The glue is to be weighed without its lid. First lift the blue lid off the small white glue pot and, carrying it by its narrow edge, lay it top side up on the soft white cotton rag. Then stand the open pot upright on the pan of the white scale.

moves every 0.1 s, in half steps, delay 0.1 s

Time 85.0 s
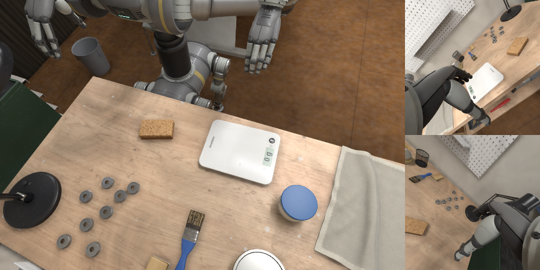C561 R417578358500600500463500407080t513490603i518589604m503590605r489590602l476588586e351553403 L523605364500600500537500593081t513510603i518411604m503410605r489410602l476412586e553616436

hold
Lt500501500i500498500
Lt500507497i500492496m500495498r500498499
L500500500t500514493i500488493m500490494r500492496l499496497
Lt499517489i500483489m500483488r500486492l499491493
Lt500514489i500485489m500487491r500485490l498485486
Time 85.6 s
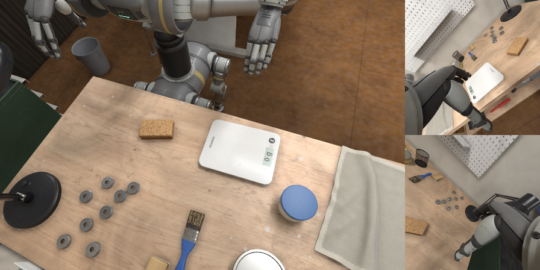C561 R417578358500600500463500407080t513490603i518589604m503590605r489590602l476588586e351553403 L523605364500600500537500593081t512523597i518401600m503400599r489402598l476410584e553616436

Lt500507493i500489491m500491493r500491493l499487488
Lt500503496i500493493m500494496r500494495
Lt500501498i500498497r500495496
Li500497495l499497496
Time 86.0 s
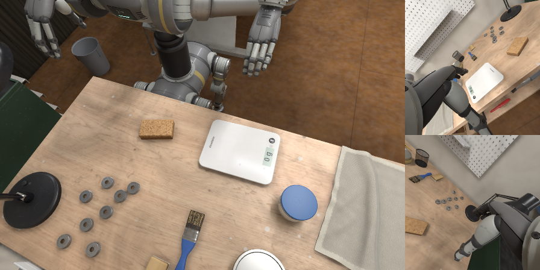C561 R417578358500600500463500407080t513490603i518589604m503590605r489590602l476588586e351553403 L523605364500600500537500593081t512531589i517393594m503390592r489391590l475397573e553616436

Rt500499500i500501500 Li500499497m500500499r500498498
Rt500495498i500506497m500503498r500501499 Li500497496
Rt499488493i500514492m500510494r500507496l500503498 Li500498498
Rt500483489i500515490m500517489r500514492l499508494
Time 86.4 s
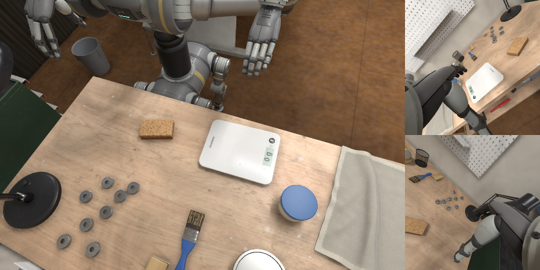C561 R417578358500600500463500407080t512486602i518591603m503591604r489591602l476588586e351553403 L523605364500600500537500593081t513531589i517390591m503390591r489389588l475396572e553616436

Rt499485488i500517488m500514490r500516490l498514487
Rt499491492i500511490m500511491l499512489
Ri500506494r500508493l498511489
Rt501498499m500503498
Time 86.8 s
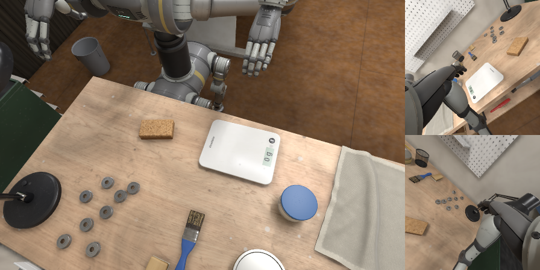C561 R417578358500600500463500407080t511469590i518610590m503610591r489608590l475602574e351553403 L523605364500600500537500593081t513531589i517390590m503390591r489389588l475396571e553616436

Rt502499499
R503510497498498495500t501503502i500496503m500497502r500495504l502495505 L503502488500496500500t500497503i500505504m500503503r500504503l501503504
R510534492495494487500t500505504i500495504m500495504r500495504l502495505 L508508462499488502500t500496505i500507505m500505504r500506504l501505505
R515556482489492480500t500504504i500496504r500495504l501495505 L514514436497480501500t500496504i500507505m500505504r500505504l501505505
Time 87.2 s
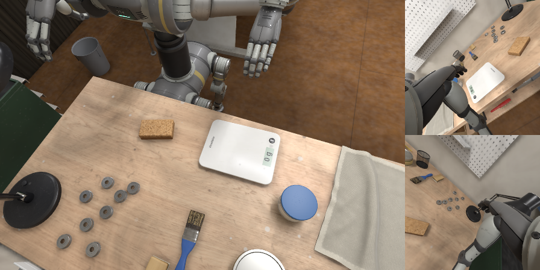C561 R418579357503600499464500407080t513470590i518608591m503609592r489608590l476601575e351553403 L524605362500600500535500594081t512530590i517393592m503391592r489391589l475398574e553616435

R519570478487490475500t500503503i500496504m500496504r500495504l500499501 L520518417497474501500i500506504m500505504r500505504
R521572479487490470500i500495504m500496504 L523520410497470501500t500498501m500504503r500504503
R522574481487488470500t500502501m500496503r500497502 L523520405497468503500t500498501m500504503r500504503
R521574479487488470500t500503502m500497502 L523520401495468502500t500497502
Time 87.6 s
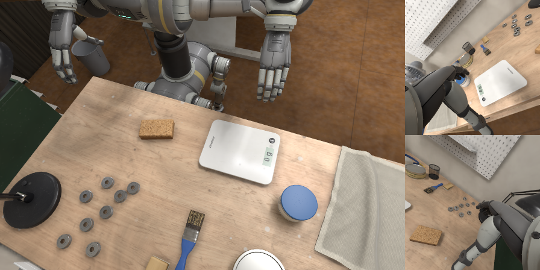C561 R423594353522597491471498404080t513474594i518602596m503603597r489602595l476597579e344564399 L528609344499600498516502599081t513526594i517400597m503397597r489397594l477404580e554612428

R520574474486488472500i500497502 L524520399496468500500t500497502r500501501
R518574471486488472500t500512506i500492504m500496502 L525522401496468500500
R517572466487488470500t500501500i500500499m500499500 L525520401495468502500t500495503i500504502m500502501e494474445
R515570461487490470500t500499499i500502498 L523520401495468502500t500501500i501500500m500499500
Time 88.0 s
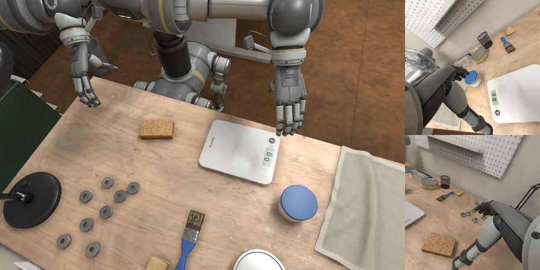C561 R428611346546587484480493402080t513482599i518596599m503599599r489601595l476597579e336585395 L534614320498600495489505599081t513522597i517401598m503400599r489399595l477404580e554607413

R512566455487490470500t500496498i500504498m500502499 L523522401495468502500t500501500m500499500
R509564451489488471500 L523522401496468500500t500501500i500498499
R507562446486488472500 L524522403497468501500
R504558443486490472500 L522524409497474501500
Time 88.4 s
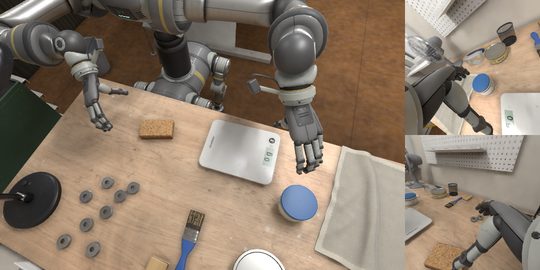C561 R431624335565574482486488402080t513478597i518600597m503601598r489601595l476597579e332604395 L539619299498600492466507594081t513522597i518400597m503399599r489399595l477404579e549603397

R504556438487490470500 L520528417497486501500
R502550437486490472500e506572507 L517532429
R499544440487490475500 L515538443498498499500
R498538446489490475500 L511540461
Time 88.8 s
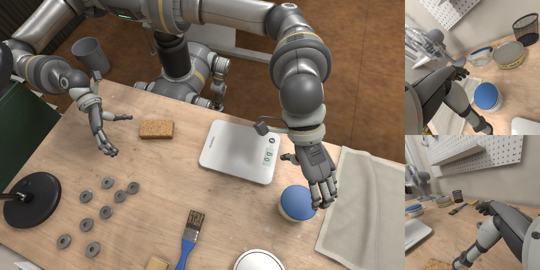C561 R432635322580558481491481402080t513478597i518600597m503601598r489601595l476597579e333620396 L542626283498600491460507592081t513522597i518400597m503399599r489399595l477403579e544601386

R499532453490492478500 L505540480
R499522464493494486500 L501532492
R501510483497498492500 L501518498
hold
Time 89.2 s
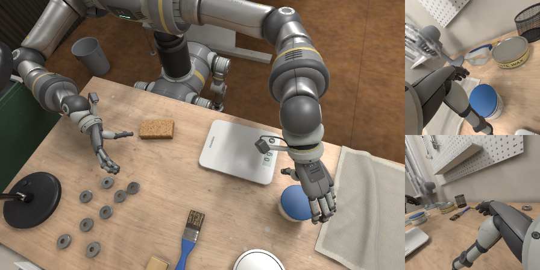C561 R432639315586548482493477403080t513478597i518600597m503601598r489601595l476597579e335626396 L543632280499600491460508591081t513522597i518400597m503399599r489399595l477403579e543601384

R499500502
hold
L503508497t500497502i500502502m500503502r500503502l500501501
L508524493t500491504i500503502m500503501
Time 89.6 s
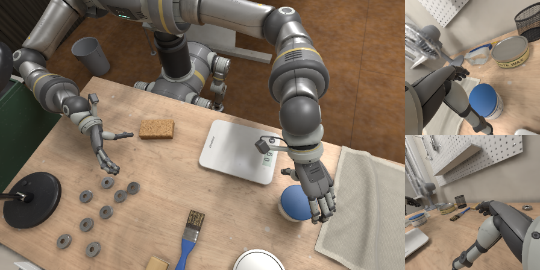C561 R432639315586547482492477403080t513478597i518600597m503601598r489601595l476597579e336627396 L543633280499600491460508591081t513521598i518400598m503399599r489399596l477404580e543602384

L509536491t500499500i500501500m500501500r500501501
L509538491t500496501i500504502m500502501r500501501
L505534494t500485504i500510504m500506502
L502532496t501470506i500517505m500509502
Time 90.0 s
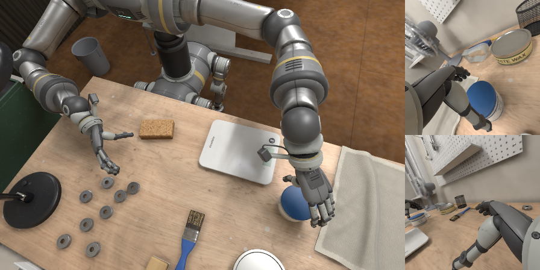C561 R432639315586547482492477403080t513478597i518600597m503601598r489601595l476597579e336627396 L545640279499600491460508591081t513516600i517404600m503402600r489401597l477404580e543602383

L501526498t500505498i500498499m500499500
L500524500t500516495i500490497
L502520501t500519494i500489496m500495499
L502514501t500507497i500494497m500499500
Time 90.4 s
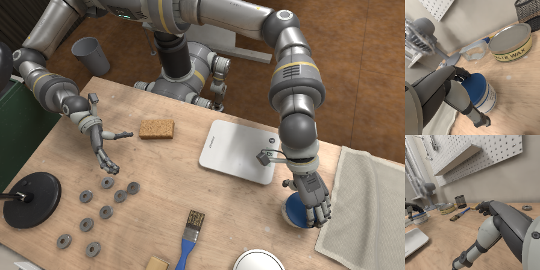C561 R432639315586547482492477403080t513478597i518600597m503601598r489601595l476597579e336627396 L545644278499599490460509591081t513517600i518404600m503400600r490402598l477404580e543603383

Li500497498m500502501
Lm500504502r500501500
Li500499500m500505502
Lt500498502i500502502m500502501r500505503l500502502
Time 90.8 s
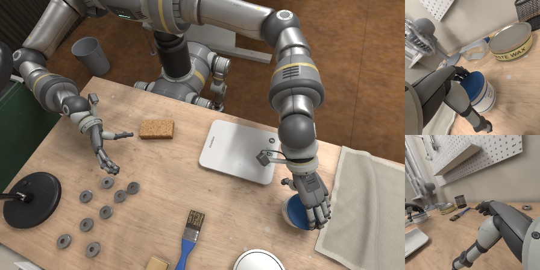C561 R432639315586547482492477403080t513478597i518600597m503601598r489601595l476597579e336627396 L545645278499599489460510591081t513519599i518400598m503399599r489401597l477404580e543603383

Lt500494503i500507504r500508505l500505504
Lt500491505i500510506r500511505l500508506
Lt500492504i500512506m500501500r500514503l500509506
Li500514505r500515502l500508505
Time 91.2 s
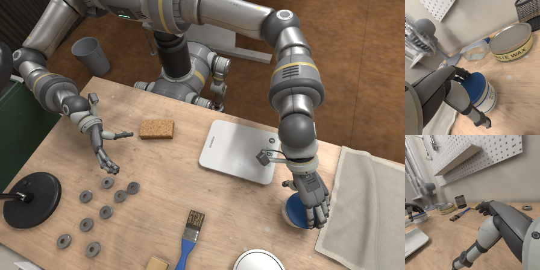C561 R432639315586547482492477403080t513478597i518600597m503601598r489601595l476597579e336627396 L545644278499599489460510591081t512511603i518406602m503400600r490407600l477413586e543603383

Lt500494501i500515503r500511502l500508504
Lt500492501i500513502r500503501l500508504
Lt500493500i500509502l500509503
Lt500497500i500506502r500502501l500503501
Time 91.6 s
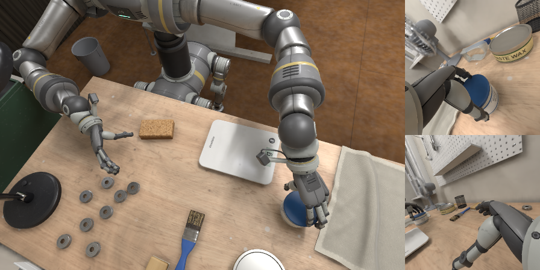C561 R432639315586547482492477403080t513478597i518600597m503601598r489601595l476597579e336627396 L545644278499599488460511591081t513503605i518411603m503400599r489412601l477421590e543603383

Lt500499500l500503500
Lt500496500i500508502
Lt500495500
hold
Lt500496500i500507502
hold
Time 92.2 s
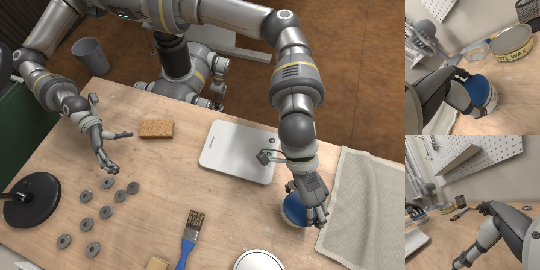C561 R432639315586547482492477403080t513478597i518600597m503601598r489601595l476597579e336627396 L545644278499599488460511591078t513496604i518410603m503400599r489411601l478429593e543603383

Lt500497500l499495499
Lt500502500
Lt500493500i499500500m500502501r500497500l499482492
Li500499500
Li500501500
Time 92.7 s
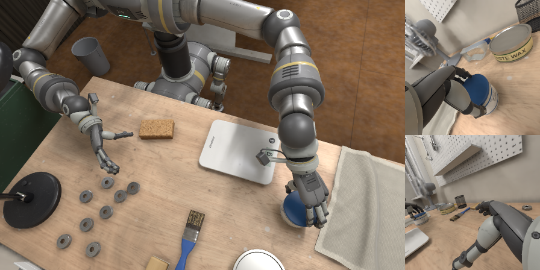C561 R432639315586547482492477403080t513478597i518600597m503601598r489601595l476597579e336627396 L545644278499599488460511591076t513493605i517408602m503401600r489409601l477417589e543603383

Lt500494500i500505502m500503501r500499500l500498499
Lt500494500i500507503
Lt500493499i500508503m500504501
Lt500496500i500507502m500503501
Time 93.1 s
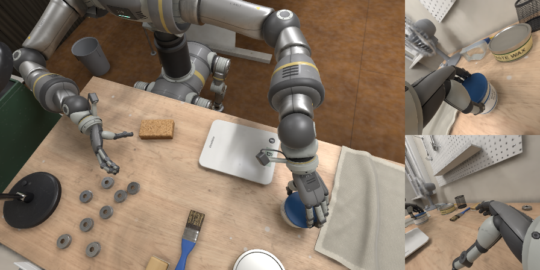C561 R432639315586547482492477403080t513478597i518600597m503601598r489601595l476597579e336627396 L545644278499599489460510591071t513488605i518406602m503403600r490407600l477412586e543603383

L502508501t499510500i500502500m500501500r500497498l500496497
L502504501t499525497i500496497m500497499r500494496l500495496
L502498501t501529494i500493496m500496498r500493496l500492494
L500488500t499523492i500493496m500496498r500495497
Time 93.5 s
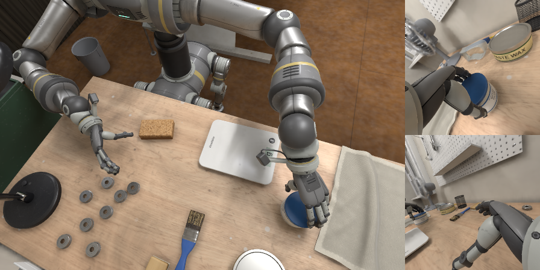C561 R432639315586547482492477403080t513478597i518600597m503601598r489601595l476597579e336627396 L545644279499599490460509591081t512510603i518403599m503401599r490401597l477408583e543603383

L500478500
L500474496t501505497i500499499l499497497
L502472490t501502499
L505476485t502500499
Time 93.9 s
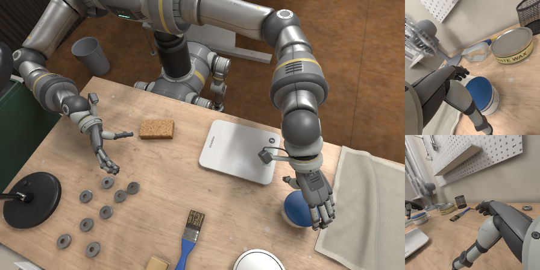C561 R432639315586547482492477403080t513478597i518600597m503601598r489601595l476597579e336627396 L546639278499600490460508591081t513522598i518399597m503399598r489399595l477404580e542602382

L508480482t499500499e489486482
L507486485t500500499
hold
hold
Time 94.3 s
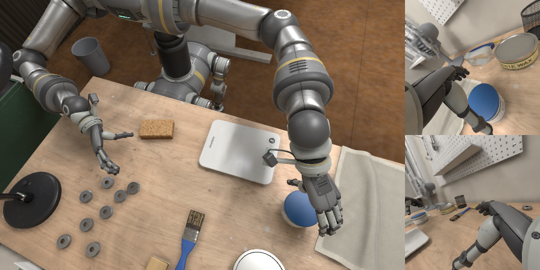C561 R432639315586547482492477403080t513478597i518600597m503601598r489601595l476597579e336627396 L547635275499600491460508591081t513522596i518399597m503399598r489399595l477404580e540600379

hold
hold
hold
L500518500t500499501m500501501r500501501l500501501
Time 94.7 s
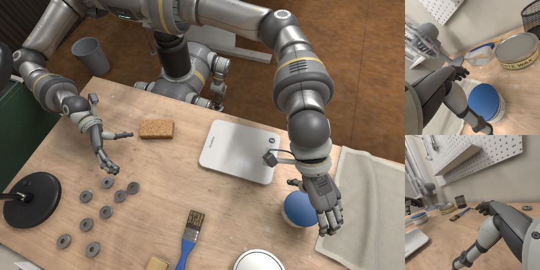C561 R432639315586547482492477403080t513478597i518600597m503601598r489601595l476597579e336627396 L547635275499600491460508591081t513522596i518399597m503399598r489399595l477404580e540600379

L500534500t500497503i500504503m500504503r500503502
L500540500t500492504i500504502m500502501
L499534502t499500500i500500501r500501501
L499528502t500498500i500501500m500501500r500501501
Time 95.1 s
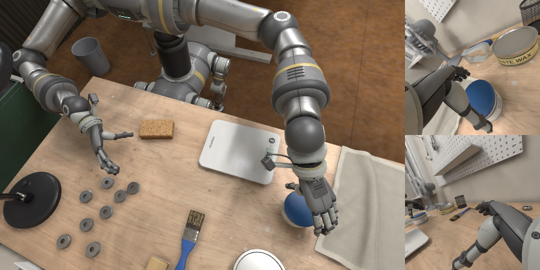C561 R432639315586547482492477403080t513478597i518600597m503601598r489601595l476597579e336627396 L547642275499600491460508591081t513517599i518402599m503401600r490401597l477405581e540601380

L499522502t500488504i500508503m500505502
L500514500t500501500i500501501m500500501
Lt500498501i500501501m500501500
Lt500507498i500497499m500498500
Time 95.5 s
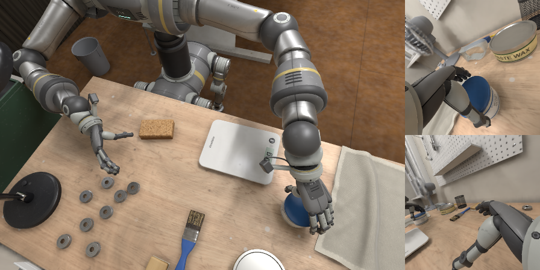C561 R432639315586547482492477403080t513478597i518600597m503601598r489601595l476597579e336627396 L547646275499600491460508591081t513515600i518404600m503403601r490402598l477405581e540602380

hold
Lt500501500i500501501m500501501r500502501l500507505
Lt500495502i500505503m500505502r500506503l500510507
Lt500492504i500509505m500508504r500509504l500510507
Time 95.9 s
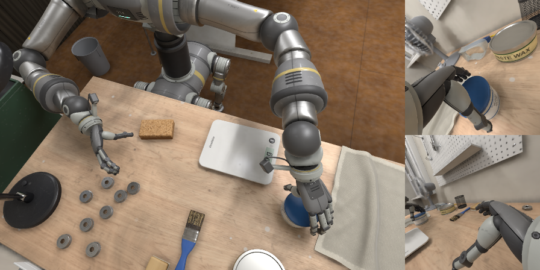C561 R432639315586547482492477403080t513478597i518600597m503601598r489601595l476597579e336627396 L547645275499600491460508591081t513517600i518404601m503403601r490403598l477409584e540602380

Lt500490504i500510504m500510503r500510503l500509505
Lt500489503i500511502m500511502r500511501l500507503
Lt500490502i500503501m500510501r500510500l500507503
Lt500496501i500505502m500502501r500505500l499500500
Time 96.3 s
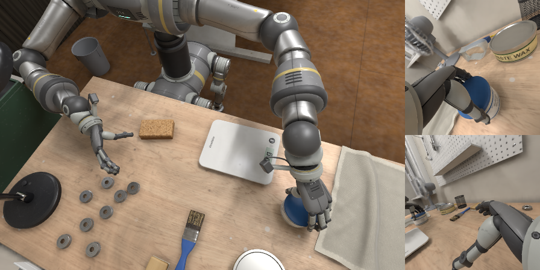C561 R432639315586547482492477403080t513478597i518600597m503601598r489601595l476597579e336627396 L547645275499600491460508591081t513509604i518415605m503414605r490416602l477421590e540602380

Lt500479503i499513503m500505501r500504501l500498499
Lt500462501i499523502m500510500r500506501
Lt501456499i499525502m500512500
Lt501453498i499526500m500515499r501506501
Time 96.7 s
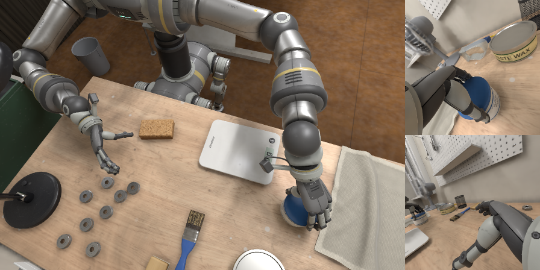C561 R432639315586547482492477403080t513478597i518600597m503601598r489601595l476597579e336627396 L547645275499600490460508591079t513507604i518416605m503415605r489418602l477420589e540602380

Li499527500l500503501
Lt501454498
Ll500502501
hold
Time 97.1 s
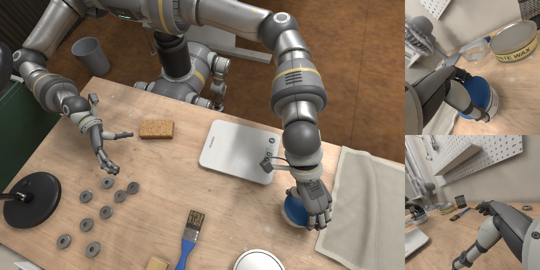C561 R432639315586547482492477403080t513478597i518600597m503601598r489601595l476597579e336627396 L547645275499600491460508591078t513506604i518416605m503415605r489417602l477422590e540602380

L500498500
L500488500
L498474499
L496460500t500454498
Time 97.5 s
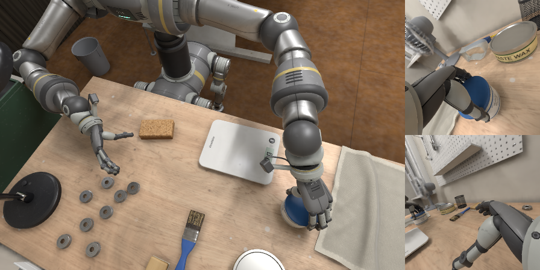C561 R432639315586547482492477403080t513478597i518600597m503601598r489601595l476597579e336627396 L547643275499600491460508591078t513506604i518416605m503415605r489417602l477422591e540601380

L489454504
L474456508
L458462514
L442476517
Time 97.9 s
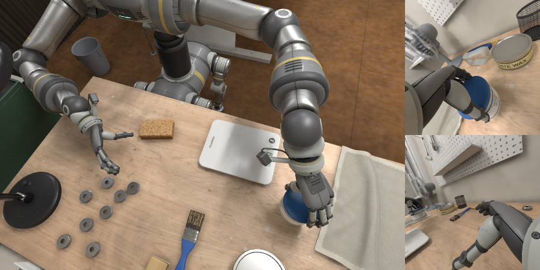C561 R432639315586547482492477403080t513478597i518600597m503601598r489601595l476597579e336627396 L541634277499600491460508591078t513506604i518416605m503415605r489417602l477422591e541600381

L428490522
L416500526
L411500528t499454498m502515499r502507501
R500500500 L405500530
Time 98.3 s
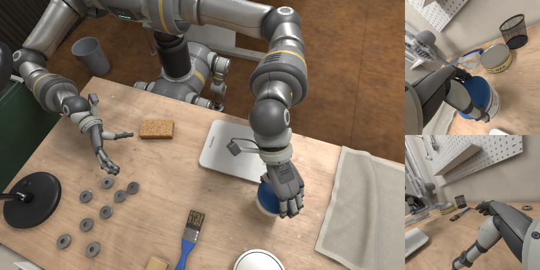C561 R432639315586547482492477403080t513478597i518600597m503601598r489601595l476597579e336627396 L527633281499600490460508591078t513506604i518416605m503415605r489417602l477422591e542600382

L400500532
L396500532
L395500534
L397498533t502454499m500515500r501507501
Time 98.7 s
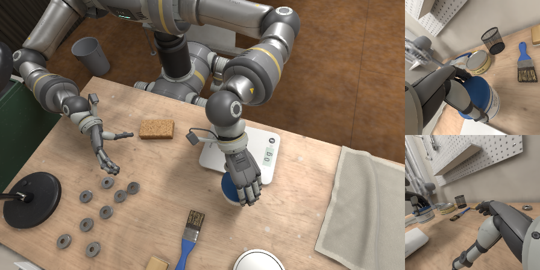C561 R432639315586547482492477403080t513478597i518600597m503601598r489601595l476597579e336627396 L502633289499600490460508591078t511506604i519416605m504415605r490417602l477422591e540598380

L400498532e476492470
L403498531e474494466
L408502529
L413500527t503455499
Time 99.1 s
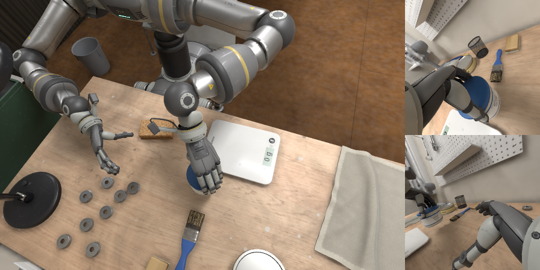C561 R432640315586547482492477403080t513478597i518600597m503601598r489601595l476597579e336627396 L482633296499600490460508591078t511507604i519416605m504415605r490416602l477422591e534596373

R500502500 L418498526
R503514499 L423498524
R506530496 L428500522
R518540490 L434502520e462494467
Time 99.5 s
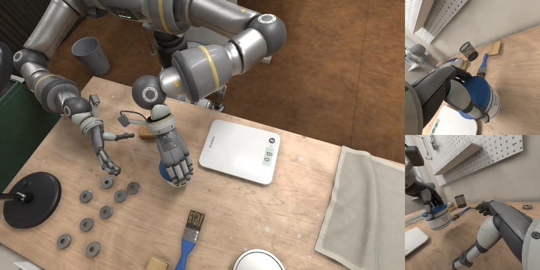C561 R432643314586547482492477403080t513478597i518600597m503601598r489601595l476597579e337629396 L465633301499600490460508591078t512507604i519416605m504415605r490417602l477422591e527593365

R531540485e538540493 L438502520
R541532481e549536489 L446508517
R545526479e551524484 L454518514
R545518479e548512482 L469528510
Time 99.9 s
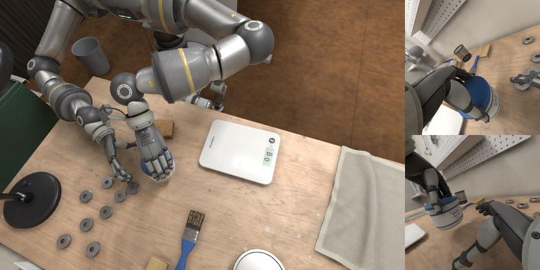C561 R440650310587547482492477403080t513478597i518600597m503601598r489601595l476597579e346636394 L453635305499600491460508591078t512507604i519416605m504415605r490417602l477422591e519592359

R540518479e545510483 L481536507
R535514481 L490536502
R531512485 L496530500
R526510490 L500526500t503455499i497527501r501506501
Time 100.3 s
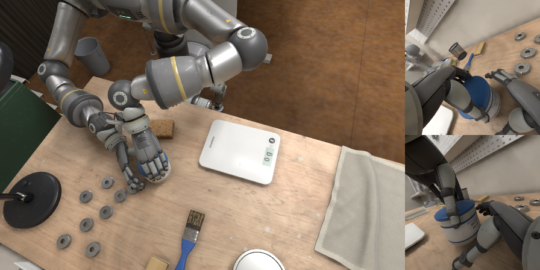C561 R448653306587547482492477403080t513478597i518600597m503601598r489601595l476597579e355637391 L450643305499600491460508591078t512507604i519416605m504415605r490417602l477422591e517594357

R521508492 L502522501
R511504494 L500512500
R503500497
hold
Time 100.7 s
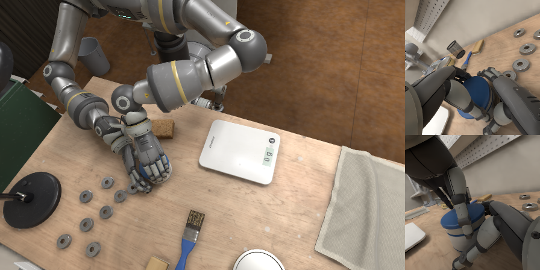C561 R451654305586547482492477403080t513478597i518600597m503601598r489601595l476597579e358638390 L450645305499600491460508591078t514506604i517416605m503415605r489417602l477422591e517595357

Lt500455499
Rt500501501i500498501m500498501r500499501l500498501
Rt500505503i500495503m500495503r500495503l500495504
Rt500508505i500492505m500492505r500492505l500493506 Lt499456498i499529500
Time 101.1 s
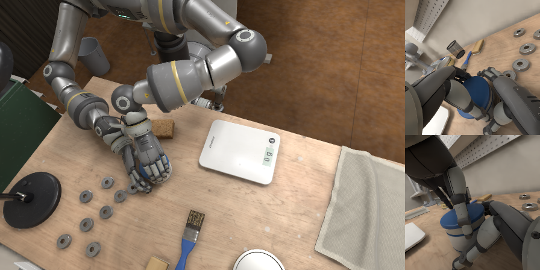C561 R451654305586547482492477403080t512480598i518598599m503599600r489600596l477593582e358638390 L450645305499600491460508591078t514506605i517415605m503415605r489417602l477422591e517595357

Rt500510506i500490506m500490506r500490506l500493505
Rt500508504i500489505m500489504r500489504l500493504
Rt500506503i500493503m500489502r500489502l500492504
Rt500501500i500502499m500489500r500489500l500493503
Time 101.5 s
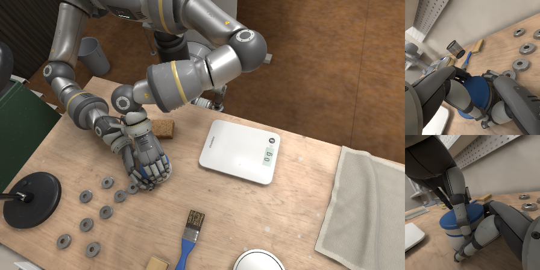C561 R451654305586547482492477403080t512488603i517588604m503586605r490586602l477584588e358638390 L450645305499600491460508591078t513506604i518416605m503415605r489417602l477422591e517595357

Rm500489500r500490500l500497502
Rm500489500r500490500l500498501
Rm500493500r500489500l500496502 Lt499456499
Rt500519504i500494502m500498500r500503500l500499500
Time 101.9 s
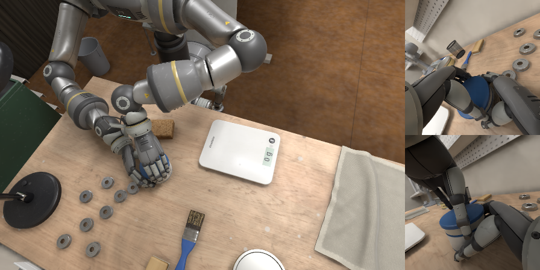C561 R451654305586547482492477403080t513488602i517592603m503576605r490573602l477579590e358638390 L450646305499600491460508591078t513506604i518416605m503415605r489417602l477422591e517595357

Rt501532504i500487504m500496500r500507500l500501500
Rt501541501i500483504m500493499
Ri500486503m501488499r500502500
Rt501537500r500497500
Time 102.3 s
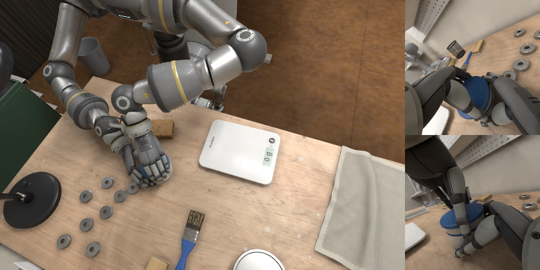C561 R451654305587547482492477403076t513493604i517587605m503579605r490579602l477579590e358638390 L450645305499600491460508591078t511506604i518416605m503415605r489416602l477422591e517595357

Rr500496500
Rt500536500i500488502r500498500
Rr500503500
R501502498 L499500502
L499500502498500499500
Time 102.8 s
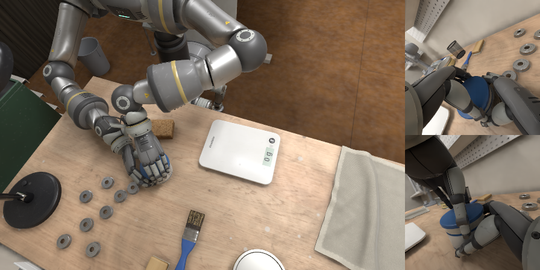C561 R451654305587547482492477403075t513493604i517585605m504579605r490579602l477580590e358638390 L450645305499600490460508591078t511506604i518416605m503415605r489416602l477422591e517595357

R499504497i500490502m500487499r500497500 L499498502
R499506497 L500496500498502499500
L498496499496502498500t502456499
R499508497r500503500 L498494499
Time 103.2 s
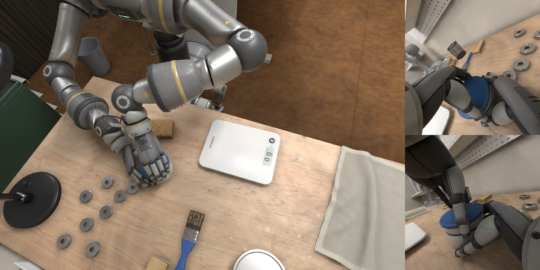C561 R451654305587547482492477403075t513494604i518585605m504579605r490577602l477580590e358638390 L450645305499599489461510591078t511506604i518416605m503415605r489416602l477422591e517595357

hold
R499510497 L500492500498500499500
Rt498536500r500497500
L500492500496500500500
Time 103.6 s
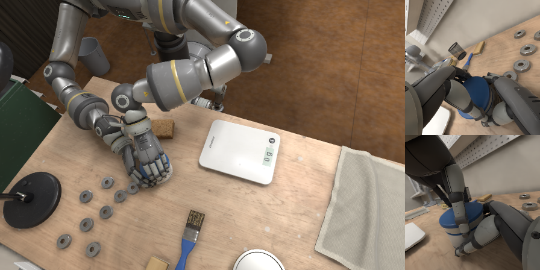C561 R451654305587546482492477403075t514495605i518585605m504579605r490579602l477580590e358638390 L450645305500599488461511591078t512506604i518416605m503415605r489416602l477422591e517595357

R498510499
R498512499m500486499r500502500 L499492502498500499500
Re505510504 L497490501498500499500
L497488501496500498500
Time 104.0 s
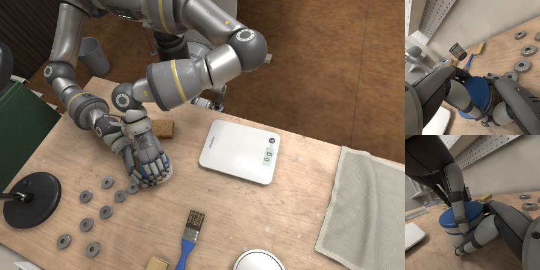C561 R451654305587546482492477403074t514495605i518585605m505580605r490578602l477580590e358638390 L450644305501599486461513591078t512506604i518416605m503415605r489416602l477422591e517595357

Rt496533499m499485499r500498500 L499488502496500498500
L502498501496500498500
L501500498
Rt494533499i501489503r500502500 L500496500496500498500
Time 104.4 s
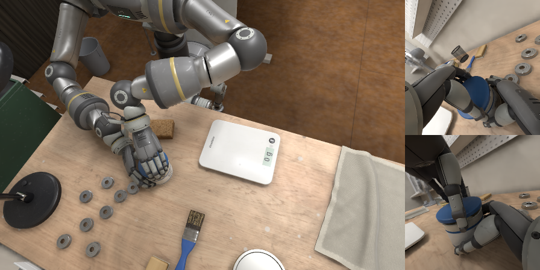C561 R451655305587547482492478403074t516496605i517586604m504580605r489577602l477580590e358639390 L450642305501599483461516591078t512506604i518416605m503415605r489416602l477422591e517594357

hold
Rt493532499r500501500
Rt492532499i501487503r500497500
hold
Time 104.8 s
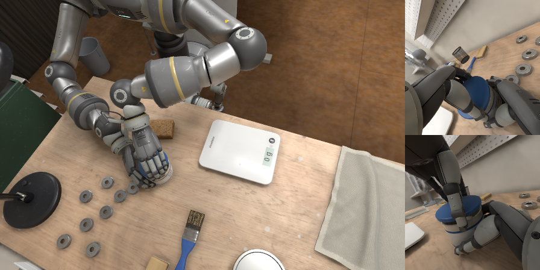C561 R451655305587546482492478403075t515496605i517587604m504580605r489578602l477580590e358639390 L450642305502598482461517591078t512506604i518416605m503415605r489416602l477422591e517594357

Rr500499500 Lt502457499
Rt491532499r500502500
L501502498
hold
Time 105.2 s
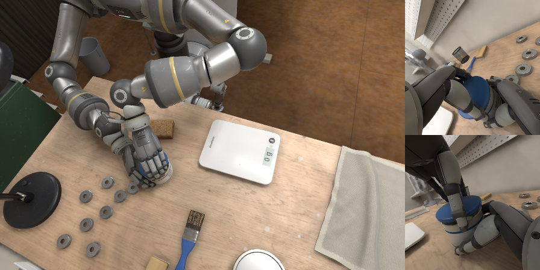C561 R451655305587546482492478403075t515496605i518587605m504580605r489578602l477580590e358639390 L450642305502598482461517591078t512506604i518416605m503415605r489416602l477422591e517594357

Rt491532499r500498500
hold
hold
R500506500t495516501i501494502m500492500r500500501 L501486498t501463501i498526501m501514500r501505501
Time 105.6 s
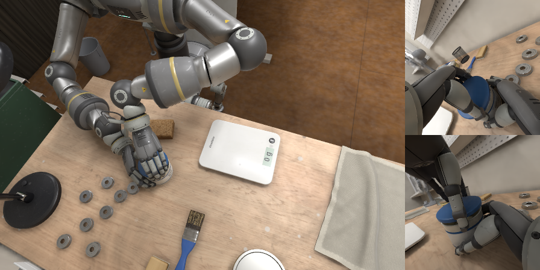C561 R451655305587546482492478403075t514496605i518587605m504580605r489578602l477580590e358639390 L450642305502598482461517591078t513506604i518416605m503415605r489416602l477422591e517594357

Rt501500500i500500501m500499500r500501500 L505472498t500467502i498524501m502513500
R500502500t500499500i500500501m500501500r500501500 L518464495t500470502i498522501m502512500r501504500
R500500500i500499500r500502500l500501500 L534468493t500472503i498521502m501511500r501503500
R501496498t499501500i500499500m500501500r500502500l500502499 L550476492t500474503i498519502m501510500
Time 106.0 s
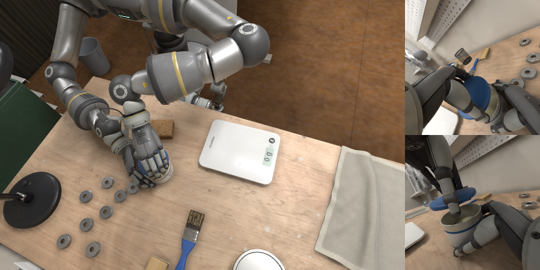C561 R451655305587547482492478403080t516491604i518589604m504581605r489579602l477580590e358639390 L454636304502598482461517591079t513508604i517416605m504416605r489417602l477422591e520592360

Rt499502501m500502500r500502500 L562486489t500475503m501509500e544512533
R500498500t499499500i500505498m500506500r500505500l500504498 L575494485502498501500t500475503i499518501e546516538
Rt498495498i500509496m500511499r500511499l499509495 L583500482502494501500t500476503e547520541
Rt497491495i500512492m500513496r500515496l499512493 L592500482502494501500m501508500
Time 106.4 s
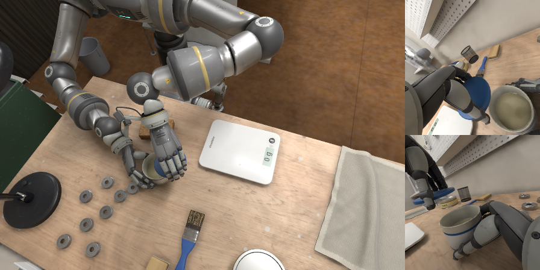C561 R451654305586547482492477403080t514489603i518591603m504587605r489586602l477585587e358638390 L469634301502598483459516590079t513509604i518417605m504416605r490417602l477422591e530595368

Rt498489494i500511492m500512494r500513494l500509494 L599504481503496499500
Rt497490494i500509493m500511493r500512493l500509493 L601504480502496501500t500476503i498516501
Rt500493495m500509495r500509494 L603502481502494501500
Ri500502499m500505497l500505496 L604502479502494501500
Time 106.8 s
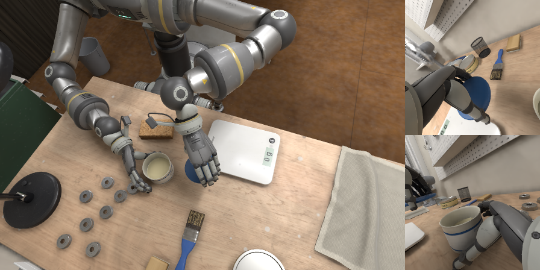C561 R451654305586547482492477403080t511476596i518603595m504602598r489602595l476597579e358639390 L491634297502599485456515589079t513508604i517417605m504416605r490417602l477422591e539599379

R497500501l499503497 L604504479502494501500t499477503i499516502
R489496506 L606504480502494501500
R478490510 L606502480502494501500
R469484515l500501499 L604500479502494501500
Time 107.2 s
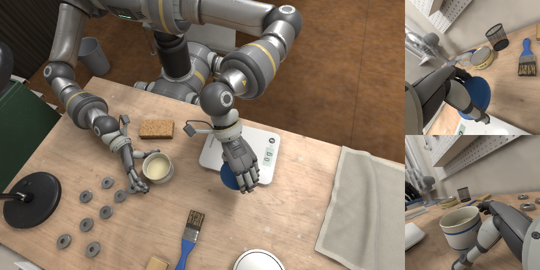C561 R448653306586547482492477403080t513475595i518604595m504604596r489604593l476600576e356639391 L514635293502599486452513587079t512508604i518417605m504416605r490417602l477422591e545602387

R463480518 L604502479502494501500
R460476521 L604502479502494501500
R454470523 L604502479502494501500
R452460524 L603504481502494501500
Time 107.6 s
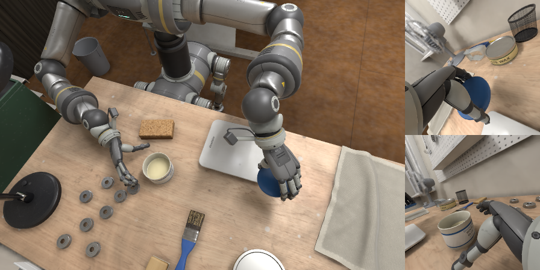C561 R440648311586547482492477403080t513475595i518604595m504604596r489604593l476601575e346636394 L536635288501599488448511585079t512508604i518417605m504416605r490417602l477422591e546603390

R449454525 L600502482502494501500
R454448525 L596502482
R458448520 L590502481500496500500
R467452516 L587502482502494501500
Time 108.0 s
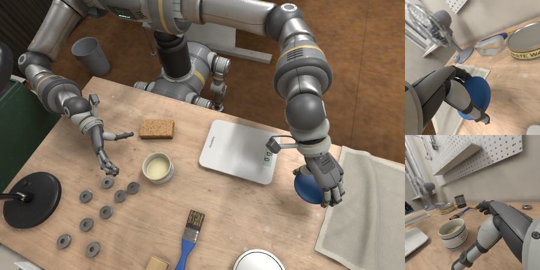C561 R431639315586547482492477403080t513475595i518604595m504604596r489604593l476601575e337631397 L554636285501599489446509584079t512508604i518417605m504416605r490417602l477422591e546602389

R475460513 L583502482t501477503m500508500
R486476507 L575506484501496498500
L570512486501496498500e477496463
L559524485502496501500
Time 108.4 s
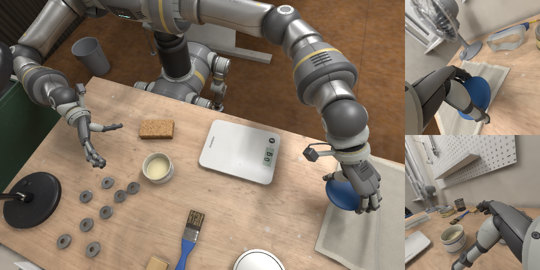C561 R426632317586547482492477403080t513475595i518604595m504604596r489604593l476601575e331625399 L573637281501600490443508582079t513508604i518417605m503416605r490417602l477422591e541600381

L548536487502496501500
L532540488500496500500
L519546493500496500500
L509548495
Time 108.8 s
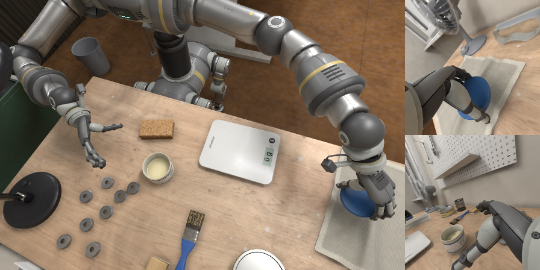C561 R426632317586547482492477403080t513475595i518604595m504604596r489604593l476601575e331625399 L581645279500600491441507580079t513508604i518417605m503416605r490417602l477422591e535601373

L506544496500498500500
L503536497
L502532496
L501528498
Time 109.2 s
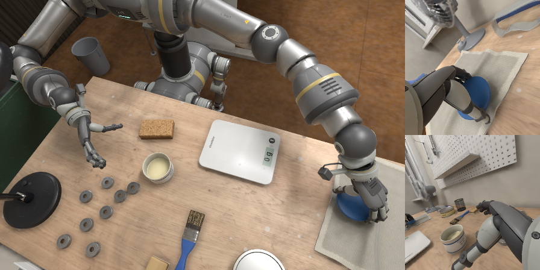C561 R426632317586547482492477403080t513475595i518604595m504604596r489604593l476601575e331625399 L582653278500600491440507580079t513508604i518417605m503416605r490417602l477422591e534603371

L501522498t500473503i500516501m500510500r500503500l500501501
L500512500
hold
hold
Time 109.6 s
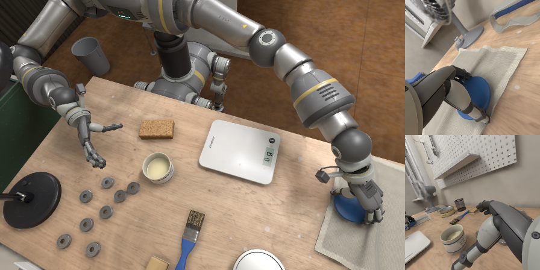C561 R426632317586547482492477403080t513475595i518604595m504604596r489604593l476601575e331625399 L582657278500600492440507580079t513508604i518417605m503416605r489417602l477424591e532605370

hold
Lt500477503i499514501m500508500r500502500l499497499
R500500500 Lt500491502i499502500m500499499r500495499l499492496
Lt500506497i499490497m500490497r500488497l499485492
Lt500511495i499487495m500487496r501487497l500484490
Lt500512494i500488495m501489496r500490497l499487492
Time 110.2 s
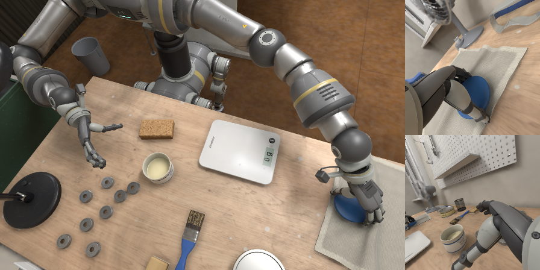C561 R426632317586547482492477403080t513475595i518604595m504604596r489604593l476601575e331625399 L582657278500600492440507580081t513510603i518411603m503410603r489409600l477415587e532605370

Lt500510495i500494498m500495498
Lt500504498i500499500
Lt500499500r500501500l500499499
Lt500490504i500505502m500503501r500504502l500504502
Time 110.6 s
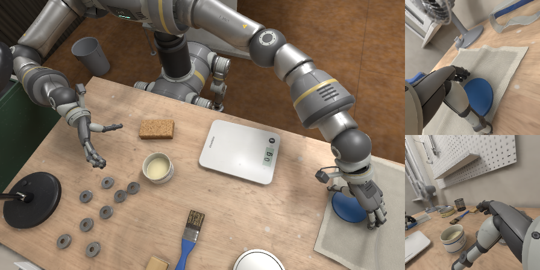C561 R426632317586547482492477403080t513475595i518604595m504604596r489604593l476601575e331625399 L582657278500600491440507580081t513520598i518403600m503402600r489402598l476405581e533605370

Lt500483506i500509503m500505502r500505503l500505503
Lr500505503l500504503
Lt500494502i500503501
Lt500501499i500499500r500502501l500502502
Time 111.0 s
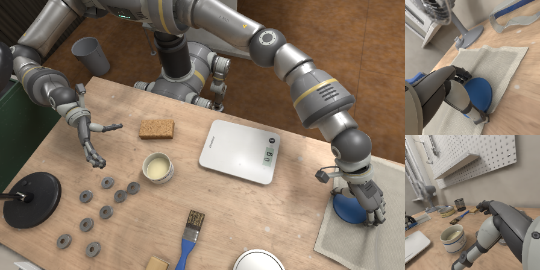C561 R426632317586547482492477403080t513475595i518604595m504604596r489604593l476601575e331625399 L582657278500600491440507580081t513506603i517411602m503407602r489408601l476410584e533605370

Lt500504499r500502501
Lt500505499i500499500m500500501r500502501l500502501
L500490500t500504499i500498500m500499500r500501500l500501500
L499472502t500507498i500495498m500496499r500495497l500496497
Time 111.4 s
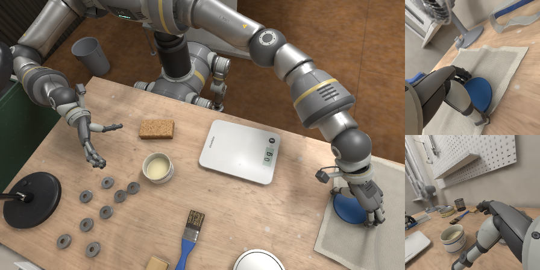C561 R426632317586547482492477403080t513475595i518604595m504604596r489604593l476601575e331625399 L582657278500600492440507580081t513510602i518409602m503407603r489410602l476412586e532605370

L496454505500502500500t498509496i500492496m500494496r500491494l500491493
L490442508t499509495i500493495m500494496r500490494l500491493
L478436510500504500500
L461434513500504500500t502503498m500498499
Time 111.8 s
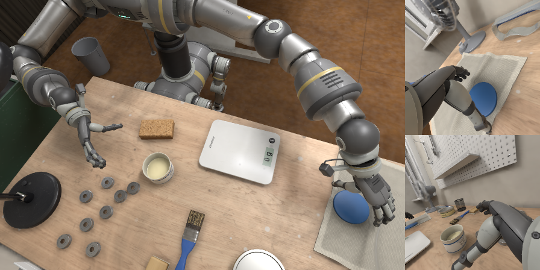C561 R426632317586547482492477403080t513475595i518604595m504604596r489604593l476601575e331625399 L579644279500600491441507581081t511520598i518401598m503400599r489400596l476403578e537600375

L438446516502504501500i500499500
L417462519500506500500
L401478519500506500500t500500499
L396492521500506500500
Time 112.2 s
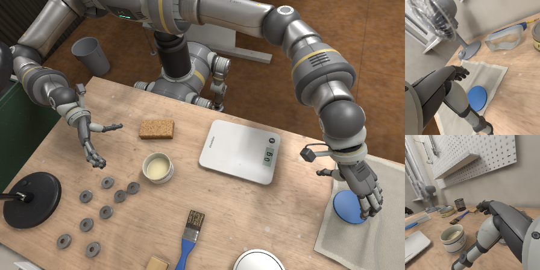C561 R426632317586547482492477403080t513475595i518604595m504604596r489604593l476601575e331625399 L563636283500600491444507583081t513521597i518400597m503399599r489399595l476402578e544601385

L392500521
L392502521500504500500
L392502521502506501500
L392502519501506503500
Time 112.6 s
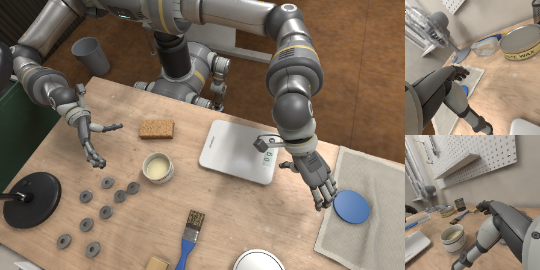C561 R426632317586547482492477403080t513475595i518604595m504604596r489604593l476601575e331625399 L543636287501600491447508584081t513521597i518400598m503399599r489399595l476402578e546602389

L392500519499506502500
L392502519500506500500
L394502520500506500500
L393500522502506501500
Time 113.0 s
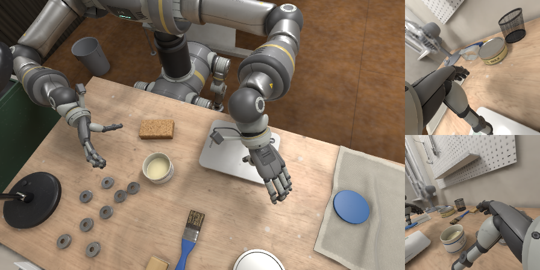C561 R426632317586547482492477403080t513475595i518604595m504604596r489604593l476601575e331625399 L517636292500600491451508587081t513521597i518400598m503399599r489399595l476402578e544601386

L393500522502506501500
L392502519500506500500
L392502519
L394502520500504500500
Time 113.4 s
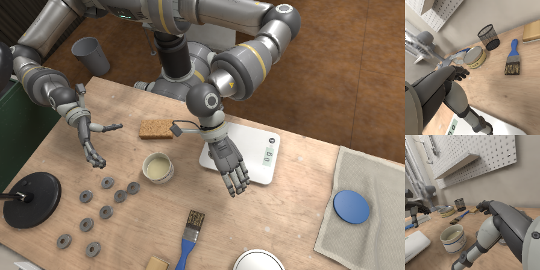C561 R426632317586547482492477403080t513475595i518604595m504604596r489604593l476601575e331625399 L494636297500600491454508588081t513521597i518400598m503399599r489399595l476402578e539596379

L394500520500506500500e462476454
L394500520500506500500e456478452
L399502520502506501500
L406502519
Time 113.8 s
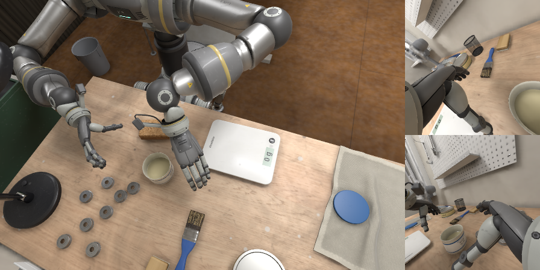C561 R426632317586547482492477403080t513475595i518604595m504604596r489604593l476601575e331625399 L471636301499600491457508590081t513521597i518400598m503399599r489399595l476402578e530591369

L416502517500504500500
L425502515500504500500
L435500512
L447500511499502502500
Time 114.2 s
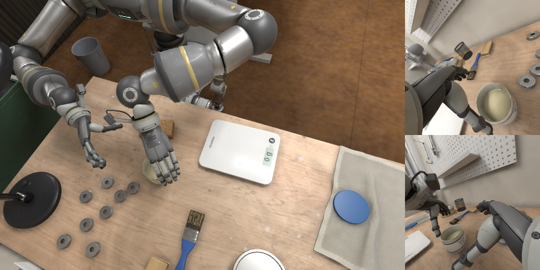C561 R426632317586547482492477403080t513475595i518604595m504604596r489604593l476601575e331625399 L455636305499600491459508591081t513521597i518400598m503399599r489399595l476402578e519586361

L464500508e479502484
L483500503500502500500e493506492
Le496500498
hold
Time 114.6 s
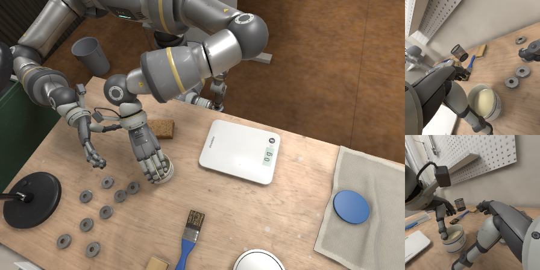C561 R426632317586547482492477403080t513475595i518604595m504604596r489604593l476601575e331625399 L450637305499600491460508591081t513521597i518400598m503399599r489399595l476402578e516586358

hold
L503516497t500497502i500503502m500503502r500503502l500502502
L504530495t500496502m500501500
L506534496t500500501i500502501m500500501r500500501l500501501
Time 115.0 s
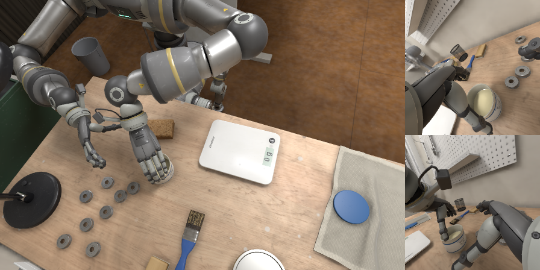C561 R426632317586547482492477403080t513475595i518604595m504604596r489604593l476601575e331625399 L450639305499600491460508591081t513519598i518402599m503401599r489401597l476404579e516587358

L505530498t500498501i500502501m501500500r500501501l500501501
L503526497t500492503i500506502m500503501
L503522497t500499500i501500500m500501500
L503520499t500495502i500503501m500502501
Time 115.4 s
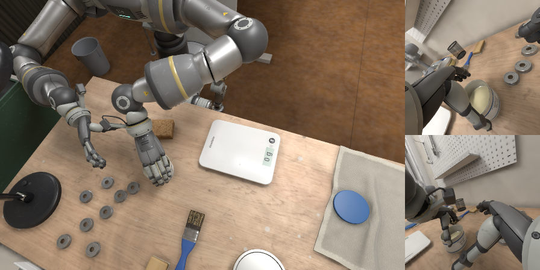C561 R426632317586547482492477403080t513475595i518604595m504604596r489604593l476601575e331625399 L451645304499600491460508591081t513515600i518406600m503402600r489402598l476405580e516589358

L503516499t500504499i500497499m500500501
Lt500498500i500501500
Lt500504498i500498499
L500500500
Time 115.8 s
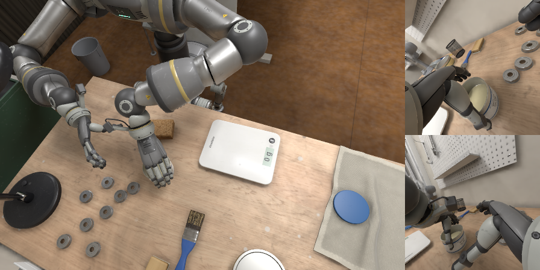C561 R426632317586547482492477403080t513475595i518604595m504604596r489604593l476601575e331625399 L452647304499600491460508591081t513516600i518404600m503402601r489402598l477405580e516589358

hold
Lt500499501m500502501r500502501l500502501
Lt500495503i500503502m500506503r500506503l500505504
Lt500492504i500507504m500509504r500509504l500507505
Lt500490504i500509505m500510503r500510503l500508506
Lt500491503i500510504m500510502r500511502l500508505
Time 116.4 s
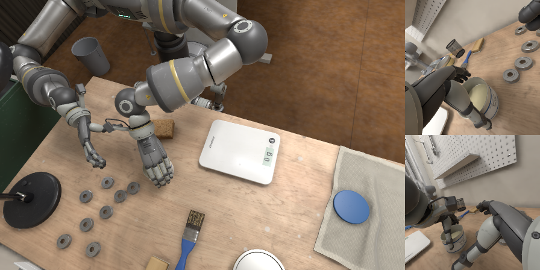C561 R426632317586547482492477403080t513475595i518604595m504604596r489604593l476601575e331625399 L452647304499600491460508591081t513512602i518408602m503410604r490409601l477411585e516589358

Lt500492502i500510502m500510501r500510500l500507504
Lt500506498i500509501m500511500r500510500l500506503
Lt500505498i500502500m500500499r500503500
Lt500495501i500501501m500499500
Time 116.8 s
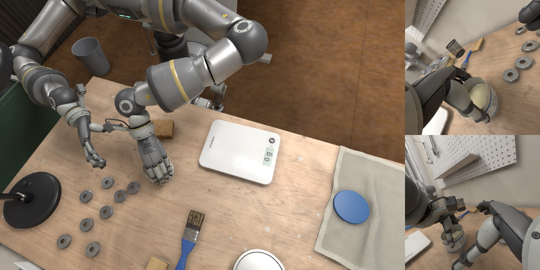C561 R426632317586547482492477403080t513475595i518604595m504604596r489604593l476601575e331625399 L452647304499600491460508591079t513511603i518420605m503419605r490422602l477419590e516589358

Lt500483503i500504501
Lt500481504i500509501m500505500r500502500l500501501
Li500510501m500507500
Lt500482503i499514500m500511500r500504500l500504501
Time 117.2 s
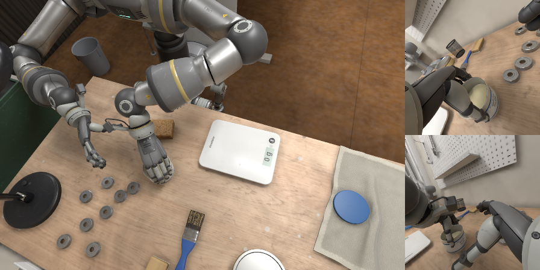C561 R426632317586547482492477403080t513475595i518604595m504604596r489604593l476601575e331625399 L452647304499600491460508591075t513506604i518420606m503417605r489420602l477421590e516589358

Li499513500l500504501
Li499512500r500504500
L500500500m501509500
L500490500
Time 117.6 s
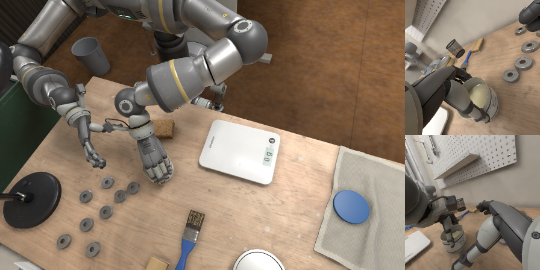C561 R426632317586547482492477403080t513475595i518604595m504604596r489604593l476601575e331625399 L452647304499600491460508591075t513507604i518421605m503418605r489421602l477425591e516589358

L500478500
L500466500
L502460501
L509454504
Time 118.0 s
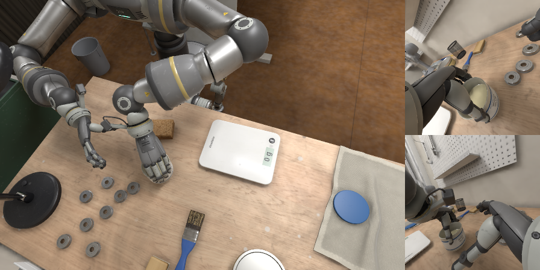C561 R426632317586547482492477403080t513475595i518604595m504604596r489604593l476601575e331625399 L452642304499600491460508591075t513507604i518421605m503418605r489421602l477425591e517587359

L519454506e521494516
L536466512e537504525
L553482518e546510534
L568492520e555522543
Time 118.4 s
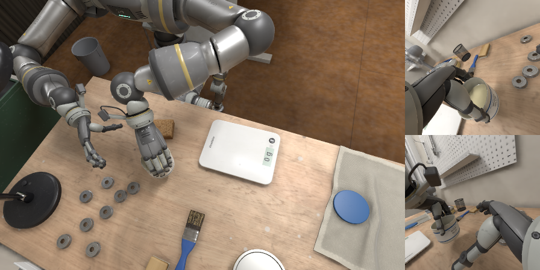C561 R426632317586547482492477403080t513475595i518604595m504604596r489604593l476601575e331625399 L458634306499600491460508591075t513507604i518421605m503418605r489421602l477425591e524587364

L573496522
L577498524
L576498526
L573500524
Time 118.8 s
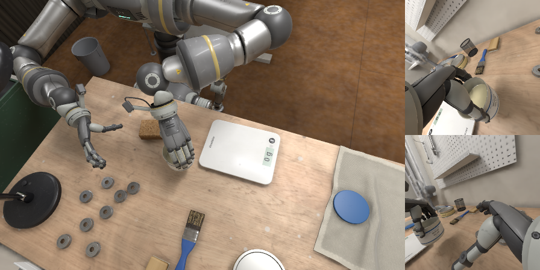C561 R426632317586547482492477403080t513475595i518604595m504604596r489604593l476601575e331625399 L473634311498600491460508591075t513507604i518421605m503418605r489421602l477425591e537594376

L572500521
L567500522
L563500520t499481503m500509500r501504501
L557500519
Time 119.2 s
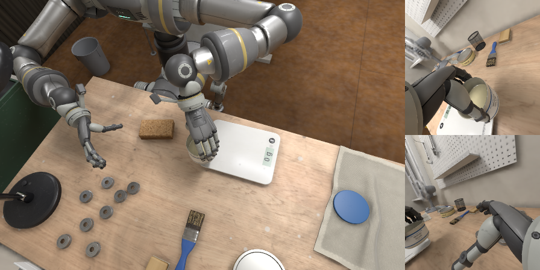C561 R426632317586547482492477403080t513475595i518604595m504604596r489604593l476601575e331625399 L487634315498600491460508591075t513507604i518421605m503418605r489421602l477425591e544600386

L556498517
L552498517t499481503r501503500
L548500515
L541506512e515520540
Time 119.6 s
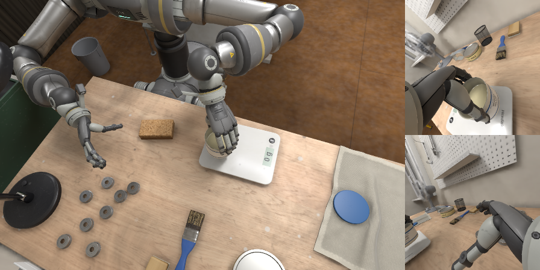C561 R426632317586547482492477403080t513475595i518604595m504604596r489604593l476601575e331625399 L500634320498600491460508591075t513508604i518421605m503418605r490421603l477425591e550610399

L534514511
L526522510
L517526506
L510526502
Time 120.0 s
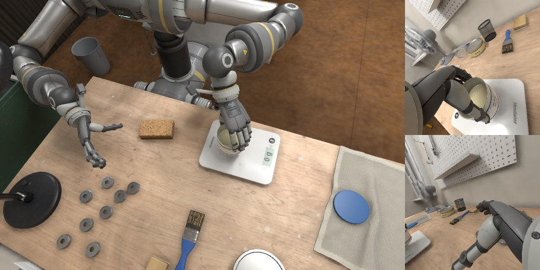C561 R426632317586547482492477403080t513475595i518604595m504604596r489604593l476601575e331625399 L507637322499600491460508591075t513508604i518421605m503418605r490421602l477425591e551613405

L504524502
L502520501
L500518500
hold
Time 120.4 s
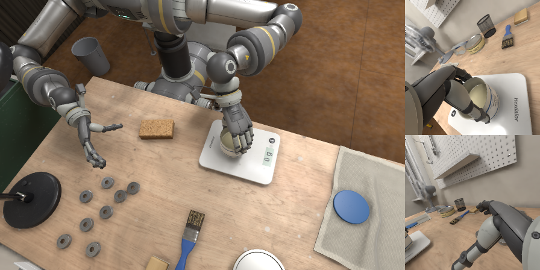C561 R426632317586547482492477403080t513475595i518604595m504604596r489604593l476601575e331625399 L508642322499600491460508591075t513508604i518421605m503418605r490421602l477425591e552614407

hold
L500504500
hold
L500500500
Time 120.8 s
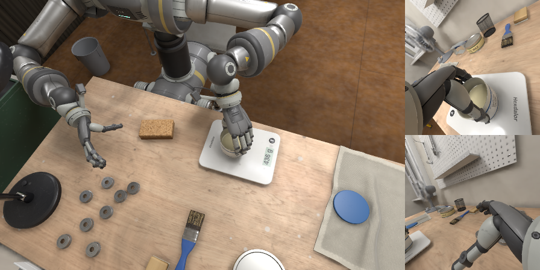C561 R426632317586547482492477403080t513475595i518604595m504604596r489604593l476601575e331625399 L508643322499600491460508591075t512508604i518421605m503418605r490421602l477425591e552614407

hold
hold
hold
L500500500500500500500
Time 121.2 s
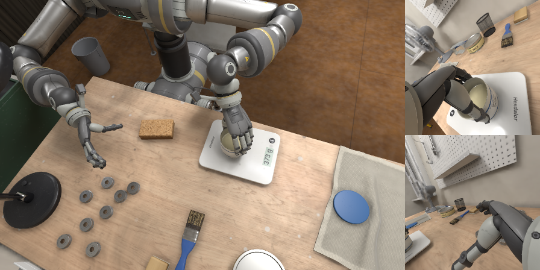C561 R426632317586547482492477403080t513475595i518604595m504604596r489604593l476601575e331625399 L508643322499600491460508591075t512508604i518421605m503418605r490421602l477425591e552614406

hold
Lt500482503r500503500
hold
Lt500483503m500508500
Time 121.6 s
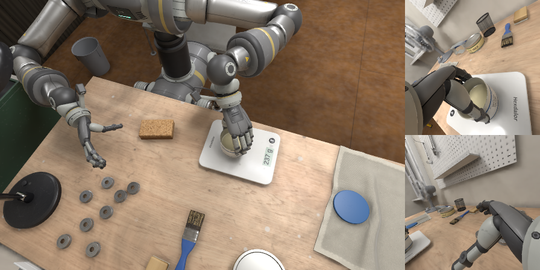C561 R426632317586547482492477403080t513475595i518604595m504604596r489604593l476601575e331625399 L508643322499600491460507592075t512508604i518421605m503418605r489421602l477425591e552614406

Lt500492502i500505501m500504500r500501500
Lt499500500i500499500m501500500r501500500
Lt500500499m500499500r500499500l500499500
Lr500499500
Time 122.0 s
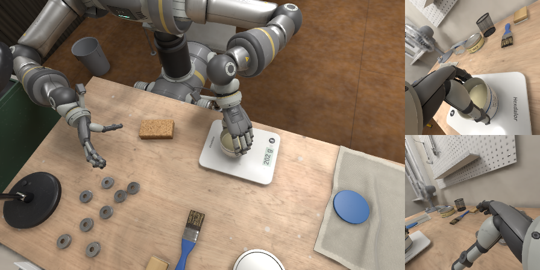C561 R426632317586547482492477403080t513475595i518604595m504604596r489604593l476601575e331625399 L508643322499600491460507592078t512509604i518420605m503418605r489421602l477425591e552614406

Lt500500499i500499500m500499500r500499500
Lt500502499i500498500m500498500r500498500l500498500
Lt500506497i500494500m500494500r500494500l500495498
Lt499510496i500489497m500488497r500487498l500491496
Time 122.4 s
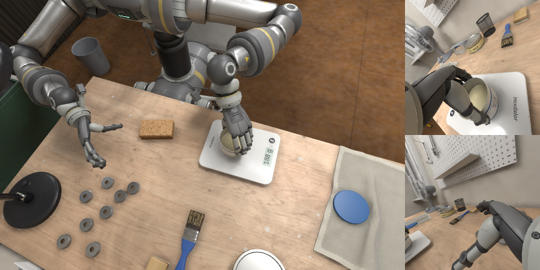C561 R426632317586547482492477403080t513475595i518604595m504604596r489604593l476601575e331625399 L508643322499600491460508592080t513510602i518419605m503416605r489419602l477423591e552614406

Lt498512494i500485493m500486494r500484495l500489494
Lt500511494i500488493m500489494r500487494l500487492
Li500489493r500492495l499487491
Lt501502498i500492494
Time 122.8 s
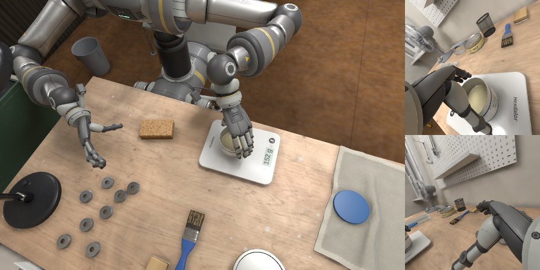C561 R426632317586547482492477403080t513475595i518604595m504604596r489604593l476601575e331625399 L508643322499600491460508592081t511523597i518406602m503402600r489403598l477413586e552614406

Lt501499500i500494496r500498499
Lt500498501i500496497l500496497
L500492500t500497502i500497497
L500482500i500497497
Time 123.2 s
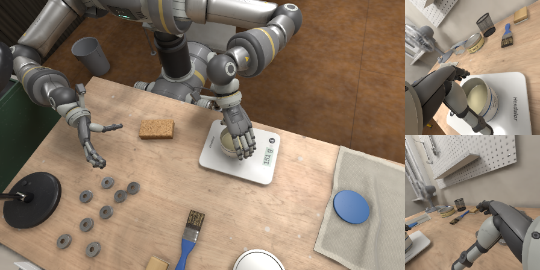C561 R426632317586547482492477403080t513475595i518604595m504604596r489604593l476601575e331625399 L508643322499600491460507591081t513524595i518401599m503399599r489399595l476403579e552614406

L500468500i500497497
L503458499
L510452493
L515446487
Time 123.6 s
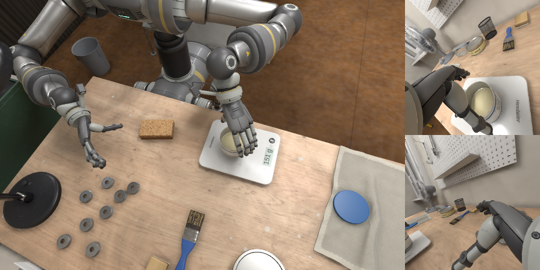C561 R426632317586547482492477403080t513475595i518604595m504604596r489604593l476601575e331625399 L508636322499600491460508592081t513522597i517401599m503399599r489399595l477402578e551613405

L523442482
L530440476
L539442472
L541448468
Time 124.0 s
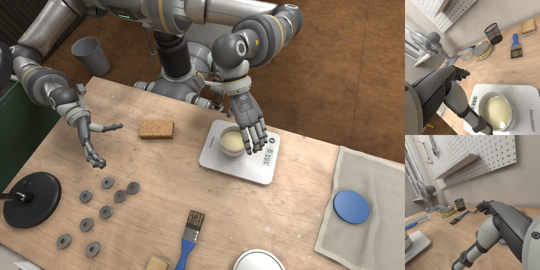C561 R426632317586547482492477403080t513475595i518604595m504604596r489604593l476601575e331625399 L514623317498600491460507592081t513522597i517401599m503399599r489399595l476402578e550611401

L538456469
L534464474
L523476482498500499500
L510490493
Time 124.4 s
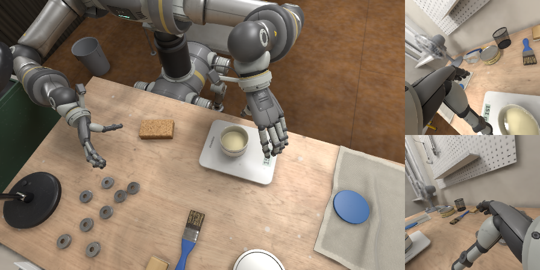C561 R426632317586547482492477403080t513475595i518604595m504604596r489604593l476601575e331625399 L521614312498600491460507592081t513522597i517401599m503399599r489399595l476402578e550608398

hold
hold
hold
hold
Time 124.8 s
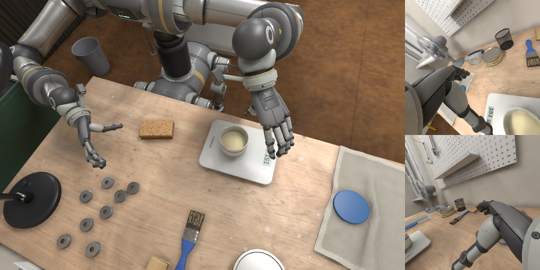C561 R426632317586547482492477403080t513475595i518604595m504604596r489604593l476601575e331625399 L522613311499600491460508591081t513522597i517401599m503399599r489399595l476402578e549608398

L500500500
hold
hold
hold
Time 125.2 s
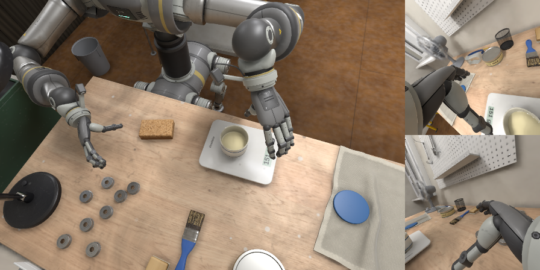C561 R426632317586547482492477403080t513475595i518604595m504604596r489604593l476601575e331625399 L522613311499600491460508591081t513522597i517401599m503399599r489399595l476402578e549608398

hold
hold
hold
hold
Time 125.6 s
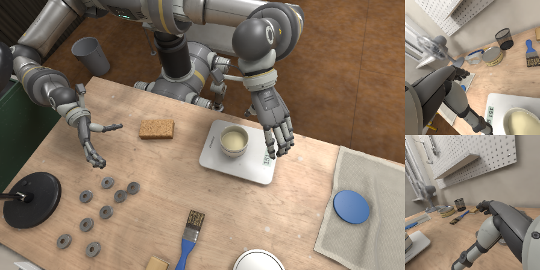C561 R426632317586547482492477403080t513475595i518604595m504604596r489604593l476601575e331625399 L522613311499600491460508591081t513522597i517401599m503399599r489399595l476402578e549608398

done
